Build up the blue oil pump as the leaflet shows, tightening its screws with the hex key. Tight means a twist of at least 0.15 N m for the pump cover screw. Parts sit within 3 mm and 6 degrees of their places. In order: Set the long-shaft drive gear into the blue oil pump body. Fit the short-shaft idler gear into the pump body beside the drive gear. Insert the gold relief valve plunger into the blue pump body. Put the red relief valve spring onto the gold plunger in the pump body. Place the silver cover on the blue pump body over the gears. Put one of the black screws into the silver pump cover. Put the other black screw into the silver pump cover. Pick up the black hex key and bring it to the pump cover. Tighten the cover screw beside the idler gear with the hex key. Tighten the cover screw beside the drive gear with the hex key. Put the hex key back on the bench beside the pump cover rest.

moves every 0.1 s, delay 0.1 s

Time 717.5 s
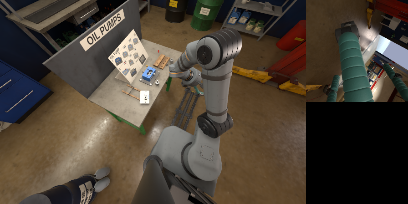C564 R589641349580558512510467594128e544548313

hold
B501500502
B505500506
B511500513
B517500520
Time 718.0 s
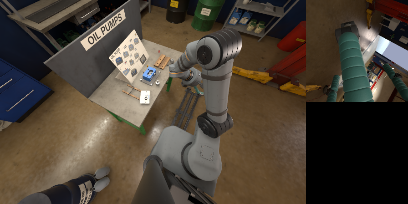C564 R589641349580558512510467594128e544548313

B522500526
B528499532
B533498538
B539497544
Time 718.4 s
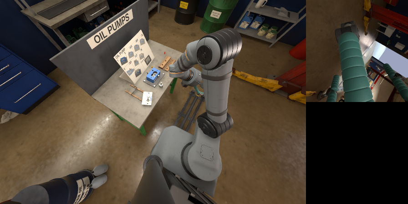C564 R589641349580558512510467594128e544548312

B544496548
B549493553
B553490558
B558488563
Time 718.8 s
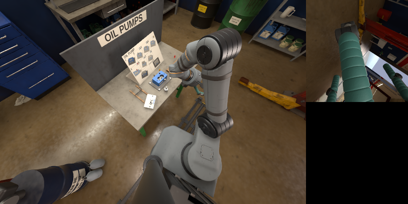C564 R589641349581558512510468594128e544548311

B561484566
B563479568
B565475570
B566472571
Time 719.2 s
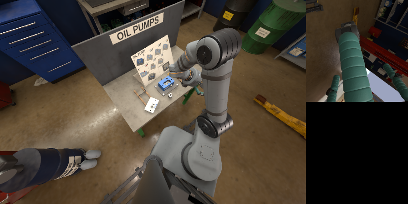C564 R589641349580558511510468594128e543548311

B565468572
B564463574
B562459574
B559457573
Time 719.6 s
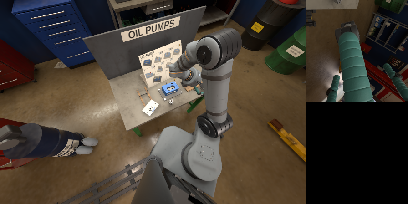C564 R589641349581558511510468594128e542548311

B555456571
B551454570
B545453567
B540454564
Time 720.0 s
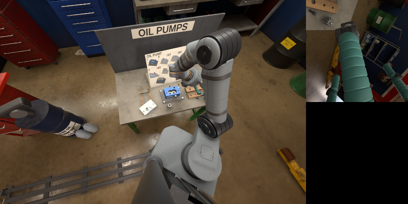C564 R589641349580558511510468594128e542548312

B536455561
B531457557
B527460553
B522464548
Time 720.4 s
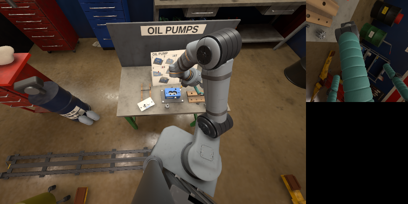C564 R589641349580558511510468594128e542548313

B517468542
B514472536
B511477530
B508481525
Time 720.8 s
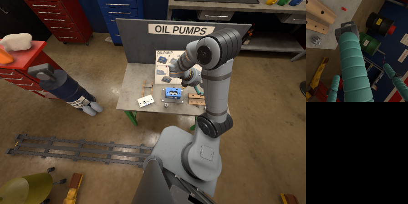C564 R589641349580558512510467594128e543548314

B506486518
B504491511
B501496505
hold
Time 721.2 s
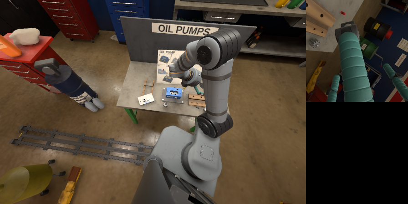C564 R589641349580558512510467594128e543548313

hold
hold
hold
hold
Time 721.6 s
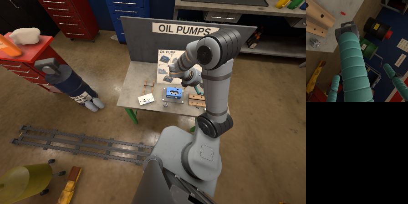C564 R589641349580558512510467594128e544548313

hold
hold
hold
R500503500
R500509500e500509500
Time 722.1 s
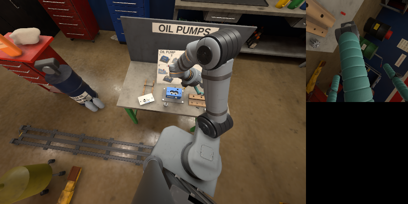C564 R589641349580558512510467594128e544548313

R500515500e501516499
R500520500e500520500
R500525500e498523504
R500524500e498522503
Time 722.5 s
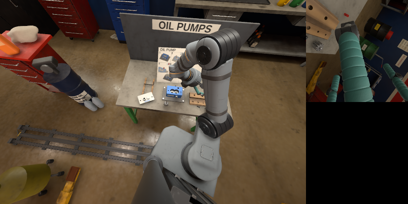C564 R589642349580558512510467594128e543548314

R500521500e500521500
R500520500e501520499
R500520500e500520500
R500519500e500519499
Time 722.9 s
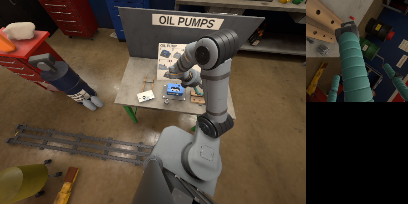C564 R589643349580558512510467594128e543550315

R500519500e501520499
R500520500e500520500
R500520500e500520500
R500521500e500520500
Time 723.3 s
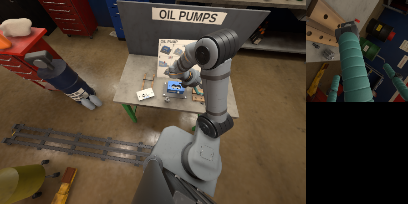C564 R589643349580558512510467594128e543548314

R500521500e500521500
R500520500e500521499
R500520500e501521498
R500517500e502519497
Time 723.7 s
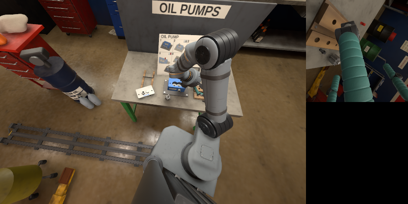C564 R589642349580558512510467594128e543548314

R500512500e502514497
Re501507498
R500502500
hold
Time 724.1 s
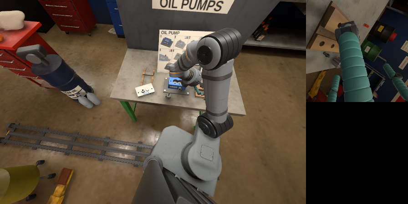C564 R589640349580558512510467594128e544548313

hold
hold
R490497499499498507460
R478493497497496516460
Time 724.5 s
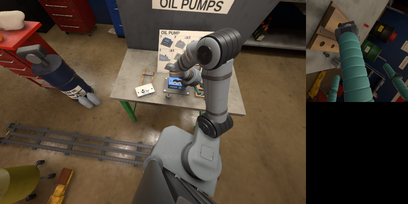C564 R589641349580559512510468594128e544548313

R467489495496493524460
R459488494495490529460
R453487493494486530460
R449487492493483528460
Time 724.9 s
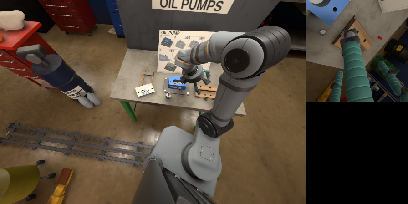C564 R574636347552584516508477597102e553539297

R448488490493479524460
R448489488494475520460
R449491485495471515460
R451493483496468511462
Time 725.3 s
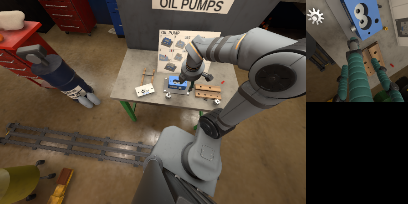C564 R552631343517597519481484597065e562535282

R452495481497465507500
R456497481498465504500
R466504485499473503500
R477511491500482502500
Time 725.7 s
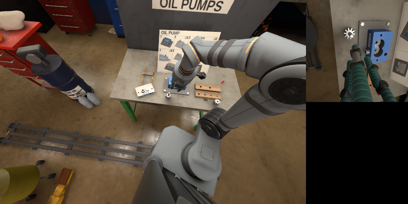C564 R533629335499598520438484577032e564535277

R489510496500491501500
hold
hold
hold
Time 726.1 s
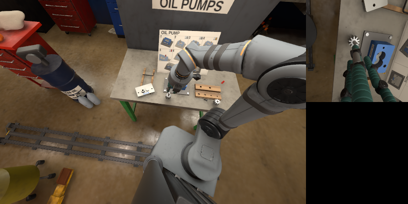C564 R528632334496598520430483569032e563535277

R499513506492500499500
R497526512486500497500
R497533514486500497500
R497532509490500498500
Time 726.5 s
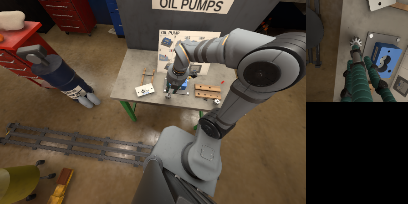C564 R528639337499600507430494571032e558536286

R500527503495500499500
R500523500
R500520500
R500516500
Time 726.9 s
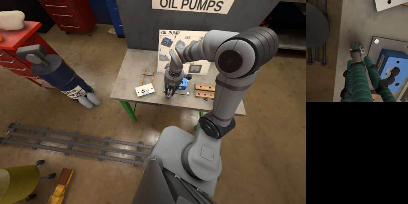C564 R527651338500600499430501571032e551541299

R500509500
hold
hold
R500500500
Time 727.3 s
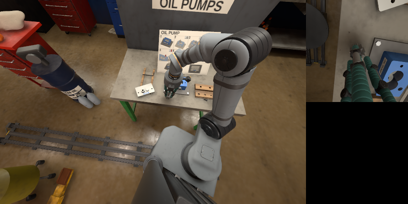C564 R527654339500600500430500571032e550542301

R500500500500500500468
hold
R500500500
hold
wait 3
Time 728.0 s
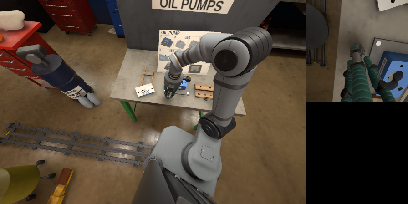C564 R527654339500600500430500571030e550542301

hold
hold
hold
hold
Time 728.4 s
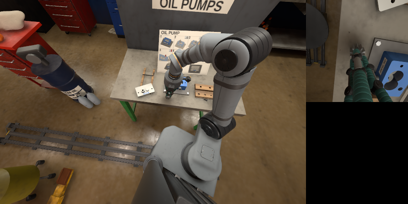C564 R527654339500600500430500571013e550542301

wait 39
R500499500
R500491500
R500480501
R501469504501501500500
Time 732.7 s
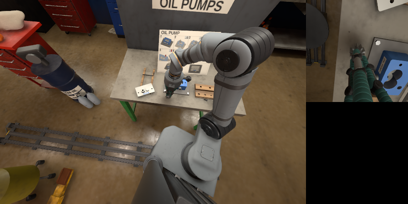C564 R527650339500600500430500571013e551540299

R504465509502502500500
R511471521505505501500
R518480534507507501500
R522488541505509501500
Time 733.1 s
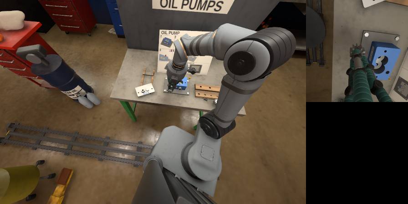C564 R531639345499600505434496575013e554539295

R522493541501510501500
R520498537497509500500
R518502531494508499500
R511509519495505499500
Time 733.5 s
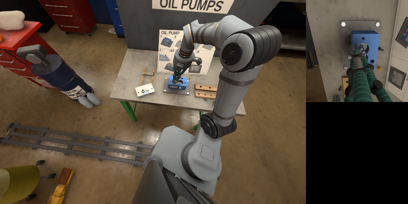C564 R540636361499600503444497583013e556542304

R505513509
R501509501
R500502499
hold
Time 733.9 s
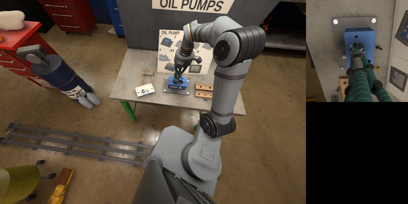C564 R542641365500600500447500585013e556546312

hold
hold
hold
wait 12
R500500501500502499500
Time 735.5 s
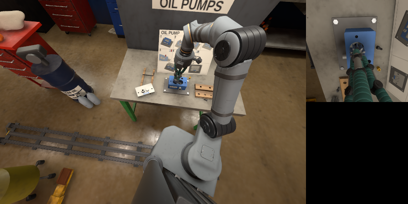C564 R542641365500600500447500585013e556546312

R499502501499504499500
R499503501
R500505500500501500500
R500505500
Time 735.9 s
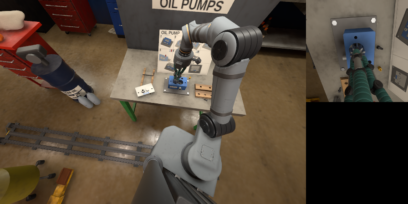C564 R542642365501600499450501586013e555547313

R500506499
hold
R500506500
hold
hold
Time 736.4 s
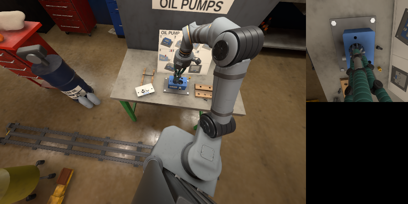C564 R542642366500600501450499587013e555547313

R500500500
R500495500
R500494500
hold
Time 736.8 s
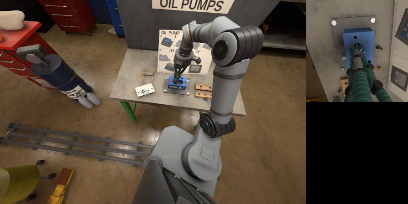C564 R542641365500600500450501587013e555546313

R500498499
R500498500
hold
hold
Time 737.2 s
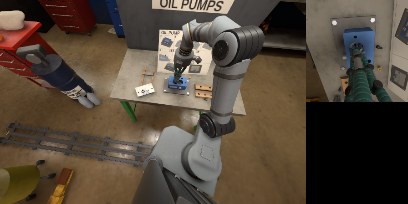C564 R542640365500600500450501587013e555546313

R500500500
R500501500500499500500
R500503500
R500504500
R500505499
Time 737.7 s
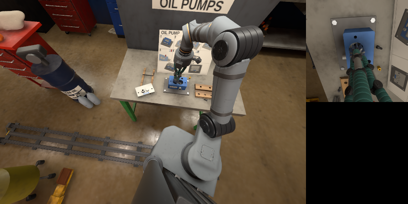C564 R542641365500600500449501586013e555547313

R500505499
R500503500
hold
hold
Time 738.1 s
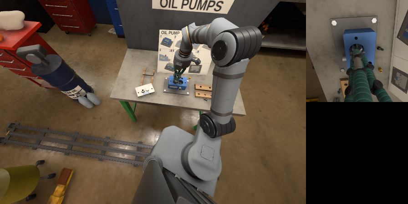C564 R542643365500600499449501586013e555547314

hold
R500505500
R500511500
R500513500
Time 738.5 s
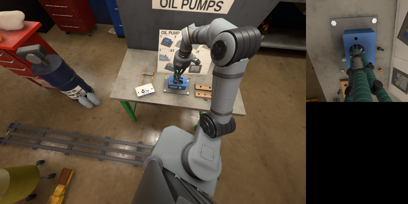C564 R542645365500600500449501586012e555547314

R500510500
R500505500
hold
hold
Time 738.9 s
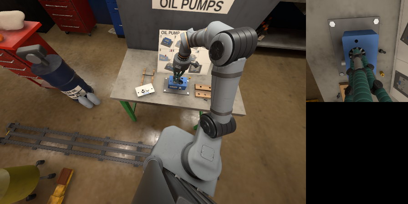C564 R542649365500600500449501586012e555549316

R500500500500500501514
hold
hold
hold
R500498499
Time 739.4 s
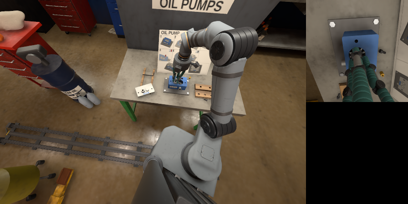C564 R542649365499600500449500586025e555549316

R500489499
R501478500501500499500
R505466500503500499500
R511460499505500499500
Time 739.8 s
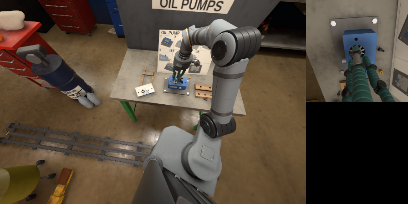C564 R542644365500600500449500586027e555547313

R527466497511502499500
R541479495518504498500
R550487491519504498500
R550491488516504498500
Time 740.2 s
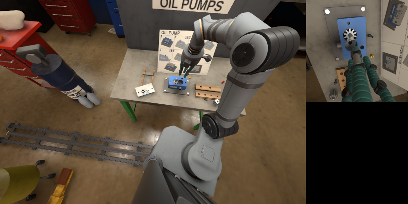C564 R553630364503598517452486586027e563539297

R549495484511504498500
R548497479507504497500
R547499475502504497500
R545500472498505498500
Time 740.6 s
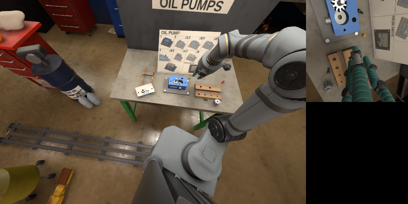C564 R574628357507593535456472585027e574535278

R542502468496505498500
R540503465495504498500
R537505461493504499500
R535506460492504500500
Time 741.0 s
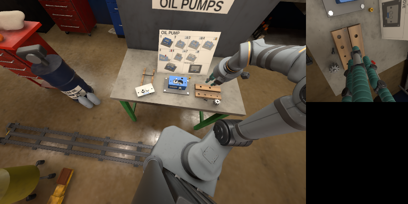C564 R592628343512594531460476589027e579535267

R532507459492504501500
R529509461493504501500
R522515472495503500500
R513520485496502500500
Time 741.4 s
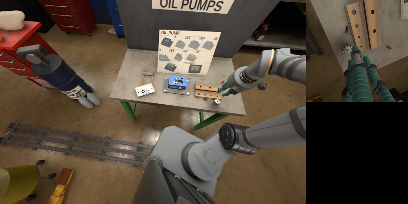C564 R606631326512597521466485593027e583535260

R505514496
R501505499
hold
hold
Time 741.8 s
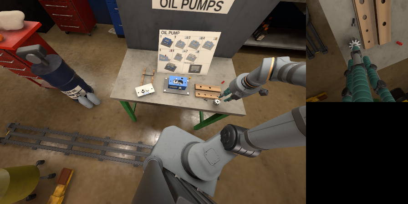C564 R609637322512598517467488594027e585535262

R504513504494500504506
R508527507489500508500
R509535508488500508500
R507534506490500507500
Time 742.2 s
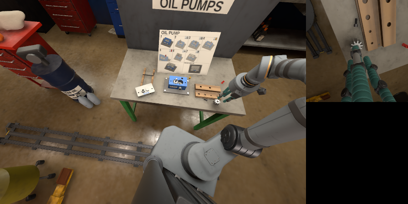C564 R611642323506599509468493594032e589536272

R503527503
R501519501
R500509500
hold
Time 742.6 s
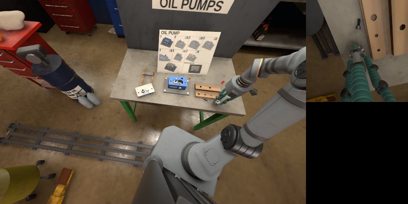C564 R612655325500600500468500595033e596542285

R500500500500500500500
hold
hold
R500500500500500500468
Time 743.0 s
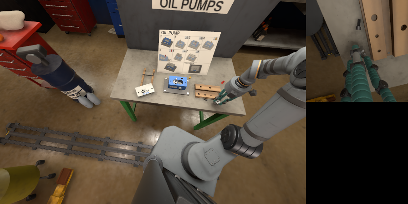C564 R612655325500600500468500595033e596542286

hold
hold
hold
hold
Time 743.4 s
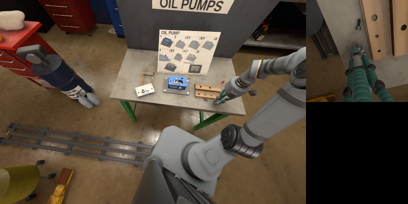C564 R612655325500600500468500595016e596542286

hold
hold
hold
R500498500
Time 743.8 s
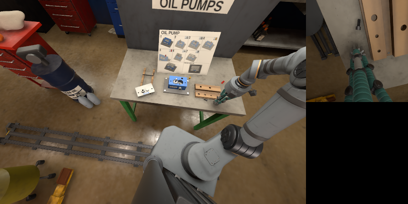C564 R612655325500600500468500595013e596542286

R499490501501500499500
R496481505502502499500
R487478517507508498500
R478479531513514496500
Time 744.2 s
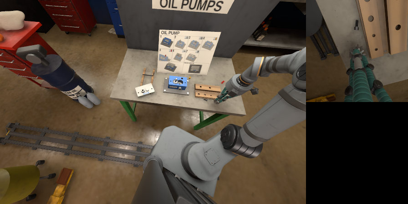C564 R611650327501600502471498596012e594540283

R472482539516518495500
R469485540517519497500
R466487539516519500500
R463488536514519503500
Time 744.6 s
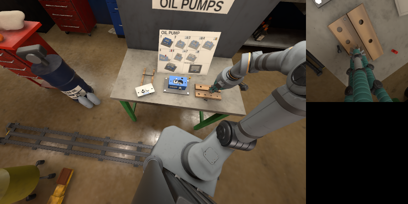C564 R600643343510596524495476597012e584537279

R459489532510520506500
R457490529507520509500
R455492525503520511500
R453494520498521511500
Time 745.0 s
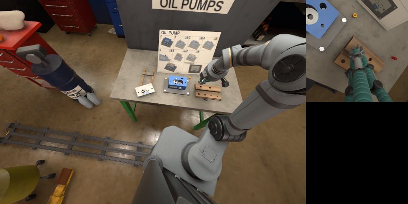C564 R582639357510594534526465590012e575536283

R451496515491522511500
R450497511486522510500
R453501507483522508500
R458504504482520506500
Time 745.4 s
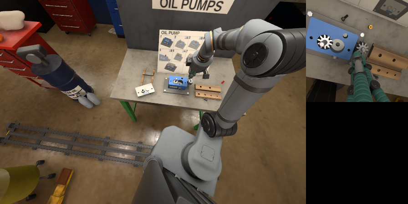C564 R561637363504599517558484580002e565538296

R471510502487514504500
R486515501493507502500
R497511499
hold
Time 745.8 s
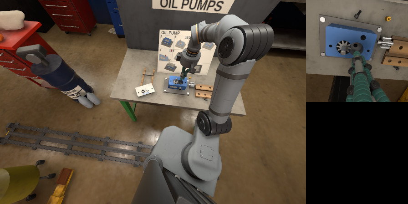C564 R551641364500600500572500569002e558544311

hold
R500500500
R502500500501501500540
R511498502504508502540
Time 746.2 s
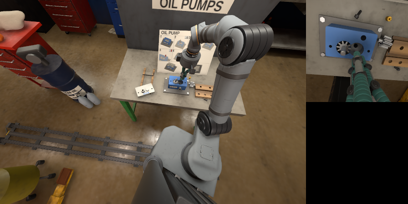C564 R551642364500600500572500569002e558544311

R522496504507516504540
R536494507510525507540
R545493509510531511540
R551494509504535514536
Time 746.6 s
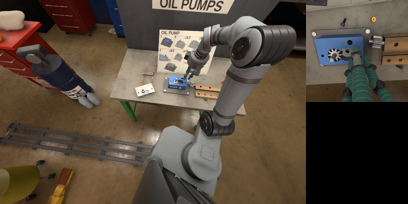C564 R562640366494599512589499546029e564542306

R551497508496535517500
R544500507488530521500
R536502506482524525500
R528502504481518525500
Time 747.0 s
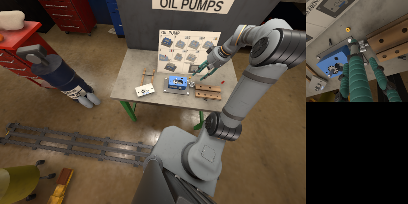C564 R583638369469595507595532495060e587549312

R522503502481513523500
R514505501483510521500
R507510500485508517500
R501511499490505511500
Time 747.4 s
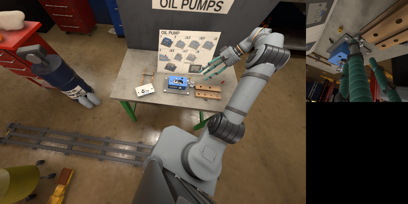C564 R590640370443582494580553471060e602567323

hold
R497501500499500501500
hold
hold
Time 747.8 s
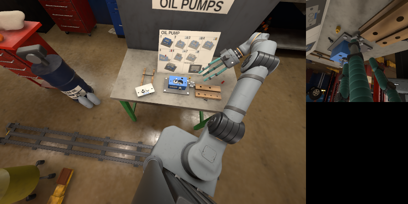C564 R590642370438578491575556465060e607577327

hold
R492512500496498501500
R483524501493497502500
R478529501493498502500
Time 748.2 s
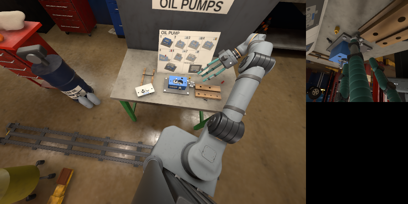C564 R588645370437577487575556464060e606579329

R480526498495499501500
R483520495
R486517496
R487515497
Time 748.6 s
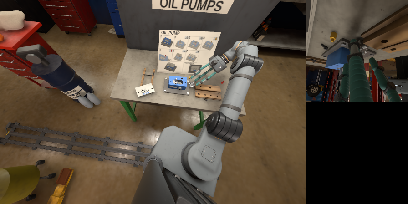C564 R580656369436574481575555462060e602585333

R489513497
R493507498
R498502499
hold
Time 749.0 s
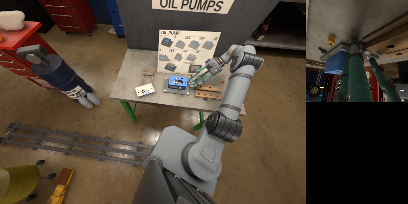C564 R576660368436575482575555462060e600582333

hold
R499501499499500500460
R499501499499500500460
R499501499500499500460
R500500500500499500460
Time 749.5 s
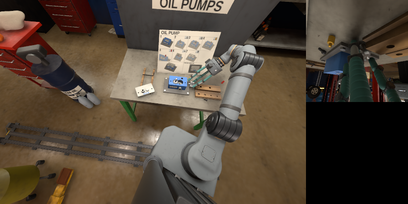C564 R576660368436575481575554462054e600582333

R500500500500500500460
R500500500500500501460
R500500500500500501460
hold
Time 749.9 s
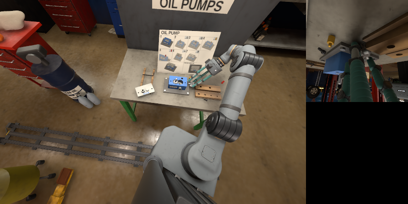C564 R576660368436575481575554463047e600582333

hold
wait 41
R500494500
R500483500
R500469500
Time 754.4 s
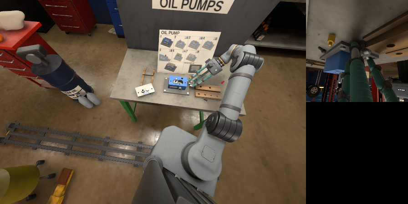C564 R576658367436575481575555462047e600582333

R499457500500500499500
R496457499503500495500
R490465496509500487500
R483474493514500481500
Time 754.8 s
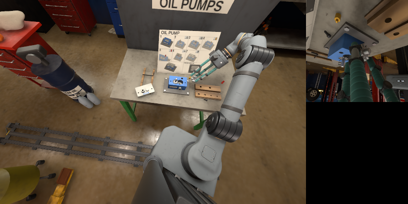C564 R574641367444581487580550465047e593564325

R479484491517500476500e457438448
R477491490519500473500e452447442
R473495485518499473500
R464495481516498474500
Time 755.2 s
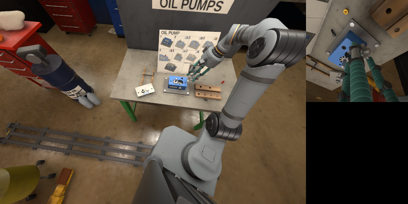C564 R566637364474596509592528474047e578545308

R457496477508496479500
R454498474498494487500
R456503471485494489500
R459506468475495486500
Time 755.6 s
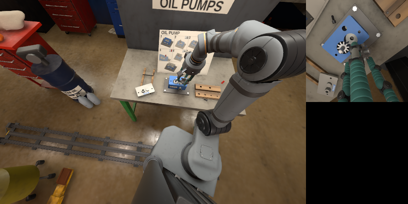C564 R548636353499599515598504482047e560536291

R463510470471496485500
R468515473472497486500
R480519481480498491500
R491521490490499496500
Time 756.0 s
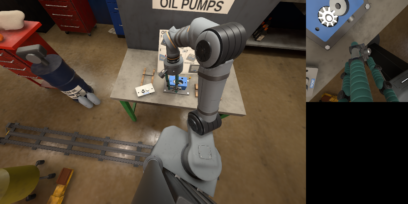C564 R532642341520594473597477491047e537545313

R498520496497500499500
R500518499
R500517500500500500500
R500516500
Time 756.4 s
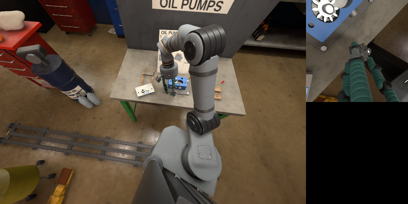C564 R531650340521593471597476492047e535548317

R500516500
R500515500
R500515500
R500514500
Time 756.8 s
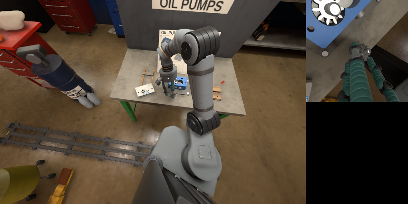C564 R531657340521593471597476492047e533551320

R500509499
R500503500
hold
R500499500
hold
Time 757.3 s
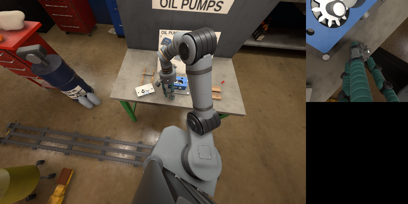C564 R531660340521593471597476492047e533553322

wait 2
R500500500
R500501500
hold
R500500500
hold
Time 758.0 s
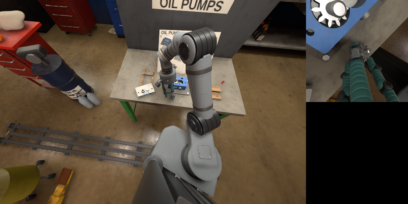C564 R531661340521593471597476492047e532553322

hold
hold
hold
R500500500
R500501500
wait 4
R500502500
hold
hold
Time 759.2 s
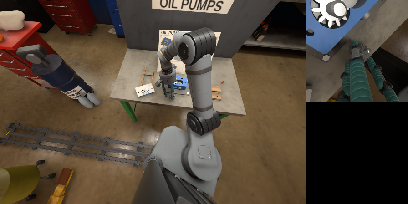C564 R531661340521593471597476492047e532553323

hold
hold
hold
hold
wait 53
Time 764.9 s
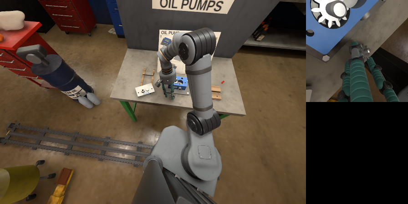C564 R531661340521593471597476492047e532553322

hold
hold
hold
R499502500500500500513
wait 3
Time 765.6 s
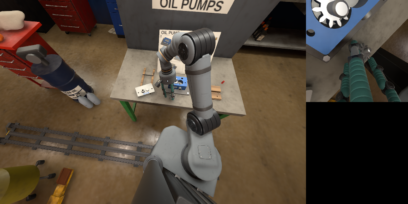C564 R531662340521593471597476492058e532553322

R500498500
R499490502
R499481505501501501500
R503475506507507506500
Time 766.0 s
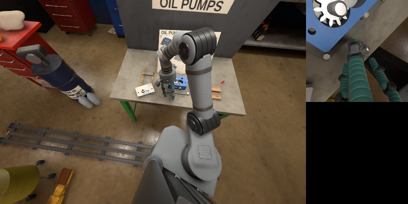C564 R531659340521593471597476492060e532553322

R510474505513513511500
R519478503516519516500
R523485501515523519500
R527488499511526521500
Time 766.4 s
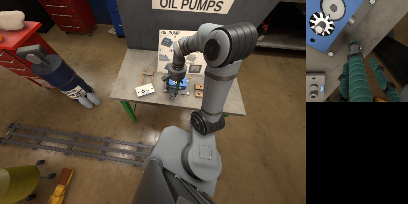C564 R536649342499599488595497469060e546542309

R529489497505527523500
R528491496499526525500
R526493496495523527500
R522494496492519529500
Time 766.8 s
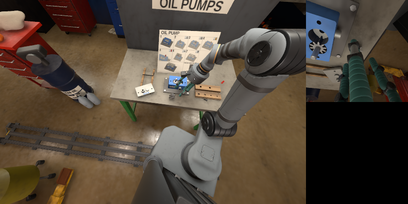C564 R547645341464593501572528436060e568538296

R517495496491516528500
R508501498492511522500
R500506499494507514500
R497505499497503507500
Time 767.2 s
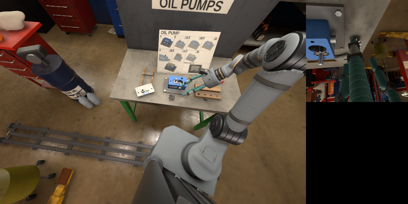C564 R553644339433575502544541420060e587544302

hold
hold
hold
R490511501498499499472
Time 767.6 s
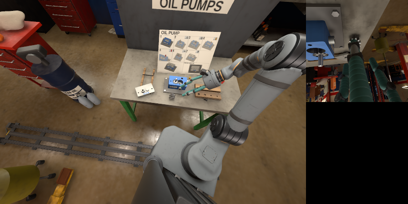C564 R553645339431572502541542419060e590546304

R480521501497499499500
R475526501497499499500
R477525501498499499500
R482520500
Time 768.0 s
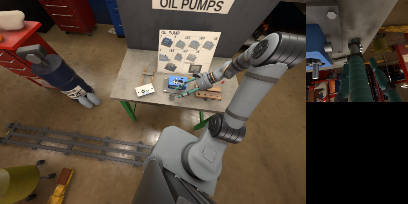C564 R545653339431572498543538418060e587549311

R487513499
R494506499
hold
R500500500
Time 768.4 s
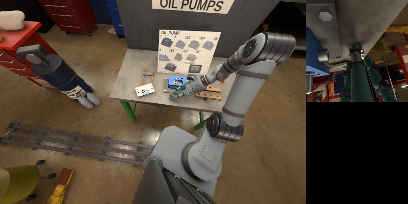C564 R540658339431573497543538418032e584552317

hold
R500500500500500500468
hold
hold
hold
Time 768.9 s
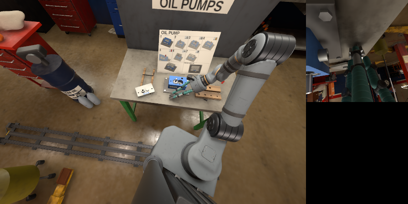C564 R540658339431573497543538418024e584552317

hold
hold
R500498500
R500489500
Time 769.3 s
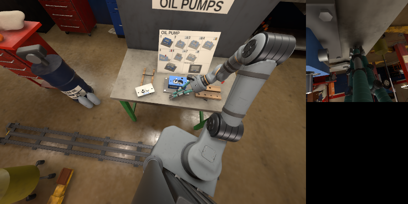C564 R540658339431573497543538418013e584552317

R500478501
R500465500
R500455500
R500450501500500500500
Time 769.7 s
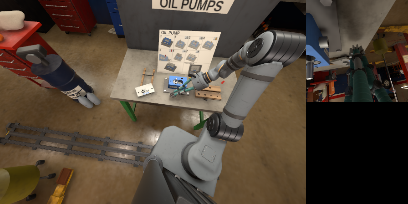C564 R540650339432573498543538418012e582547310

R501450504500501497500
R504462513501503486500
R509475524502505475500
R513487536501508467500
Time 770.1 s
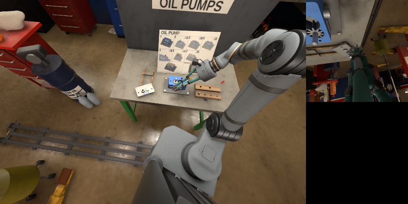C564 R541630342440580500545534417012e575539295

R516497544500511465500
R516507545498511467500
R515515539497509472500
R510522524498505482500
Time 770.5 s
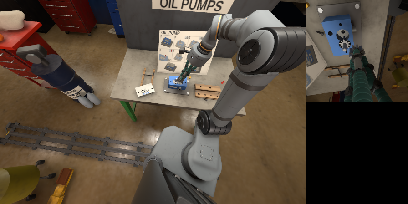C564 R548628357484599502544509411012e561539300

R504527510499502493500
R502525502
R501521500501500500500
R500513500
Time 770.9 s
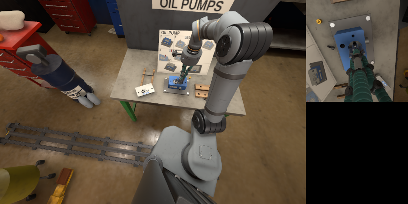C564 R551638364500600499540500408012e555543310

hold
hold
hold
R499500501499503500500
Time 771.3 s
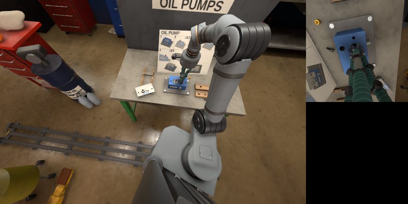C564 R551642364500600500540500409012e555543311

R499501501499506500500
R500502501499505499500
R500504500
R500505500
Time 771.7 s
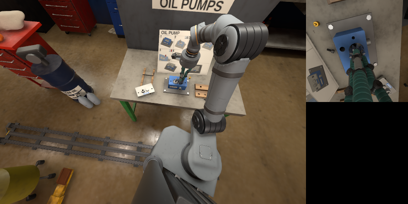C564 R551642364500600499535499406012e554544312

R500505499
R500503500
hold
hold
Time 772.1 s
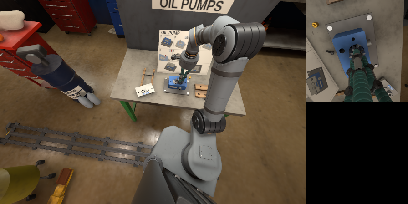C564 R550644364501600499535499406012e554544313

hold
R500505499
R500511499
R500512500
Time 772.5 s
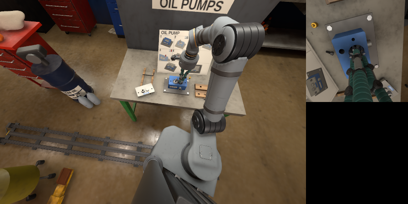C564 R550646364501600499535499406012e554544314

R500510500
R500506500
hold
hold
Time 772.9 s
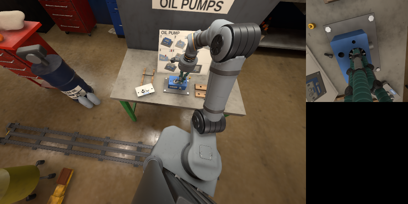C564 R551650364501600499535499406012e554546316

R500500500500500500510
hold
hold
hold
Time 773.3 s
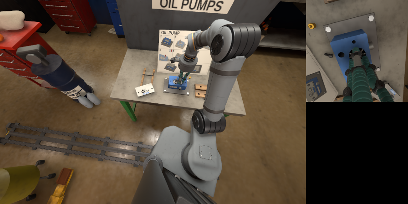C564 R551650364501600499535499406022e554545316

R502494501501501501500
R504484502503501501500
R515479508509505501500
R531483517518510501500
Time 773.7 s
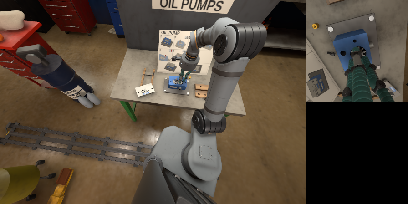C564 R552646365500600503534503406023e555544313

R544491522521513503500
R549497524520514505500
R543504523515512505500
R530511519510509504500
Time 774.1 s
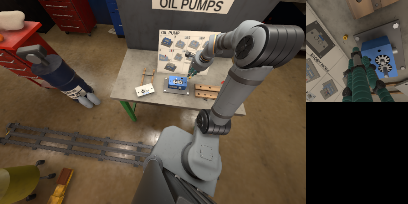C564 R570642374499595531514531406023e564540303

R516513513505505503500
R506508506
hold
hold
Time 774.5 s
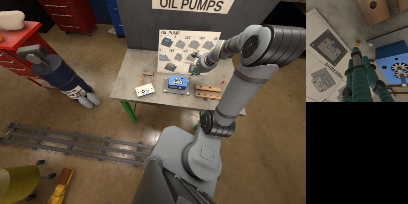C564 R577646379497593537507537407023e571542306

hold
R500500500
R500506502500500500507
R500516506
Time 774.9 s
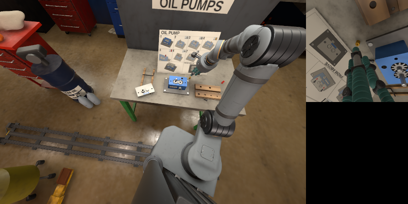C564 R577646379497593537507537407023e571542306

R499524509
R499526510
R499523509
R500519507
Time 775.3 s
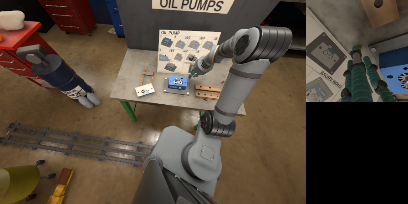C564 R576656382497593537507537407030e572546313

R500516506
R500514506
R500510504
hold
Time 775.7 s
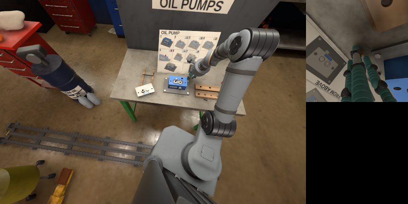C564 R576663385497593537507537407030e572550319

hold
hold
hold
R499499500
R498498500
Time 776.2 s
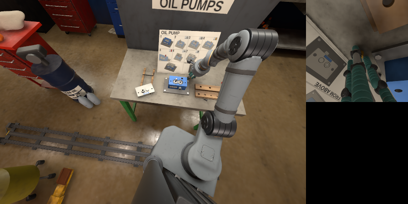C564 R576663385497593537507537407030e573551320

hold
hold
hold
R500500500500500500483
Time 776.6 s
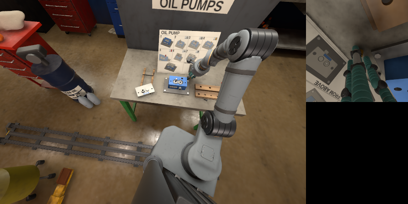C564 R576663385497593537507537407030e572551319

R500500500
hold
hold
hold
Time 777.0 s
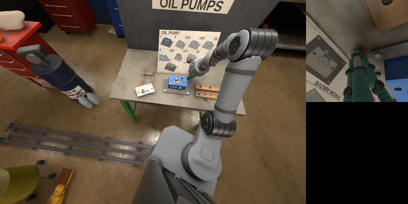C564 R576663385497593537507537407018e572551319

hold
hold
R500500500500500500505
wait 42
R500498500
R500488500
R500476500
R498463499500501500500
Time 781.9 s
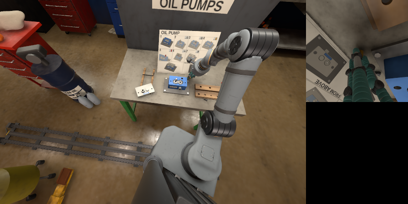C564 R576661385497593537507537408018e572550318

R494456497500502500500
R480463489500507500500
R466476481500513499500
R458489477499515499500
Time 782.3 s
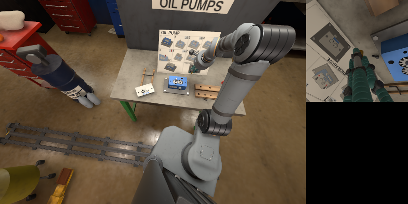C564 R572645383498592538503538408018e566542308

R459499477499514499500e463492484
R472510483499510500500e474497495
R486515491499505500500e485501505
R495512497
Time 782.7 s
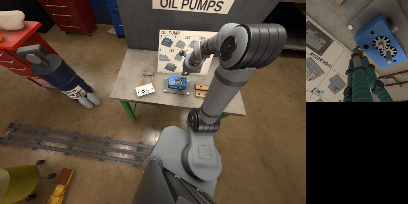C564 R557643375506592538486538409018e552538302

hold
hold
hold
hold
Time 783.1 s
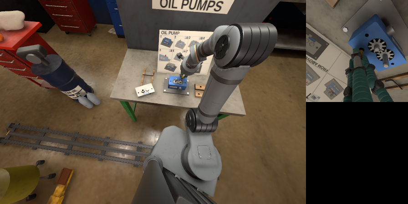C564 R555646374507593537484537409018e550539303

R500501500499500501500
R500502500499500502500
R500504500
R501505500
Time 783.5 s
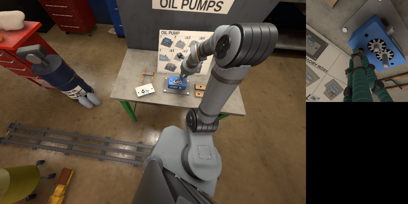C564 R555647374506593536484536408018e551539304

R500505500
R500505500
hold
hold
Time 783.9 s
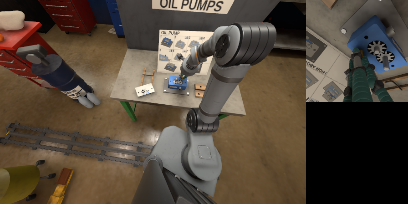C564 R555649374505593536484536408018e551540305

hold
R500500500500500500510
R500500500500500500508
hold
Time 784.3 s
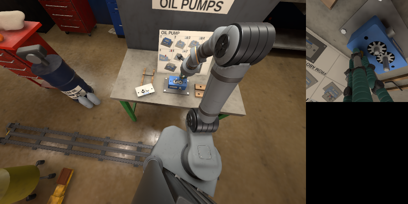C564 R555649374505593536484536408020e551540305

hold
R501495500500501500500
R504486500
R514481499501502500500
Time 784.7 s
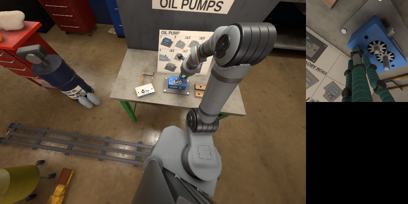C564 R556648374505593536483536408026e551540305

R531482498501504500500
R544487497502506500500
R550491497502507501500
R551493496502508500500
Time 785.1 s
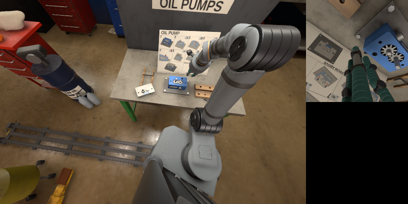C564 R570641373508592538477539411026e557538299

R551494496501508499500
R551496497501508499500
R552497496501508499500
R553499496501508499500
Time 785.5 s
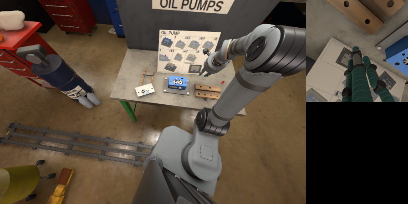C564 R592639371512592538467540415026e567538297

R552500496500508499500
R552502496499509499500
R552503495499509499500
R551504495499508500500
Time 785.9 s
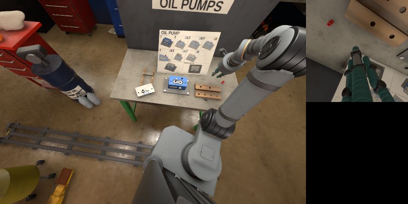C564 R614639368518592536457540419026e577540298

R550505496498507500500
R543509498498506500500
R531514501499505500500
R518512502500503499500
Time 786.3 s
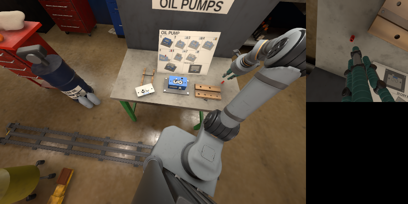C564 R634642367520593531449537423026e589544302

R507506501
hold
hold
hold
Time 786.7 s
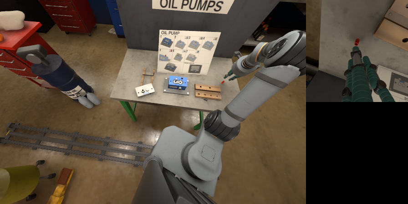C564 R637645367521593531448537424026e592546304

R504514505500500500503
R508527508
R510533510
R509531510
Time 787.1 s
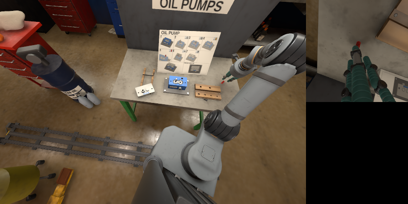C564 R639652369521593530447537423029e594549307

R506525508
R504518506
R502509504
R501503501
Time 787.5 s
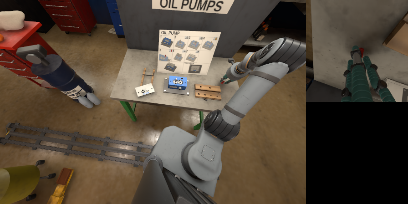C564 R642662373521593530447537423029e599555314

hold
hold
R500500500500500500484
hold
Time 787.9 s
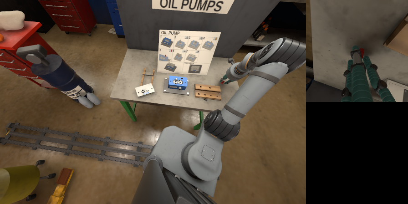C564 R642662373521593531448537424029e599556314

hold
hold
hold
hold
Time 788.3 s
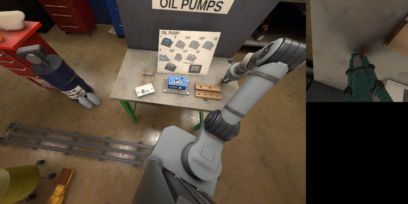C564 R642662373521593531448537424017e599556314

hold
R500500500500500500505
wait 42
R499495500
R497485500
R487479500501498500500
R472478500501495499500
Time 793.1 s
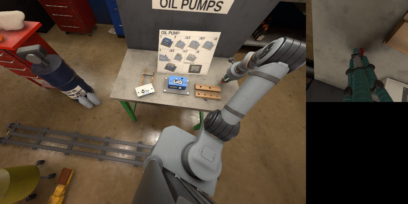C564 R641659373521593531448538424017e598554313

R459481501501492498500
R452483501501491498500
R450486501502491499500
R451487500501492500500
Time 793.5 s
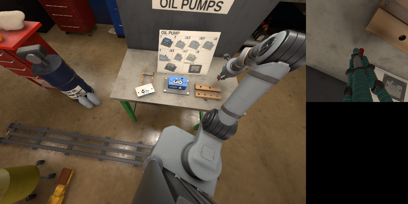C564 R626651373521591535457541420017e587546308

R451488500500491500500e476489488
R449489501499491500500
R449491500499491501500
R448492500499491502500
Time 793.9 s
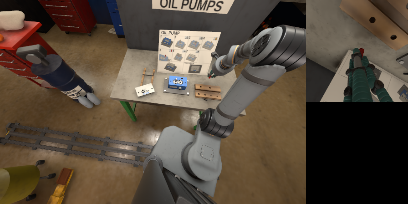C564 R604645374517591539468542415017e575541303

R449493501499491501500
R449494501498491501500
R449496500498491501500
R448497500498490501500
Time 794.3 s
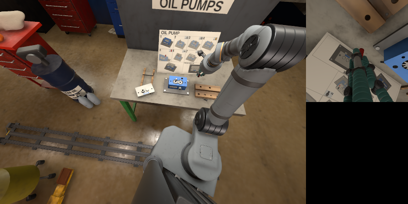C564 R582642374511591539479541411017e564539300

R450499500498491501500
R454500500498492501500
R465505500499494501500
R479511500499496500500
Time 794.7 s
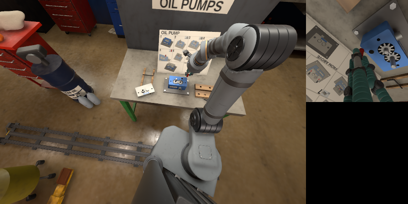C564 R561642374505593538490538408017e555538300

R491512500
R498507500500499501500
hold
hold
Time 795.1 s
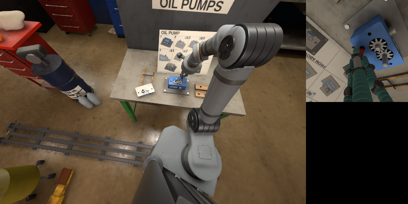C564 R555645374503593537494537407017e553539302

hold
hold
R499501500
R499502499
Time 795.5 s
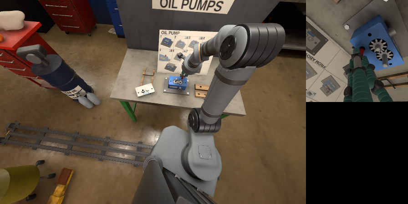C564 R556645374503593537493537407017e553539302

R500504499
R500505499
R500507500
R500508500
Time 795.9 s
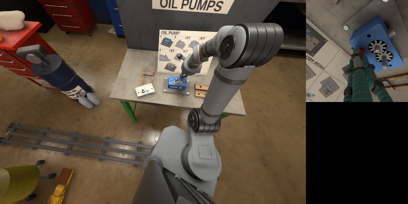C564 R555647374503593537493537407017e553539303

R500506500
R500502500501500500500
hold
hold
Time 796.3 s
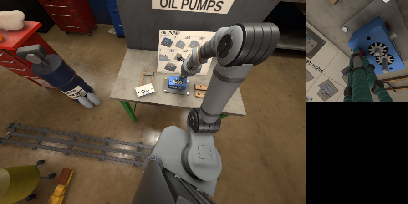C564 R555649374503593538493538408017e553540305

hold
R500500500500500500510
R500499500500500500508
hold
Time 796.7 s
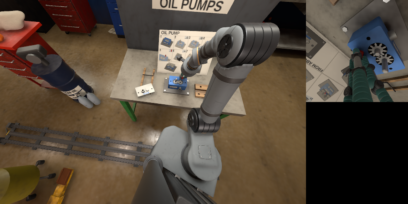C564 R555649374503593538493538408018e553540305

R500500500
R500499500
R500489500
R499478500
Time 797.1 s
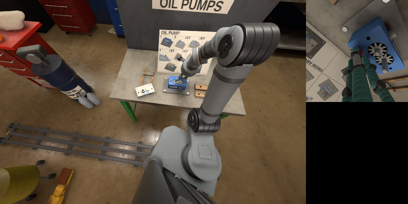C564 R555649374503593538493538408025e553540304

R491469496500500501500
R480466492500500502500
R467474487499501503500
R457485483499502505500
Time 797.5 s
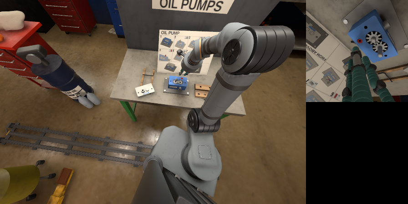C564 R551637372501592538493538408025e551537295

R451492481499502505500e486497482
R450494481499501505500
R449496483499501506500
R448497484498501506500
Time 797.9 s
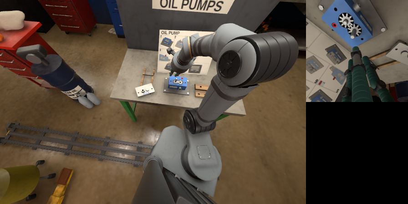C564 R532632365496593538488537408025e545535287

R449499484497501505500
R450501483496501505500
R451503480495501504500
R453504477494501503500
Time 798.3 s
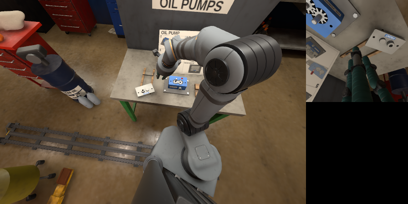C564 R510631358489593535484533407025e536535285

R455506474493501502500
R458508475492501501500
R467512481493501501500
R478516489495501500500
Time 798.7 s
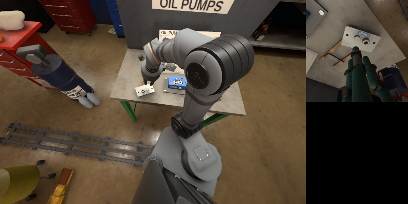C564 R490634348488596525481523405025e526536286

R490511496
hold
R500500500
hold
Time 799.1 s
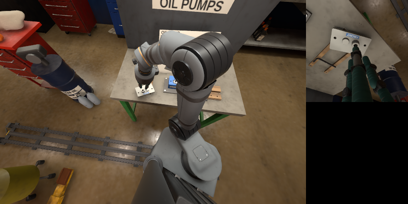C564 R484638345488597521480519404025e521537288

R499502501499500500518
R497511504495500498500
R495521508491500495500
R492531513488500492500
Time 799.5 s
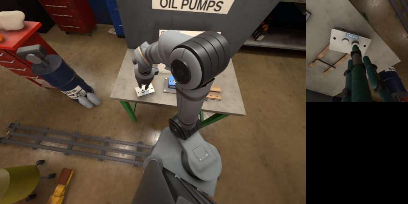C564 R483640346489598518480516403031e519538292

R491535514487500492500
R494533509491500494500
R498527505496500497500
R499520501
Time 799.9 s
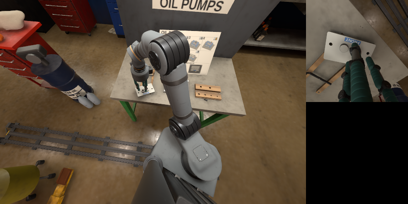C564 R481654351500600501481501402043e508548309

R500514500
R500508500
hold
R500500500
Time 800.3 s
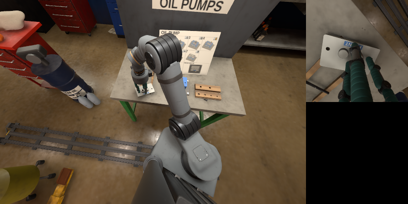C564 R480660351501600500481500402043e505551312

hold
R500500500500500500460
R500500500500500500460
R500500500500500500460
R500500500500500500463
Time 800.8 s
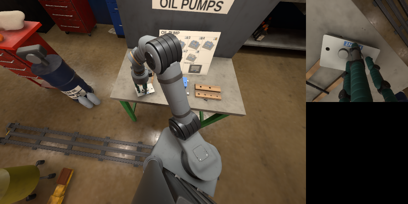C564 R480660351500600500481500402037e505551312

hold
hold
R500498501
R500489501
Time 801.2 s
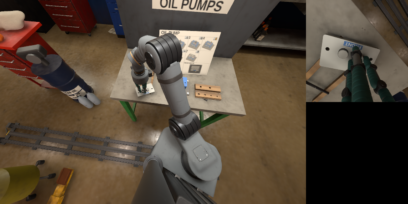C564 R480660351500600500481500402026e505551312

R500478500
R502465500
R505458502502501501500
R518460506508504504500
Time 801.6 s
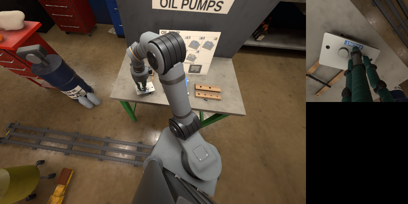C564 R481652351500600500481500402026e508548309

R532468510514507507500
R542477512516510508500
R546483513515511507500
R547488513511511505500
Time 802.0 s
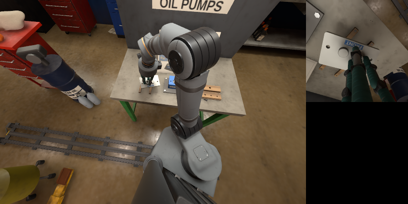C564 R492638355492598519471516406026e522538296

R549490513506511503500
R550492513501511500500
R550495513496511499500
R549497511490511498500
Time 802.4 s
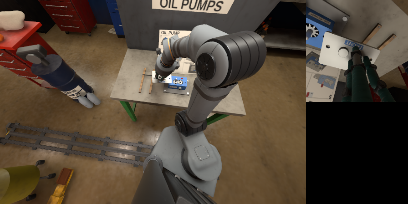C564 R513634360491595531455524414026e535536289

R549499510485511497500
R547501509483510496500
R541504507483509496500
R528510504488506497500
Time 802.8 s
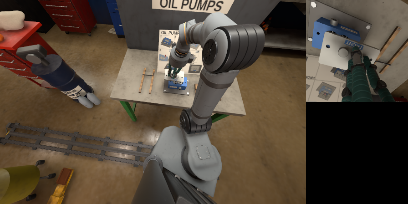C564 R534633364497599511442508419026e541539302

R513514502494503498500
R503510500
hold
hold
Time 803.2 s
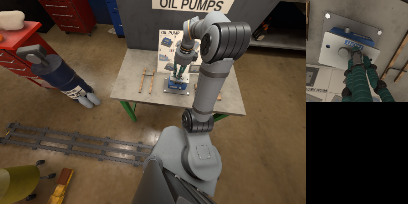C564 R542638365500600499438500422026e544543312

hold
R500500501501496500500
R499501501501493499500
R499502500501495499500
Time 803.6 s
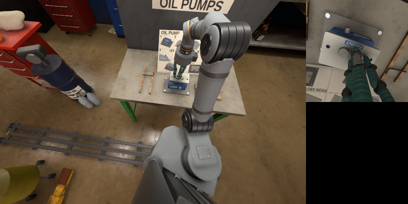C564 R542638366501600500441501420026e544543311

R499504500500498500500
R500505500
R501505500
R501503499
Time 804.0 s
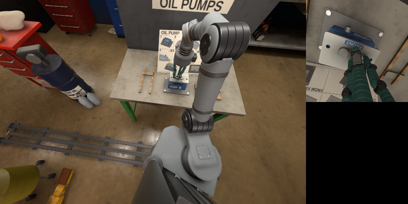C564 R542640366501600500443501418026e544543312

hold
R500499500
hold
R500500500
R500506500
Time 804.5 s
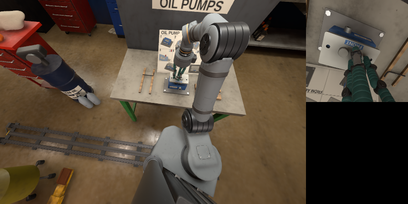C564 R542641366501600500443501418026e544543312

R500513499
R500516500
R500514500
R500508500
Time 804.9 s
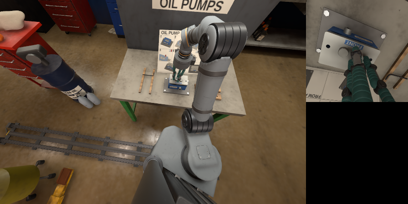C564 R542646366501600500443501418026e544544314

hold
hold
R500501500500500500512
hold
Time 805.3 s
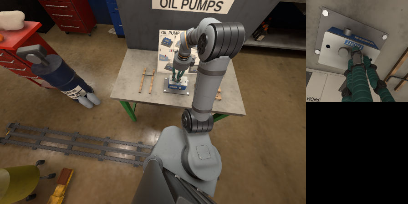C564 R542648366501600501443501418026e543545315

R500501500
hold
R500498499
R500490500
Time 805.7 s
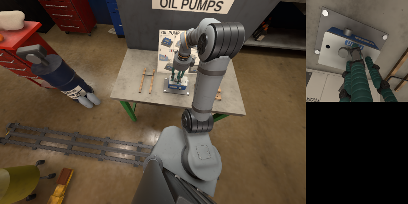C564 R542648366501600501443501418038e543545315

R501480501501498500500
R503474504502489500500
R506475507504478499500
R509484510506469498500
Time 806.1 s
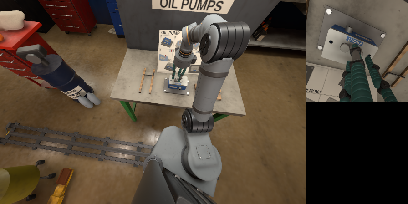C564 R543641366501600502449502414038e544543312

R511494512506464498500
R511499512506463497500
R511500512506462496500
R510499512506462495500
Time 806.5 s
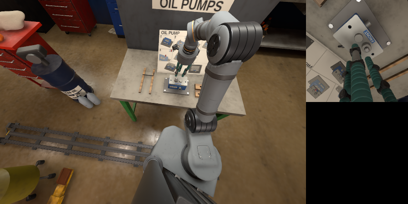C564 R547637371501599512496512401038e548541308

R511500512506462494500
R511501512506463493500
R511503512505464493500
R510511511505466492500
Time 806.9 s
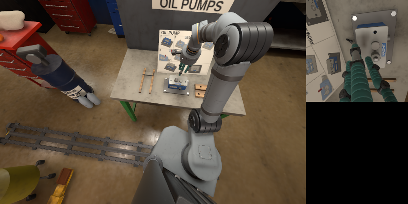C564 R551637376502598521551517416038e552541307

R509520511504470493500
R505525508503482496500
R502526504
R500517501
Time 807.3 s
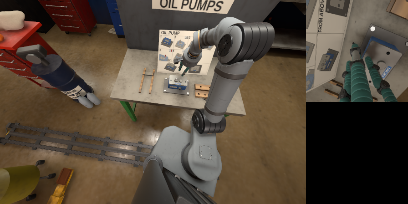C564 R555644380501596527582514445038e556543311

R500500501501500500500
hold
R500500500500500500500
hold
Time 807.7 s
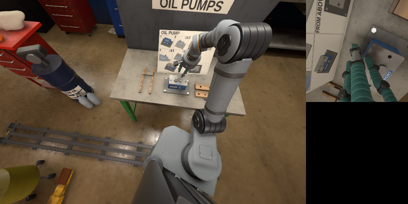C564 R555646380501596527583514446038e556543312

hold
R500500500500500500469
hold
hold
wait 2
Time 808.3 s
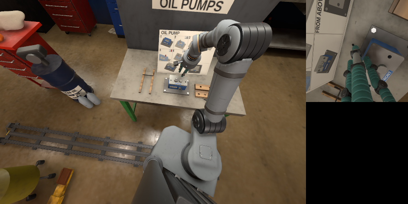C564 R555646380501596527583514446026e556543312

hold
hold
hold
R500500501
R500502504497495499500
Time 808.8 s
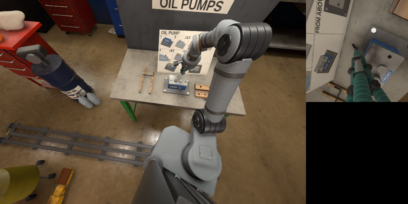C564 R555646380501596527583514446004e556543312

R500504509493489498500
R501508512489484497500
R501513513488480497500
R501521511489478497500
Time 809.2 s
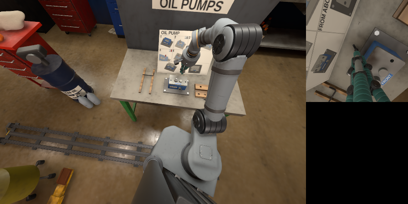C564 R555648384501598518590507457004e556548319

R501529508490478498500
R501532505492482499500
R501528503495487500500
R500521501498492500500
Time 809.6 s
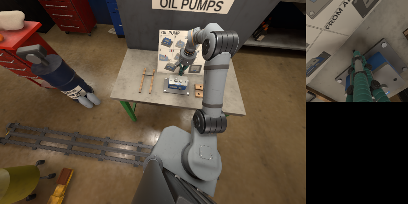C564 R556660387500600501599500488004e557563334

R500514500
R500507500500500500500
hold
R500504500
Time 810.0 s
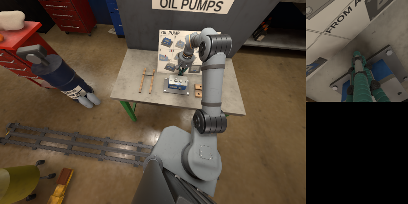C564 R556665388500600500600500493004e557565336

hold
hold
R503503503
R506503507
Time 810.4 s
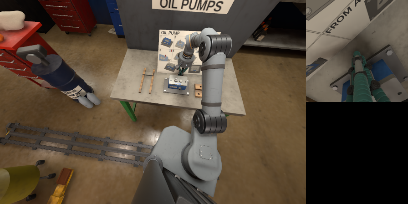C564 R556665388500600500600500493003e557565336

R508503510
R509502510
R508502510
R508501510
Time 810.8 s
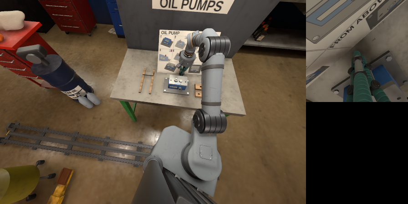C564 R559665391500600499600500492004e558567338

R505501507
hold
R500497501
R499494500
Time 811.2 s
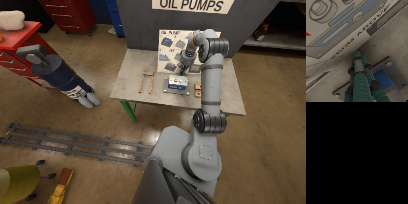C564 R560665393500600500600500492004e559570340

R500495500
hold
R500500500
hold
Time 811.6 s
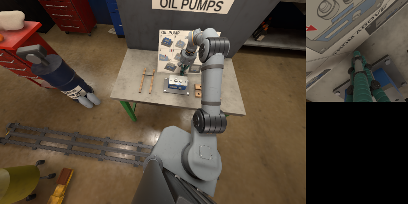C564 R560664393500600500600500492004e559569339

hold
R497494498500498500500
R494488495500496500500
R489489493500490500500
R486494492500484500500
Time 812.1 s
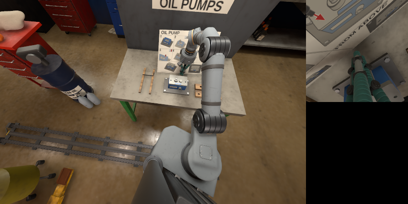C564 R559661392500600500600500495004e558567338

R484499492500480500500
R484501492500479500500
R485501493499482500500
R488500494499485500500
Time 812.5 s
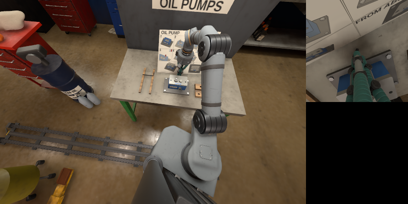C564 R553660389500600501597499522004e555564335

R492500497500491501500
R498500499500497501500
hold
hold
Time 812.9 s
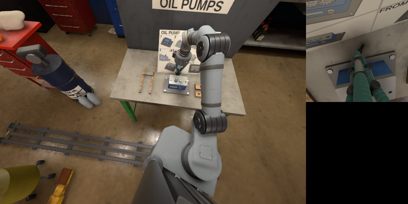C564 R549660388500600500593500536004e554563334

R499500500500500500521
hold
hold
hold
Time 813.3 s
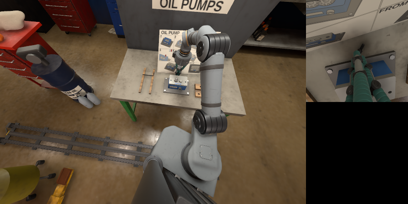C564 R549660388500600500593500536008e553563334

hold
hold
hold
R500504500
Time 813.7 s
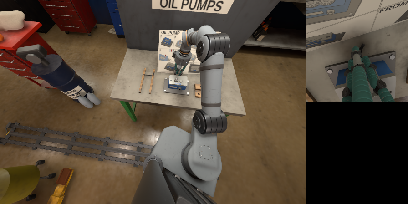C564 R549660388500600500593500536025e553563334

R501508500
R501510500
R500510499
R500510500
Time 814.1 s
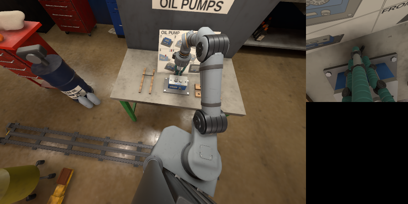C564 R549663388500600500593500536025e554564335

R500509500
R500506500
hold
hold
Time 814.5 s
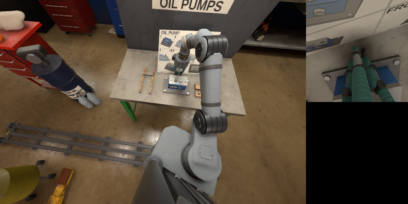C564 R549666388500600500593500536025e554565336

R500501500499500500490
R500501500499500500490
R500501499500500500488
hold
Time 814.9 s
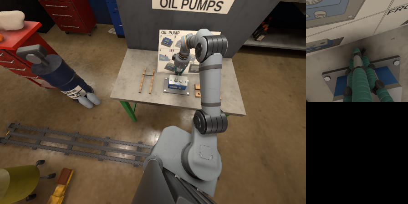C564 R549666388500600500593500536018e554565336

hold
hold
hold
R500501501500500500505
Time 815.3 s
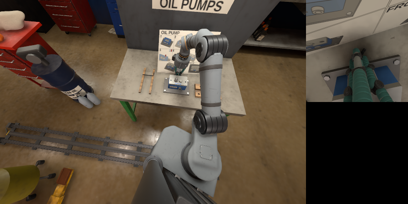C564 R549666387500600500593500536017e554565336

hold
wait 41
R500496500
R500485500
R500472500
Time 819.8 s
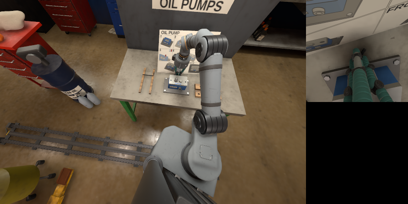C564 R549666388500600500593500536017e554565336

R499458500500499499500
R498454499500493497500
R497461496501481492500
R495474493501471487500
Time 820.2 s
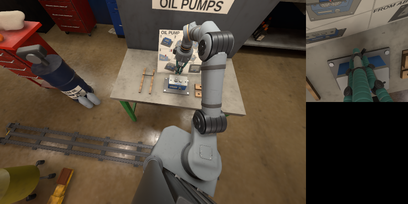C564 R549650387501600501592498540017e553559331

R493486492501465483500
R492494491499462481500
R493497491497462480500
R493497491495463480500
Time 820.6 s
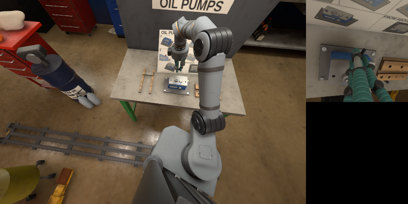C564 R547642384521597508560480577017e544553324

R493497491493464479500
R492497491491465478500
R492498491489467477500
R492498491487468476500
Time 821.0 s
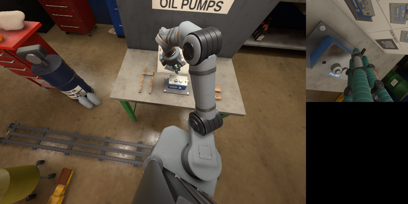C564 R544641380543589517505479598017e534551320

R493498491485469476500
R493498491483470475500
R492498491482472475500
R492498491481474474500
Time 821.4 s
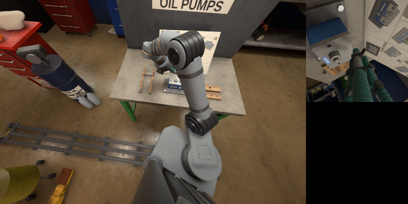C564 R541640377563574524457507590017e521554319

R492498491479476473500
R493498491477478473500
R493498491476480472500
R492499490476482472500
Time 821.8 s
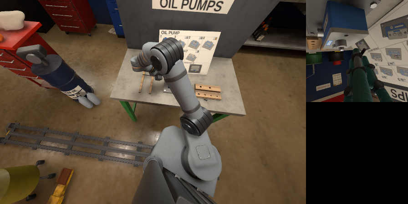C564 R537639373578555529440553560017e508559319

R491499490475484472500
R492499491474486472500
R493500492474488473500
R494504493478491477500
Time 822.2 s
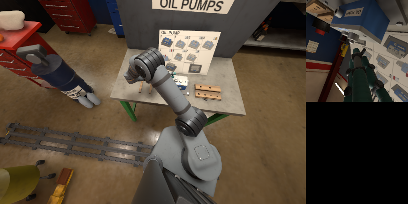C564 R534639369588533533460589519017e494569319

R495511495486495485500
R498513497493498492500
R500508499
R500503500499500500500
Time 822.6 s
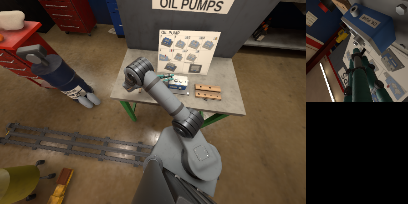C564 R532642367592518535483598494017e485579320

hold
R500500500
R500500500502500501500
R501500499508500504500
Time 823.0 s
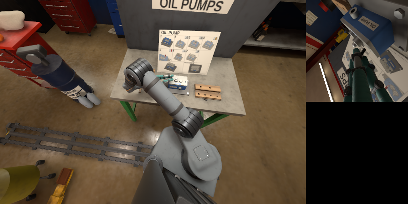C564 R532643367592519535483598493017e485579321

R501501499513500506500
R501501499514500507500
R501501499511500506500
hold
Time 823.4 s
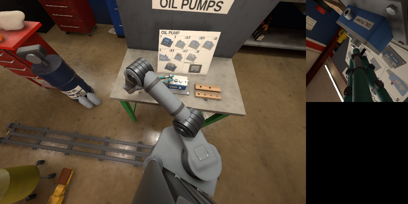C564 R532643366590519538476597509017e486578320

R500500500
hold
R500500500501500500500
hold
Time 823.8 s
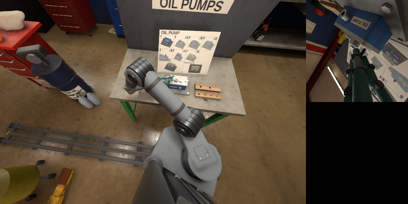C564 R532643366590520539473595513017e486577319

hold
hold
hold
R500501500500500499500
R500503500
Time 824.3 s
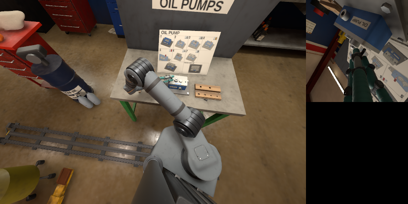C564 R532643366590520539473595514017e486577319

R500505500
R500505500
R500504500
R499503500
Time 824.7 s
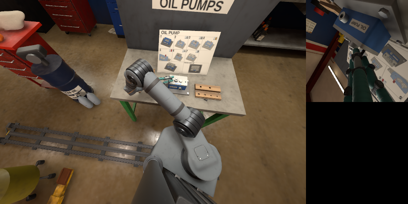C564 R532645366590519539474596514017e485579320

hold
R500500500
hold
R500500500500500500510
R500500500500500500508
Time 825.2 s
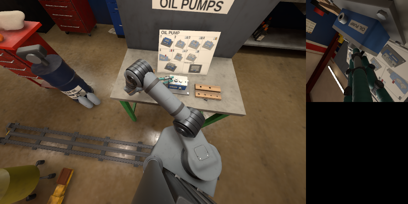C564 R532646366590519539474595514017e485580320

hold
hold
R500498500
R500488500
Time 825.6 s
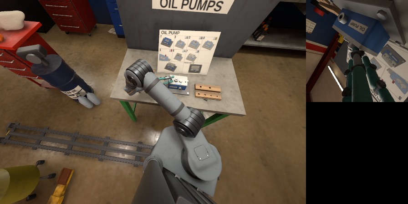C564 R532646366590519539474595514025e485580320

R501477500501501501500
R507469500507503507500
R513467500515506513500
R520478500523510519500
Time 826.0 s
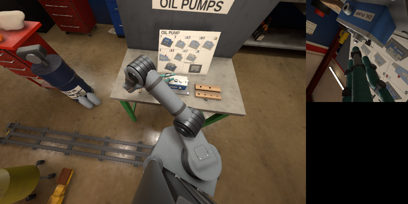C564 R534635366590523538467592522025e493567317

R524491500528513523500
R526497500530516524500
R526498498529518524500
R526498497529520524500
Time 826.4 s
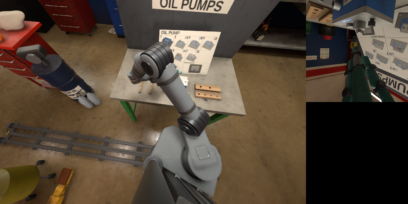C564 R543631366587535534451566557025e503559316

R526498496528521523500
R526499495527523522500
R527499493527524521500
R527500492526526520500
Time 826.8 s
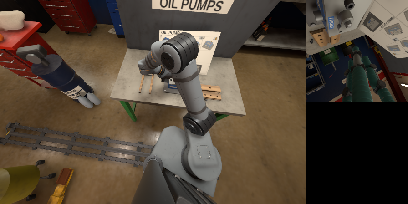C564 R554630364582551526460518590025e519551313

R527500491525528520500
R528501489524529518500
R528501487523530517500
R527502486523532516500
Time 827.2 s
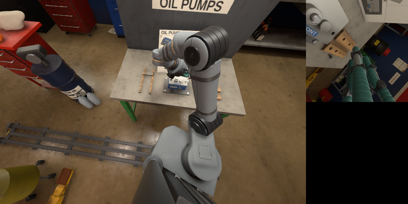C564 R565631360574565517500475597025e534545310

R526502485522533515500
R525503483520534514500
R525503481518535513500
R524504479517536511500
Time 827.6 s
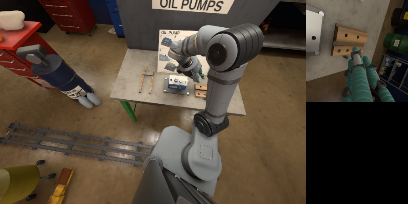C564 R578632352562578505556451566025e551541303

R524504478517537510500
R523504477515538509500
R523505477514539508500
R523509477512538506500e526500493
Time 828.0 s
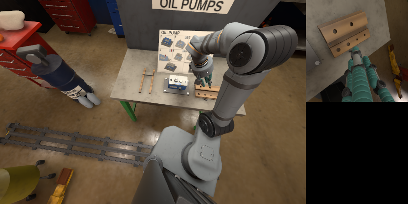C564 R587633344551586496584450520025e559539299

R522514478510535505500e524501497
R517522485506523503500
R509527492502510502500
R502518498
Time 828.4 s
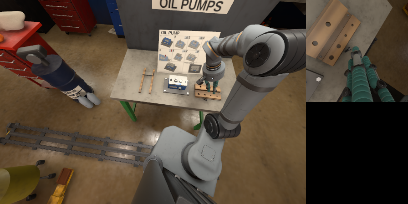C564 R595640335540590486586457471025e568539298

R500506499
hold
hold
R508513497500500500525
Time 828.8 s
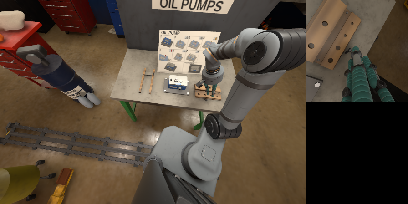C564 R596644334540591485585458469025e569540300

R516525494
R518531492
R514530493
R507524496
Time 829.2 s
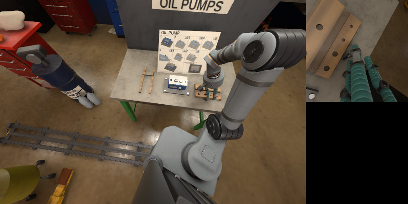C564 R601653332540591485585458469039e572543304

R502515499
R500507499
hold
R500500500
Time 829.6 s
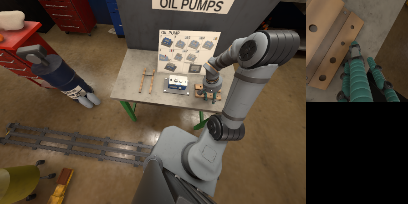C564 R603660331540591485585458469050e573546309

hold
hold
hold
R500501500
hold
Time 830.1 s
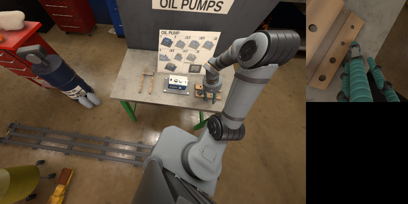C564 R603660331540591485585458469050e573546309

hold
R500501500
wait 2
R501502500
R501503500
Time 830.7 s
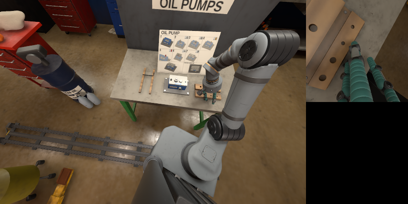C564 R603661331540591485585458469050e573546309

hold
hold
hold
R505502497
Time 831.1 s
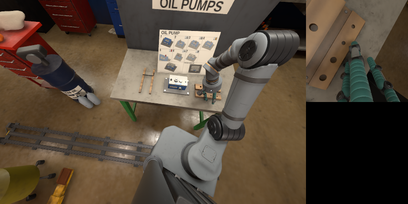C564 R603661331539591486585458469049e573546309

R509502494
R511502492
R511502491
R511502491
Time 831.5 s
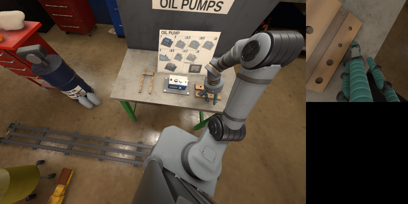C564 R605661330539591486585458469049e575546308

R511501492
R511501492
R510501493
R506502495
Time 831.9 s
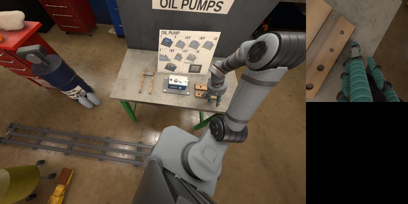C564 R610661326539591486585458469049e578545305

R503501498
R501499499
R501496500
hold
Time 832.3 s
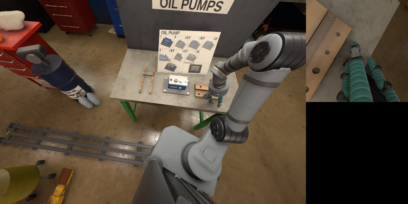C564 R611661325539591486585458469049e579545304

hold
hold
hold
R500488500500499500500
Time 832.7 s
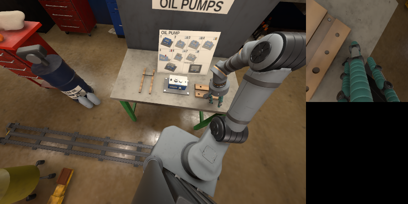C564 R611660325540591485585458469050e579544304

R500478500499495501500
R498478499495483504500
R497484498492471507500
R498490498490465509500
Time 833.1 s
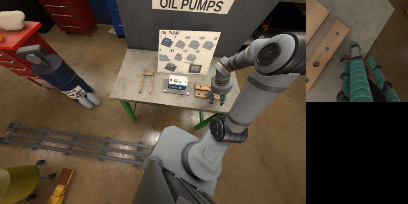C564 R611653325539591487589459480050e578541298

R498493497490463509500
R497495497491461508500
R497495497492461507500
R497495498492460506500
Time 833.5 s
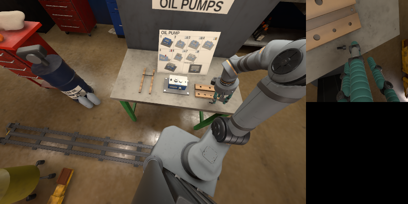C564 R609650323532594494589471535050e580538288

R497495498492460505500
R497495498493460505500
R497495497494460505500
R497496497495460504500
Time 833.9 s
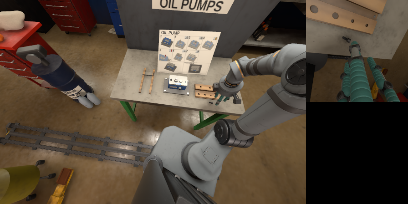C564 R608647322526596502555484582050e582536279

R497496498496459503500
R497495498497459502500
R497495497498460501500
R497496497498460500500
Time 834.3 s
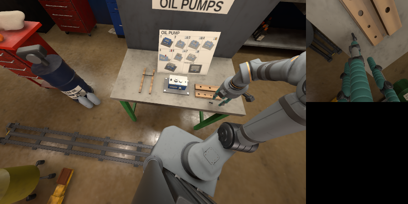C564 R607645322519598510499490600050e584536271

R498498498498462500500
R499504500499470500500
R500510501500480500500
R500508501500490500500
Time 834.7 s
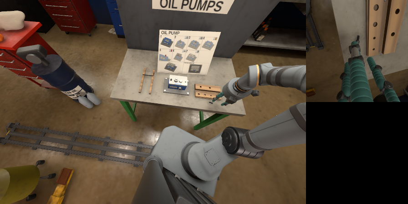C564 R606645321513598516448493585050e587535266

R500503500
hold
R500500500500500500500
hold
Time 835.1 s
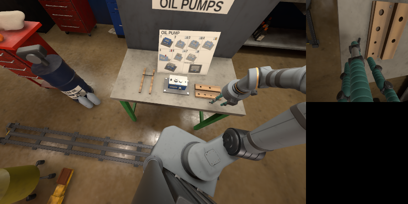C564 R606647321512598517441493580050e588536266

R500499500500501500479
R500493500501506501500
R500488500502512502500
R500490500503523504500
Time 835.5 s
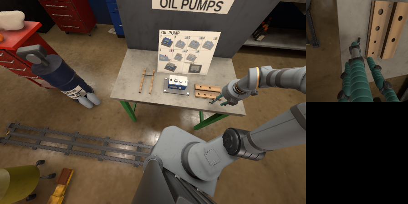C564 R606646321512598517443492582044e587536265

R500496500504534506500
R500500500504539506500
R500500500504541507500
R500500500504541507500
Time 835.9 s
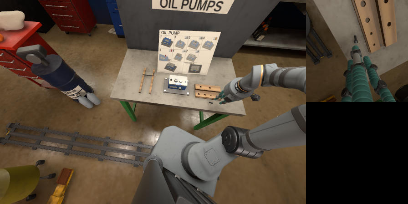C564 R606643321512598518485484598029e586535264

R500500500505541507500e499500500
R500500500505541507500
R500499499505542507500
R499500500505541507500
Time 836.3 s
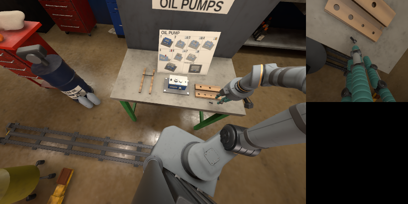C564 R606643321512598517546479586029e585535264

R499500501505541507500
R500500500504541507500
R500500500504541507500
R500500500505541507500
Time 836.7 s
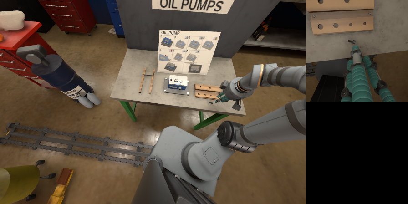C564 R606643321512598517589482542029e582535265

R500500500505541506500
R500500500505541506500
R500500500505541507500
R500499500505542507500
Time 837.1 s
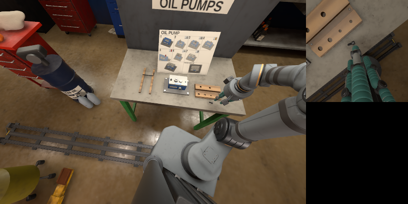C564 R606643321512598517598491482029e579535266

R500499500504541507500
R499500500504541507500
R500500500505541507500
R500500500505541506500
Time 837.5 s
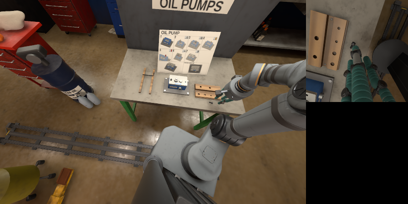C564 R606643321512598517570504428029e575535268

R500500500505541506500
R500500500504541507500
R500500500504541507500
R500500500505541507500
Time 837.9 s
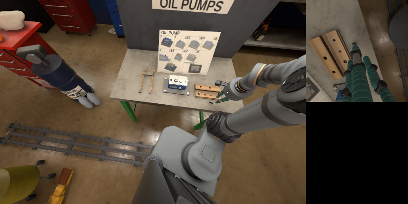C564 R606643321512598517515515402029e571535271

R500500499505541506500
R500500499504541506500
R500500500504541507500
R500500500505541507500
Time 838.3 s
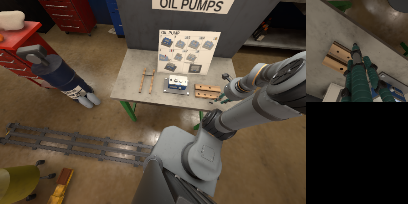C564 R606643321512598517454521413029e567535274

R500500500505541506500
R500500500504541506500
R500500500504541507500
R500500500505541507500
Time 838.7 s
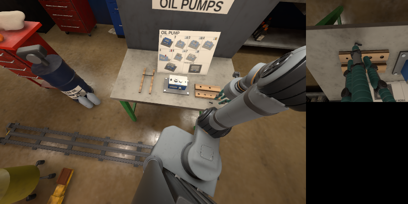C564 R606643321512598517411518458029e563535277

R500500500505541507500
R500500500504541507500e488501513
R500501500504539506500
R500507501503531505500
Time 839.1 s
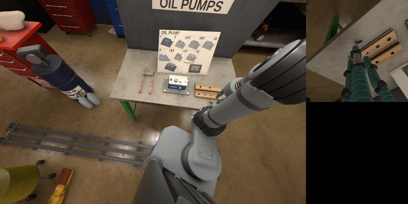C564 R606643321511598518402508518029e560535281

R502512501502521503500
R502510501501510502500
R500504501500503500500
hold
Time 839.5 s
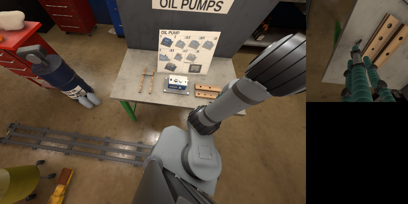C564 R606647322511598517413501550029e561535284

hold
R503509503496498502500
R506520507492496505500
R509528510489495507500
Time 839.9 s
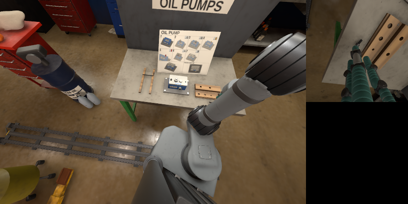C564 R607648322511598515413502549029e563536286

R510531510489496507500
R507528506492497505500
R503523503497498502500
R500518501
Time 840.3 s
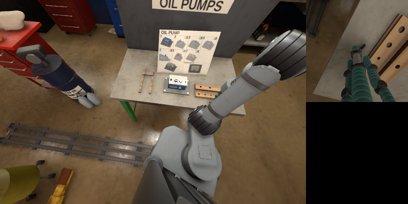C564 R610660325500600500410500544029e579543300

R499513500
R500507500
R500502500500500500500
hold
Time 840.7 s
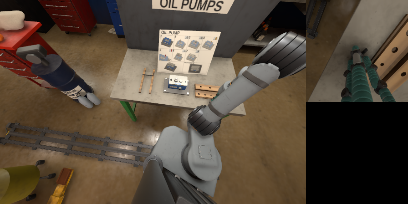C564 R610666326500600500410500543029e582546303

hold
R500500500500500500484
hold
hold
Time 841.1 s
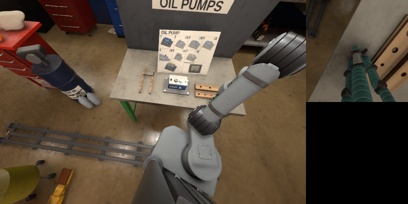C564 R610666326500600500410500543027e582546303

hold
hold
hold
hold
R500500500500500500506
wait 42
R500498500
R500488501
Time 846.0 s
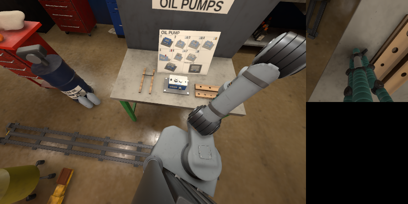C564 R610666326500600500410500543016e583546303

R499477502501497501500
R493474507504485506500
R486478514507472511500
R482484518510464514500
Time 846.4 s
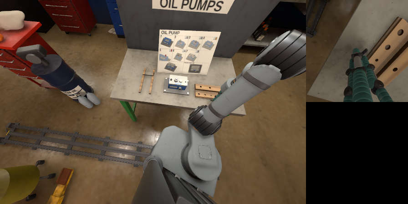C564 R609658327497600502406496534017e580543299

R480488520513462514500
R479489520516462514500
R479489519518463513500
R480490519520464511500
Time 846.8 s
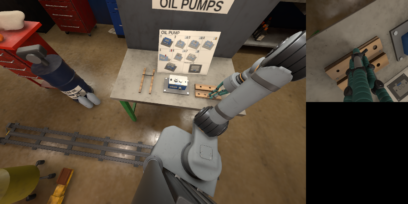C564 R601652335475596511405478479016e585543298

R479491518522465511500
R479491518524466510500
R479491517526467509500
R478491516529468508500
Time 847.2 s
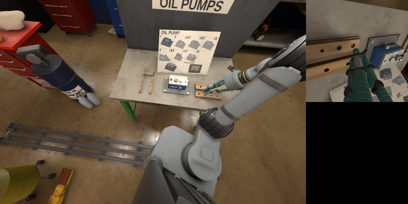C564 R592648343454586520433481428016e593545300

R478492516530470507500
R478493515532472506500
R478493515533474506500
R478493514534476505500
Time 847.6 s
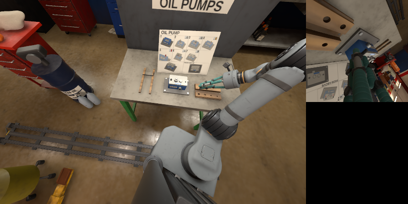C564 R582644350435571529473514405016e600549303

R479493513536477504500
R479493513537479504500
R479494512538481503500
R478495512539484502500
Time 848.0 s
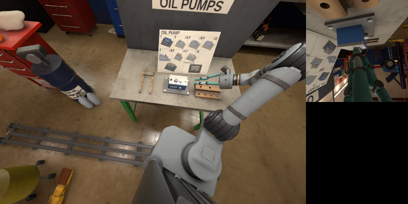C564 R573641355421550535503560420016e607556308

R479495511539487502500
R480496510539489501500
R482498509536491501500
R487506507526494501500
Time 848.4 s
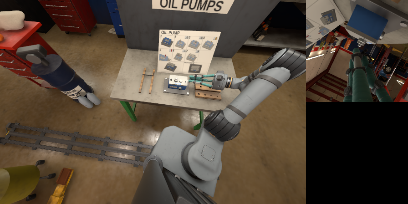C564 R564639360412527539514593467016e612566315

R493513503514497500500
R497510501506499500500
hold
R500500500
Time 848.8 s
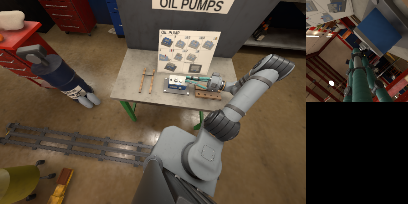C564 R561642362410516540514599493016e614576320

hold
hold
R502501499502500497500
R502502498503500495500
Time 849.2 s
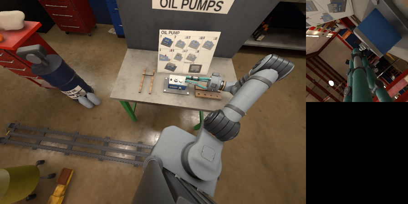C564 R561642363410516540515599493016e614575320

R501502499
R500502500501500499500
R500503500
R500505500
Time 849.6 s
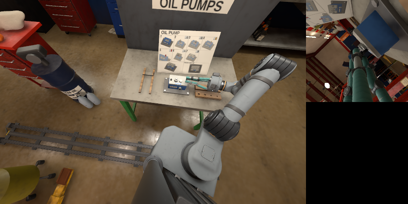C564 R561643362410519540519598496016e614574319

R500507500
R500509500
R500507500
hold
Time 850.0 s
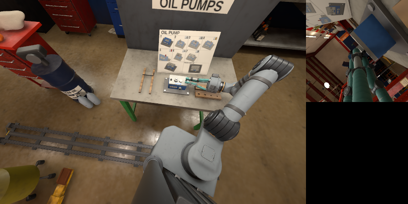C564 R561646362410519540519598497016e615577320

hold
hold
R500500500500500500510
R500500500500500500508
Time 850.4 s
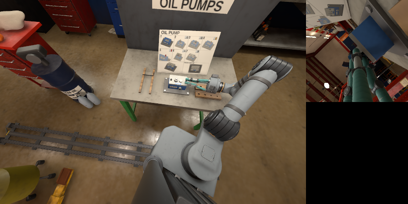C564 R561647362410519540519598497016e615577320

hold
hold
R500494500
R500483500
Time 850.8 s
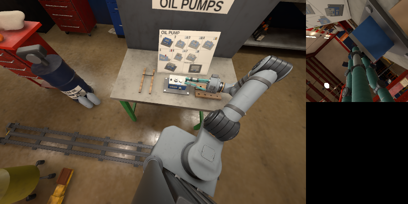C564 R561647362410519540519598497024e615577320

R494473501501501495500
R485468504502502486500
R472473507504502475500
R463485509505502466500
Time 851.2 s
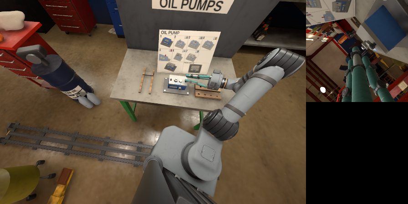C564 R558637363413527542528596497024e606563316

R457495510506501461500
R457499510508498459500
R459499510509495459500
R460499510509491460500
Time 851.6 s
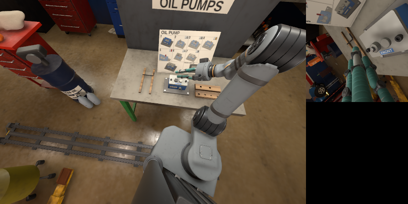C564 R541633367439564547574567505024e569540301

R461500510509487463500
R462500510509484465500
R463500510508481467500
R464500511507478469500
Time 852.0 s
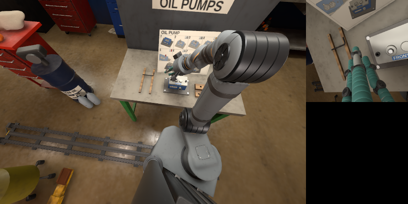C564 R524633371472583549595517525024e541536289

R464502510506476470500
R465504510504473470500
R465505509503471470500
R467506509502469471500
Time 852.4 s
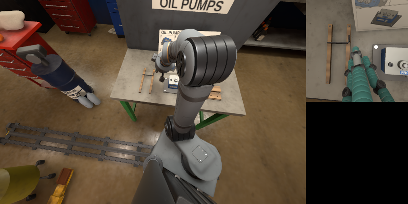C564 R508633375492586550578475557024e521538290

R469508509500469472500
R470514510499470474500
R473521510499474478500
R485528508500485487500
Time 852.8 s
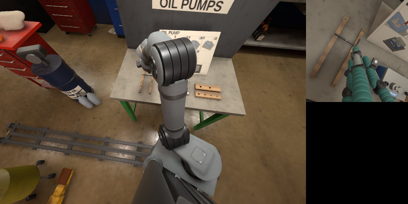C564 R494637379504587549530452582024e507543296

R496528506
R502518503500499500500
hold
hold
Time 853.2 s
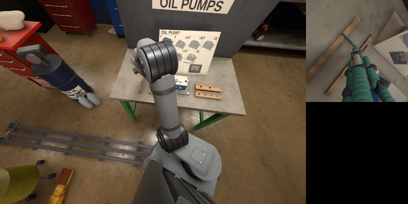C564 R490647382508587549513450586024e501548301

hold
R501514509500500500497
R501527517
R502533521
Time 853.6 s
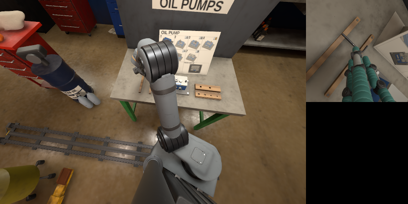C564 R490649384507587549513450586024e501550304

R502530519
R502523513
R501515509
R500507505
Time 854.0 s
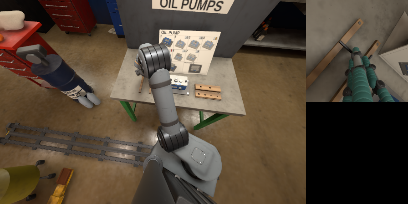C564 R491662391508587549513451586021e500559313

hold
hold
R501501500500500500479
hold
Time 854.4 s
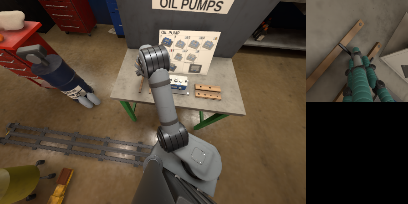C564 R491663392507587549513450586021e499560314

hold
hold
hold
hold
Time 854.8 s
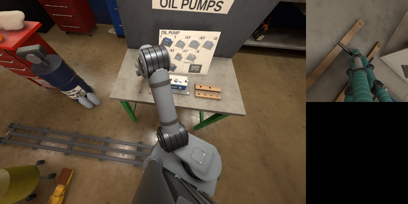C564 R491663392507587549513450586013e499560314

R499493501
R500482501e502492492
R502469500500502501500e506484488
R503457499501504502500
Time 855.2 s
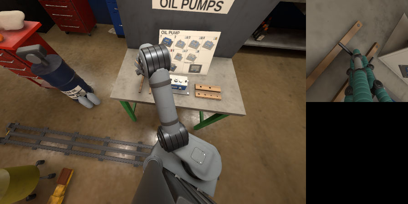C564 R491660392508587549513450586012e500558313

R513458497500510508500
R527468494499521517500
R537478492498529523500
R542485491497532526500
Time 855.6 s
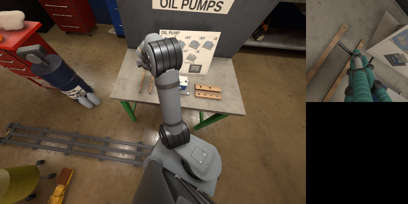C564 R497644391505587549533452582012e507549307

R543489490495532527500
R545490490492531528500
R546491489489529529500
R547492488487527531500
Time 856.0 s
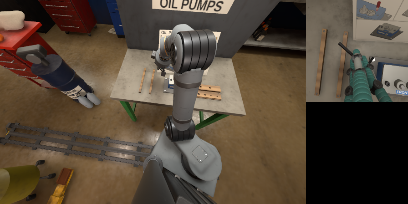C564 R515638386492589544580479557012e524542303

R547493487485523533500
R548493488484519535500
R549494489482514536500
R550495488480510537500
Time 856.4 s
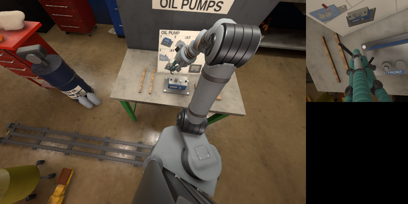C564 R534635380464587533592529525012e548541307

R549496487480506537500
R546498488482503535500
R538501489485501529500
R526506492489500521500
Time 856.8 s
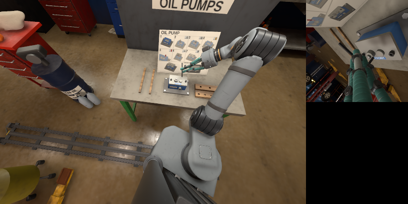C564 R554633375426565516566575502012e583555320

R513508495494500512500
R504505498
hold
hold
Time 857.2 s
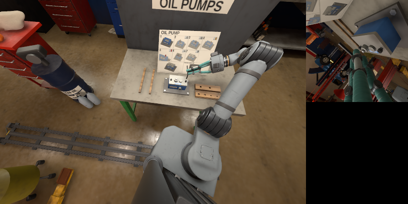C564 R562635372414550510549587494012e597567325

hold
R503505499
R505509497
R505509497
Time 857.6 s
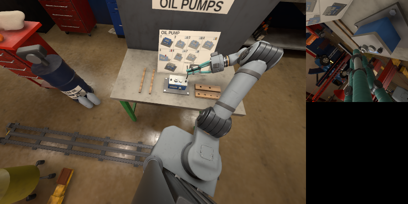C564 R562636372414550510550586494012e597567325

R504508497
hold
hold
R501500500
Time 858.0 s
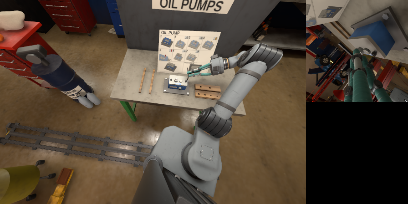C564 R564639371414550511550587494012e599568325

hold
hold
R499501501
R498503501
R498503501
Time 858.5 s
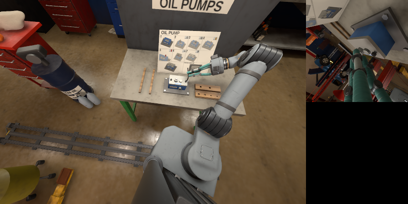C564 R564639371414550510550587494012e599568325

R498503501
R499502501
R499503501
R499504500
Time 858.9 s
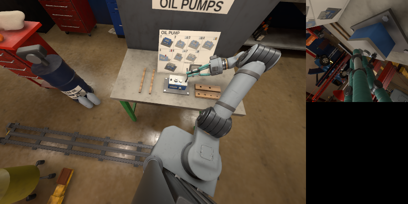C564 R563641372414550510550587494012e599569326

R499505500
hold
hold
R501504499
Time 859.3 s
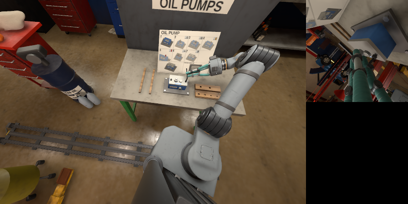C564 R563641372414549511549587493012e599570327

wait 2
R501500499
R501497499
R501496500
R500497500
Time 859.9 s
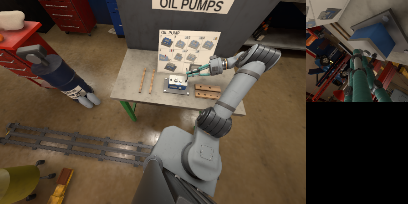C564 R563640372414550511550586494012e599569326

hold
hold
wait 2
R499501500
R498502500
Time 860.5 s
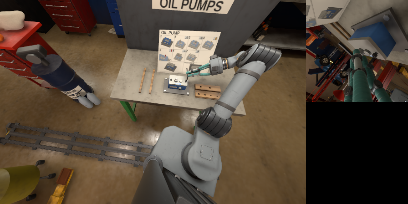C564 R563640372414550510550587494012e598569326

R498502500
R499502500
R500502501
R500501502
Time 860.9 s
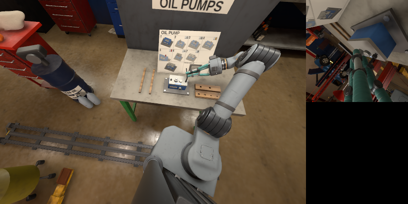C564 R562641372414550510550587494012e598569326

R499500501
R498500500
R499500499
R500500498
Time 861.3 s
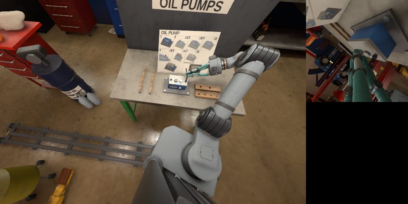C564 R562641372414550510550586494012e598569326

R502500499
R502501500
R501501501
R500500502
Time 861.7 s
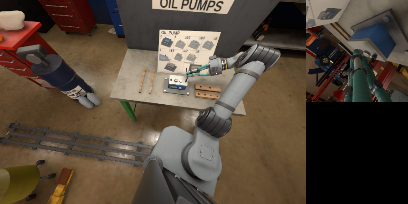C564 R562641372414550511550587494012e598569326

R499500501
R499501500
R499502500
R499502500
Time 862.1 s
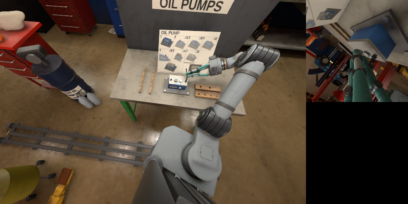C564 R562642372414550510550586494012e598569326

hold
hold
R499501500500500500516
hold
hold
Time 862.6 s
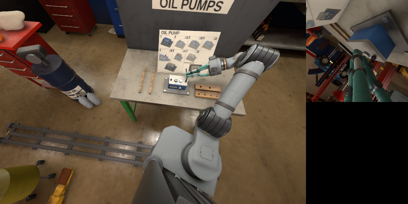C564 R562642372414550510550586494013e598570327

hold
hold
hold
R501499500
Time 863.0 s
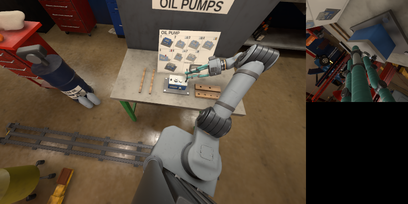C564 R562642372414550510550586494029e598570327

R504498500
R507496499
R509495499
R509494499
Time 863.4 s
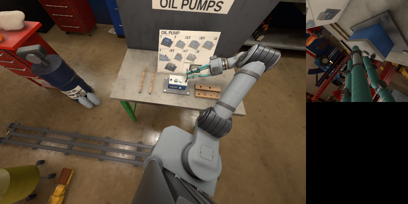C564 R564641372414550510550586494029e599570326

R509489499501500499500
R509483499501499495500
R504485499502496483500
R496492499504493471500
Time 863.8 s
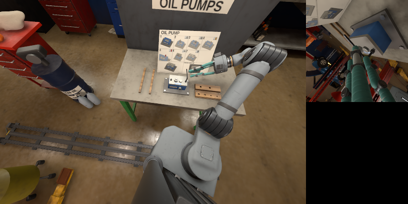C564 R568636371417555510555583496029e599567324

R488497499506489465500e438461487
R486499500507485464500
R487499500508480466500
R488499500508475470500
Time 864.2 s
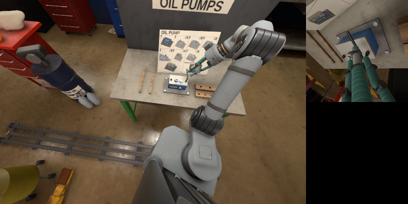C564 R564634371453588505587546515029e577551318

R488500500508470475500
R487501500506467480500
R488501499505464484500
R489500500504463487500
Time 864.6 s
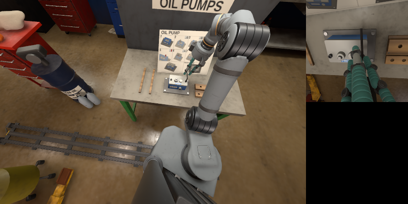C564 R558634371484599502581512557029e559545315

R489501500502463490500
R489502500501465493500
R492504500500472495500
R495505499500480496500
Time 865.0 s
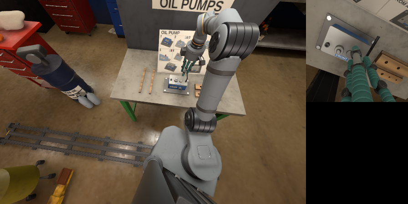C564 R554635371497600501541501591029e552544315

R497504500500489498500
hold
R500500500
hold
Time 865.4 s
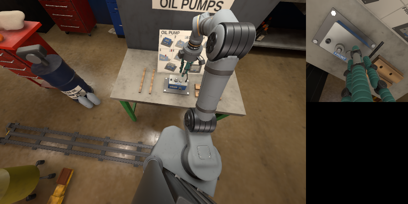C564 R553636371500600500528500596029e550545315

R500501500500500500472
R500506500
R500511500
R500513501
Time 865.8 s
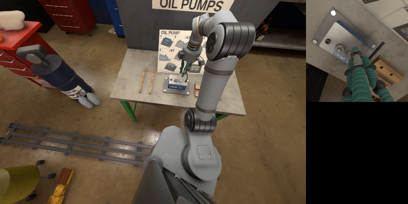C564 R553638371500600500528500596020e550545315

R502513501
R510508505
R520503508
R529500504
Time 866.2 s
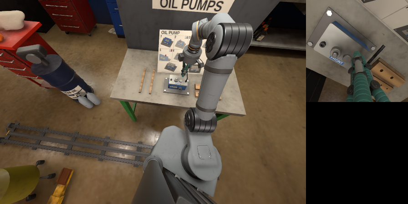C564 R556642372500600500528500596002e551546318

R534500494
R532499477
R522499463
R501499457e495483468
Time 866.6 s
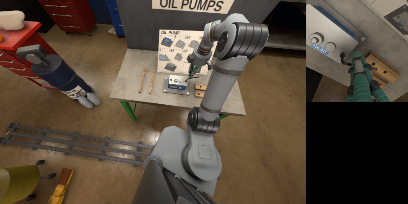C564 R568642367500600500528500596002e558545315

R480500460e483485469
R462500476e476491481
R455500496
R461501519
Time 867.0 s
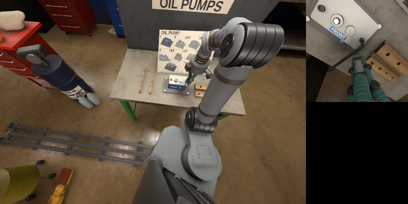C564 R559642354500600501528499596002e553539303

R474501537
R497501544
R519501540
R538501524
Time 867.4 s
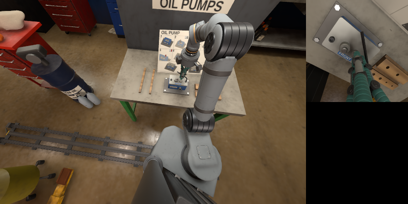C564 R552642368501600499528501596002e548544314

R546500504
R540499481
R526499463
R502499456
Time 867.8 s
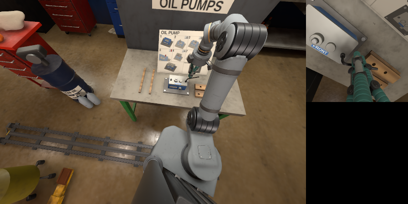C564 R568642367500600501528499596002e557545316

R480499460
R463500477
R455501496498500500500
R461501519
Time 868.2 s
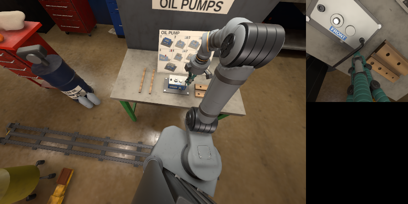C564 R559642354501600501529499596002e553539303

R474501537
R497501544
R519501541
R538501525
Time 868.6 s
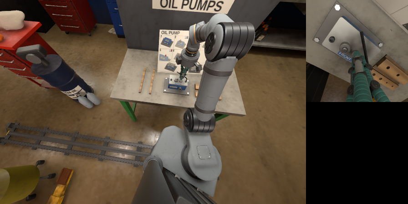C564 R552642368501600499529501596002e549544314

R546500504e523502502
R539499480
R525499463
R502499457
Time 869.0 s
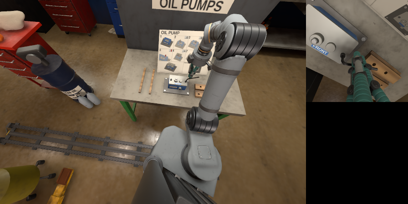C564 R568643367499600501528499596002e557546316

R481500460
R463500476
R455500496
R461501519
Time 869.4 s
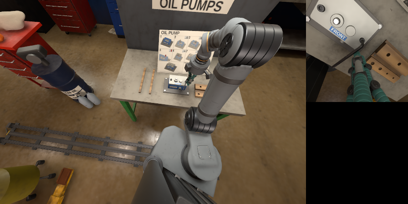C564 R559643354500600501529499596002e553539304

R474502537
R497501544
R519501540
R538500524
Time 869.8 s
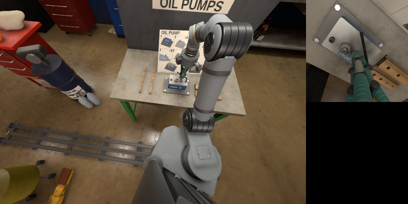C564 R552643368501600499529501596002e548544314

R547500505
R540499481
R526499463
R502499456
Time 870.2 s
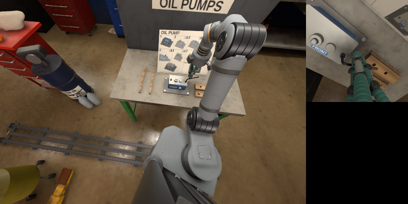C564 R568643367499600501529500596002e557546316

R480500459e482486470
R463500477
R455500496
R461501520
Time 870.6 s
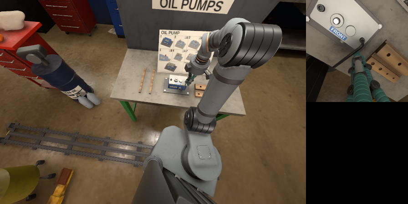C564 R559643354500600501529499596002e553539304

R474502536
R494501541
R511501537
R522500526
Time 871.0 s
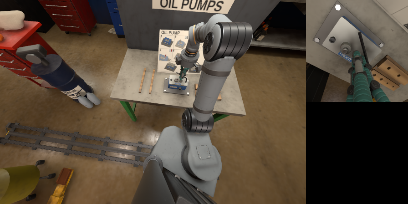C564 R551643368501600499529501596002e547544314

R526500516
R523500507
R520500502
R516500500
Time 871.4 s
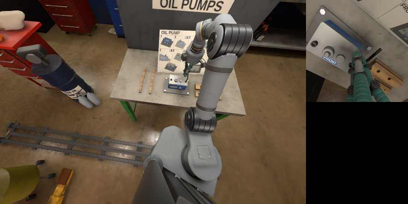C564 R559643374499600500528501596002e553548320

hold
hold
hold
R507500499
hold
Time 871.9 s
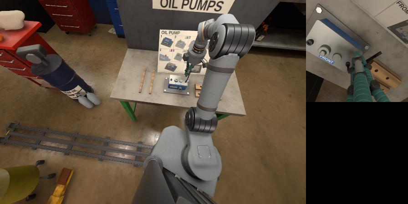C564 R561643374499600500528500596002e555548320

R506500499
R498499500
R491496500500501499500
R490489500500503500500
R495483499500507500500
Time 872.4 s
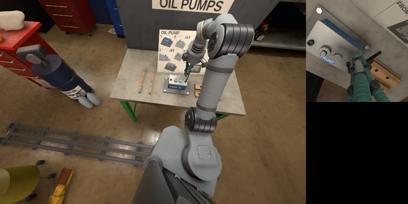C564 R559642374500600500529500596002e553548319

R502485499499518500500
R506490499498529500500
R505495499498535500500
R504496499498536500500
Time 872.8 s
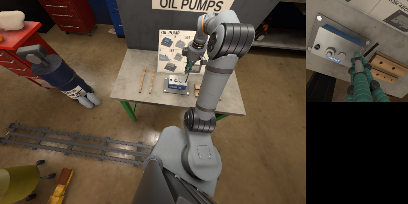C564 R559636373500600499552501585002e553547318

R505495499498536500500
R506496499498537499500
R506497499498538499500
R505497499498537499500
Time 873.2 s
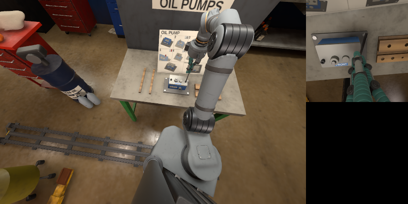C564 R561634373498600497589503546002e553548319

R506496499498537499500e498504503
R506497499498537498500
R505498499498534498500
R504499499498530498500
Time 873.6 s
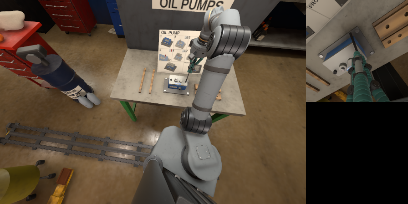C564 R564633372497600495600502491002e553549320

R503502499498523499500
R502505499499515499500
R501505500
R500502500500502500500
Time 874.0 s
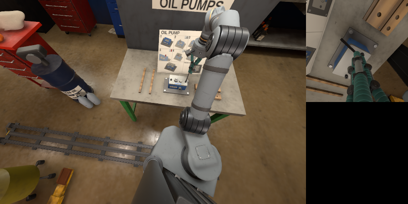C564 R565634372497600493590500457002e553550321

hold
hold
R500502500499499500522
R499505500
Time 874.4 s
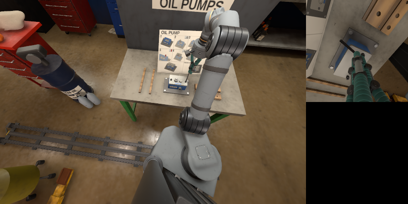C564 R565634372497600493590500456002e553550321

R499512501498500499500
R499516500497500499500
R499517500
R499515499
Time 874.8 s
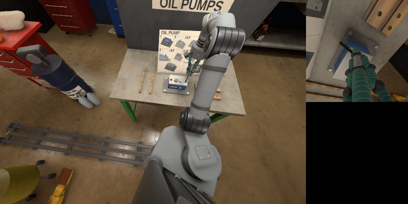C564 R565639372498599490590498456024e553552324

R499509499
hold
hold
hold
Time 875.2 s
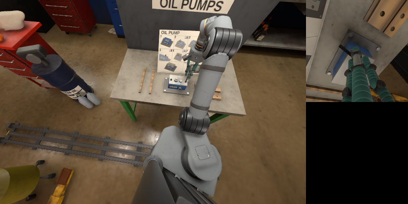C564 R565643372498599490590498456024e553553325

R500500499500500500476
hold
hold
hold
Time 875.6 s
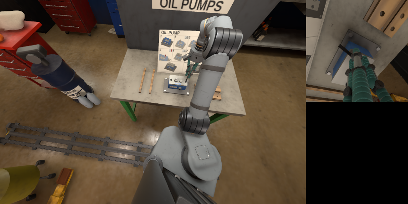C564 R565643372498599490590498456015e553553325

hold
hold
R500499500501500500500
R500494499506500499500
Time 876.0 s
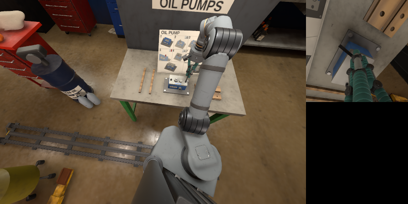C564 R565643372498599490590498456012e553553325

R500488497510501498500
R499480498508500498500
R496478500503498499500
R483480505505490499500
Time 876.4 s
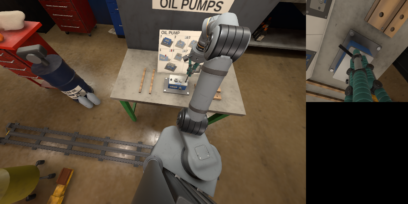C564 R564637371500600501590500457012e550547317

R468483508509482499500
R455488509508476498500
R452495510503474498500
R454502510497475499500
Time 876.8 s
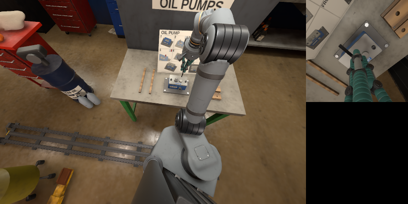C564 R550630375501599511599501483012e543543311

R460505508492478500500
R471508504492483500500
R483511502495490500500
R493508501498496500500
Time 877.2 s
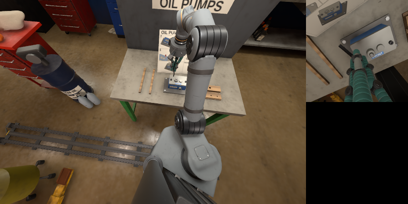C564 R535633377500600501599500512012e536548318

hold
hold
R500499500
R500500500
R499504499498503501500
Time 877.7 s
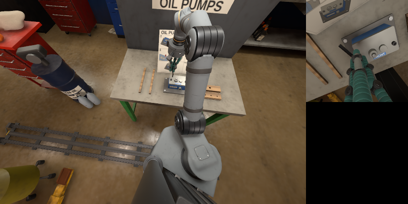C564 R534634378500600500599500514012e535549320

R499509498497506502500
R499510499497507502500
R500509498497506501500
R500505499
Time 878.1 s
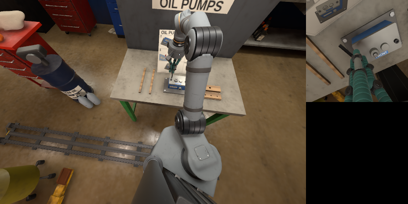C564 R533637377498600497600502507011e536551322

hold
hold
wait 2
R501501500
R501502500
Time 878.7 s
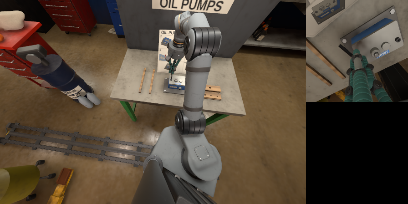C564 R533639377498600495600502505012e536552323

R501503500
R501503500
hold
R500501501
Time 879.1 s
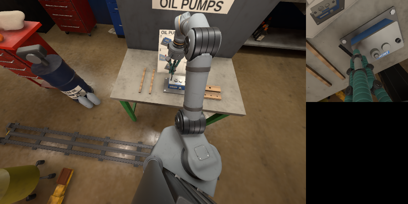C564 R534640377498600495600502505012e536552324

R499501502
R499501501
R499500499
R500500498
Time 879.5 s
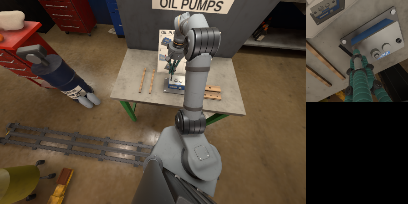C564 R533640377498600495600502505012e536552324

R501500498
R502501499
R502501501
R501501502
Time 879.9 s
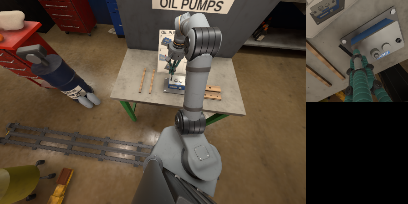C564 R534640377498600496600503505011e536552323

R500501502500500500500
R500501501
R500502500
R500503500
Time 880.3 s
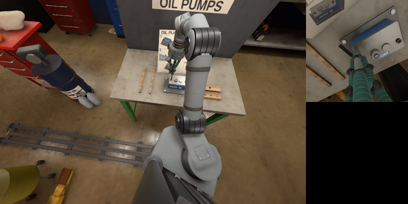C564 R534640377497600495600503504012e536552324

R500502500
hold
hold
R500500500500500500517
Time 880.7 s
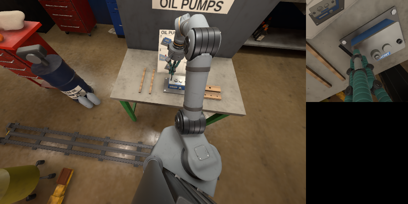C564 R534641377498600495600503504011e536552324

hold
hold
hold
hold
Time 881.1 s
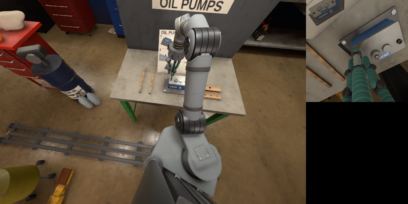C564 R534641377497600495600503504028e536552324

hold
R500499500
R500496500
R500492500
R500491500
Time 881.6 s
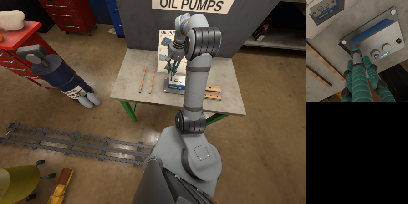C564 R534640377497600495600503504029e536552324

R500491501500499500500
R500488501500495500500
R498484500501490500500
R495488498501478501500
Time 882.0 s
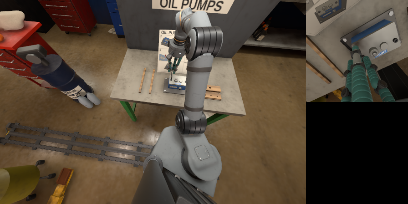C564 R534635377498600496600503509029e537551323

R492495497501467501500
R491500497502462501500
R491501497502461501500
R491500497502460500500e494497495
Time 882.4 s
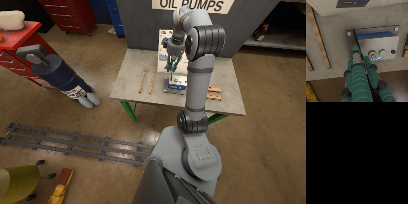C564 R530633376498600498584503555029e536549321

R491501497501459500500e494498496
R490502497501461500500
R491503497501463500500
R494505498501470500500
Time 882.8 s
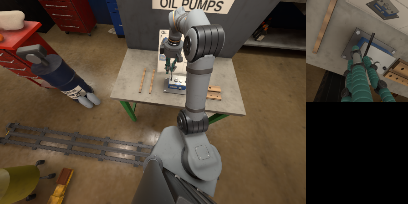C564 R526634375500600499539501592029e534548319

R495506498500479500500
R497505499500489500500
hold
hold
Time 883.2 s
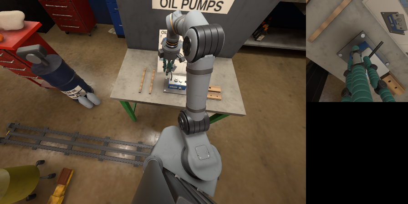C564 R524636374500600500513500599029e534548318

R501499500500500500500
hold
R500500500
R500501500500500500472
R500505500
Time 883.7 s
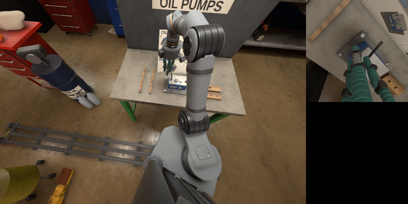C564 R525635374500600500513500599029e534548318

R500510500
R500513500
R502512501
R509507506
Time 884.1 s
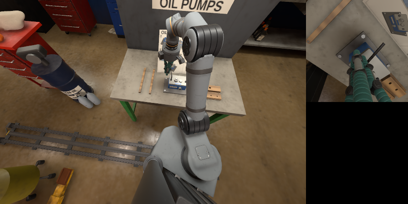C564 R525639374500600500513500599005e534548319

R518502511
R529500509
R535500501
R535500484
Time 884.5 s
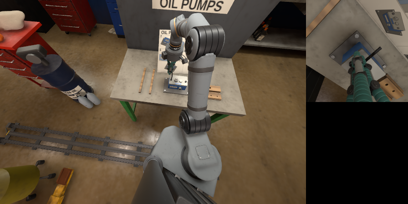C564 R532641377500600500513500599002e538550322

R528499467
R509499457500500500500
R488499457
R467500469
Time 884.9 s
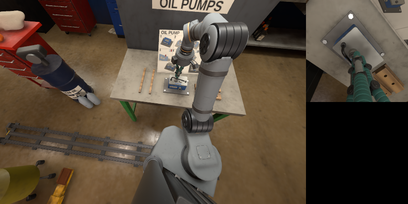C564 R542641366499600501513499599002e544543312

R456500488
R457501512
R467501532
R490502542
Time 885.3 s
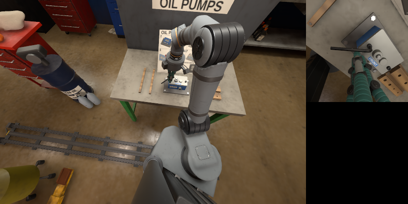C564 R527641360501600500513500599002e536542309

R512502543
R533500531
R544500513e522501505
R543499488
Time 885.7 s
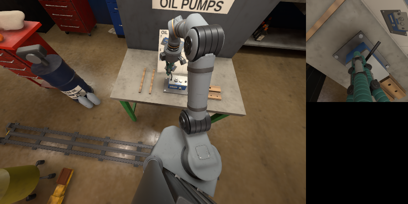C564 R530641376500600499513501599002e537550321

R531499468
R510499457
R488499456
R467500470
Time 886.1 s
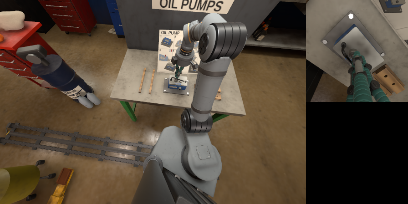C564 R542641366499600501513499599002e543543312

R456500488
R458501513
R469502532
R490502542
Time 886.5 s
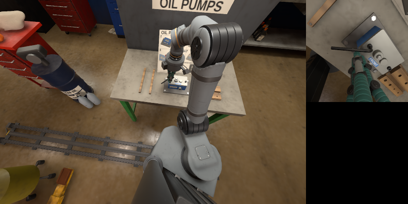C564 R527641361501600500513500599002e535542309

R512501544
R532500531
R544500512
R542499488
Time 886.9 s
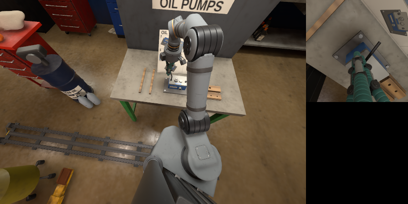C564 R530642376500600499513501599002e537550321

R532499469
R510499457e501480466
R488499456
R467500470
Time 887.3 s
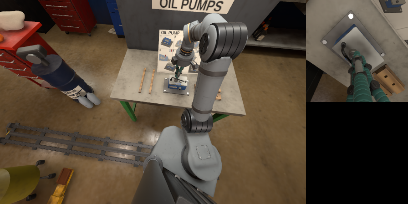C564 R542642366499600501513499599002e543543312

R456501488
R458501513
R468501532
R490502542
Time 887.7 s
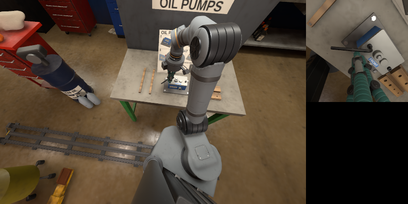C564 R527641361501600500513500599002e534542309

R512502543
R533500531
R544500512
R542499488
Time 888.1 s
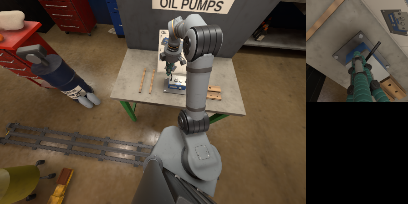C564 R530642376500600499513501599002e536550321

R532499469
R510499457
R488499456
R467500470
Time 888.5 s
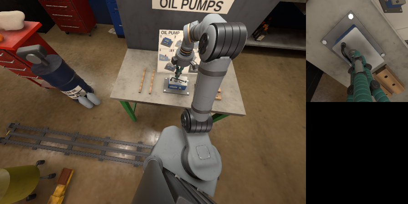C564 R542642366499600501513499599002e543543312

R456501488
R458501512e474509513
R468501531
R486501539
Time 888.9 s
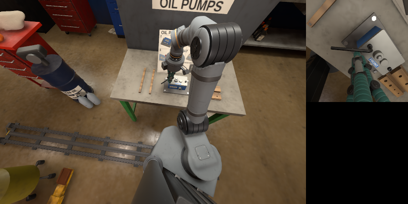C564 R527642360501600500513500599002e534542309

R504501538
R516501530
R521500520
R520500512
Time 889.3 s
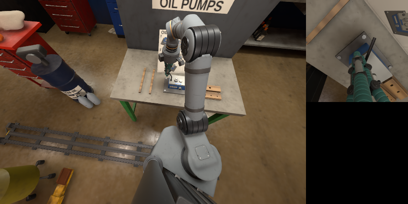C564 R526642375500600499513501599002e534550321

R518500507
R514500504
hold
hold
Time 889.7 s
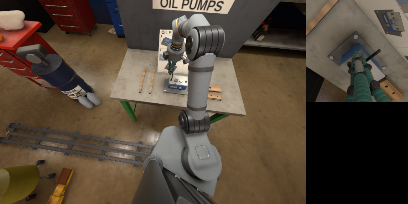C564 R532642378499600500513500599002e538550323

hold
R498499498
R492496497500501499500
R491489496500504500500
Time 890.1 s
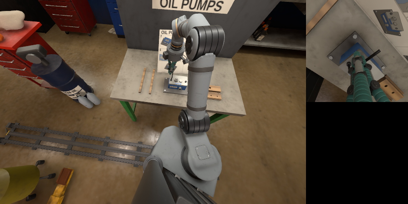C564 R531642378500600500513500599002e537550322

R496484498500508501500
R504487499500519503500
R509494500500531505500
R510499499499536506500
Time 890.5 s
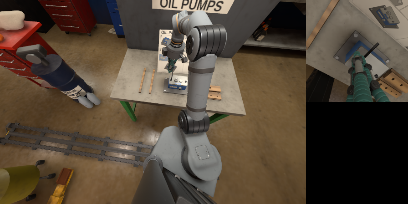C564 R530636377497600501533500594002e537549320

R509500499498537507500
R509501499497538509500
R510501499496537511500
R511501499495536514500
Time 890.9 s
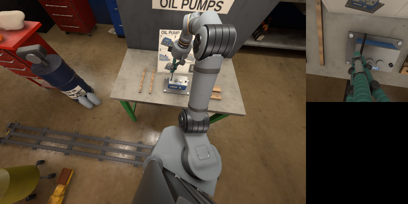C564 R534637377485599502578510562002e542548319

R511501499494534516500
R512502498492532521500
R512503498492529525500e535507505
R513503499492524529500
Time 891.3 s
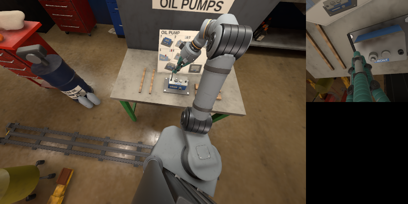C564 R539637376461592505591538516002e553548319

R511502499492519532500
R511501500493514533500
R510501500495510532500
R505502500497506525500
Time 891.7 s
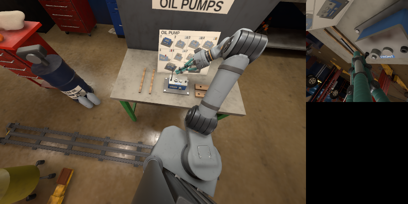C564 R544638375426566511565575488002e572556324

R499504500498503516500
R497503500499501507500
hold
hold
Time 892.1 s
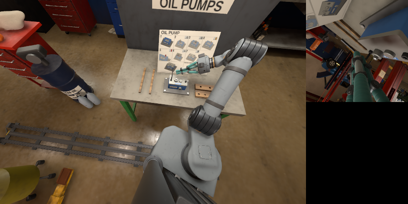C564 R544639376414550513548587484002e584565328

hold
hold
R498502499500501500522
R495503499502501501500
R491505499503502501500
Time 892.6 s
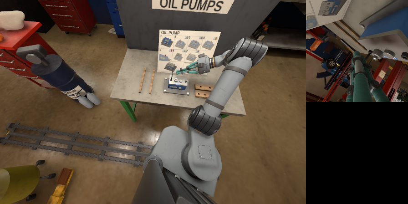C564 R544640375414550514548586484003e584564328

R487508500504502501500
R486508501
R488507502
R493504501
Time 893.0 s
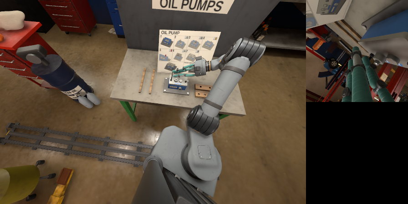C564 R539642376414548518546588487024e582565329

hold
hold
hold
R500500500500500500476
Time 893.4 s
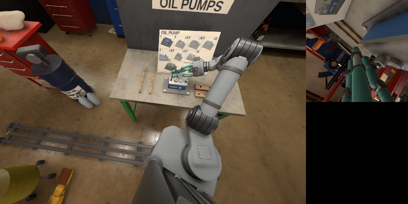C564 R537643376414548518546588487024e580565329

hold
hold
hold
hold
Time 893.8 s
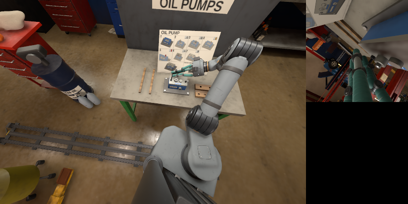C564 R537643376414548518546588487014e580565329

hold
hold
R500496500501500498500
R499491500503500496500
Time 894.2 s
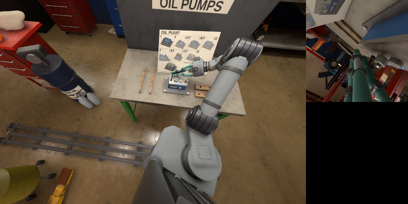C564 R537643376414548518546588487013e580565329

R496485501504500494500
R492484503505500490500
R483491506509500480500
R473500509513499469500
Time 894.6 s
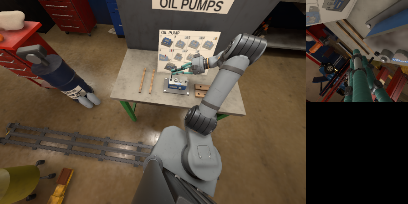C564 R536638376419555521554584492012e574557324

R468506510516497464500
R468507511517494462500
R470508511518489463500
R470507511517484464500
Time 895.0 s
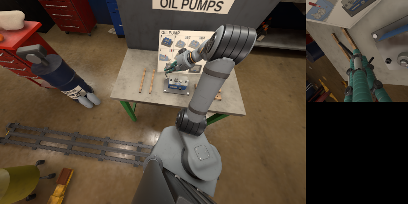C564 R522640381456583534590542513012e540543309

R470508510515480466500
R470508511513476467500
R469509511511473469500
R470509510509471470500
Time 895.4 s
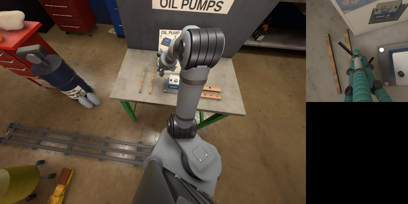C564 R511643385484589542591497541012e525543306

R472510508506469472500
R474511508504467473500
R476513509503467474500
R477515508502470476500
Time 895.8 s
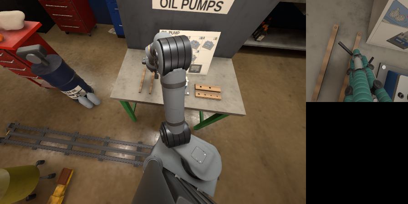C564 R499647389500588547555460574012e510549307

R482520505501478482500
R489524502500486489500
R496524501500493495500
R500520500
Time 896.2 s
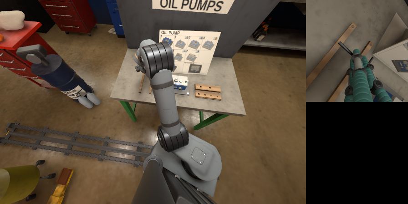C564 R491655392507587549516450585012e501556311

R501517500
R500515499
R500509500
hold
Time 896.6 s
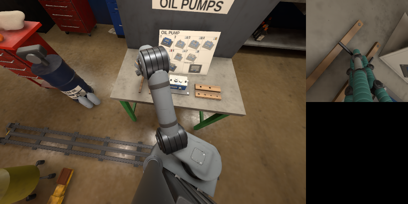C564 R491663392507587550514450585012e499560313

hold
R500501500499500500510
R500501500499500500508e499503498
Re499502497
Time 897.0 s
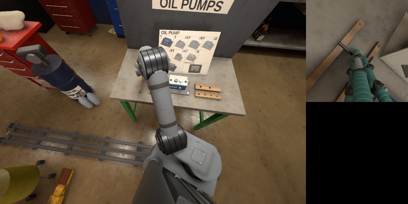C564 R491663392507587550514450585014e499561313

hold
R500497498
R500489493
R501480486499500501500
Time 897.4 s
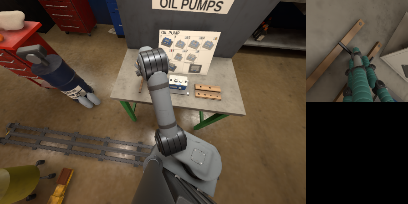C564 R491663391507587549513450586021e498561312

R504472479496499504500
R508469474493499506500
R512468472492499507500
R512469470491498508500
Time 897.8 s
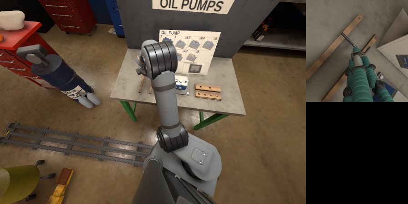C564 R493651381502590544515456589021e507547303

R510470470490498508500
R509473474491498507500
R507479479493498506500
R504486486495499505500
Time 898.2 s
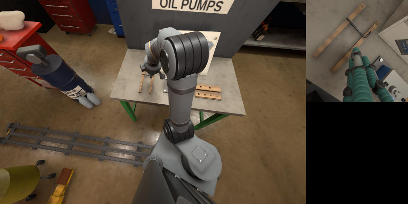C564 R497640371492593535517467593021e516540297

hold
hold
hold
R500500500
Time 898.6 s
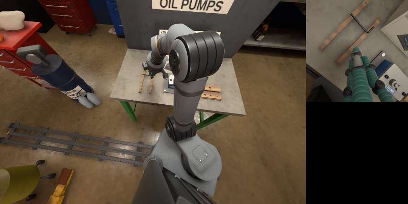C564 R498636367488594531517471594021e520539294

hold
hold
hold
hold
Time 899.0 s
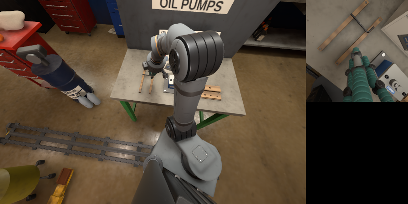C564 R498636367488594531517471594021e520539295

hold
hold
hold
hold
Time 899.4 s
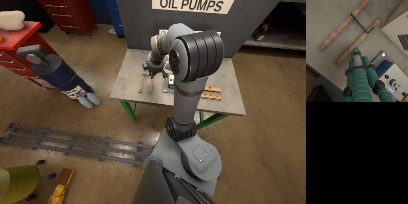C564 R498636367488594531517472594021e520539295

done
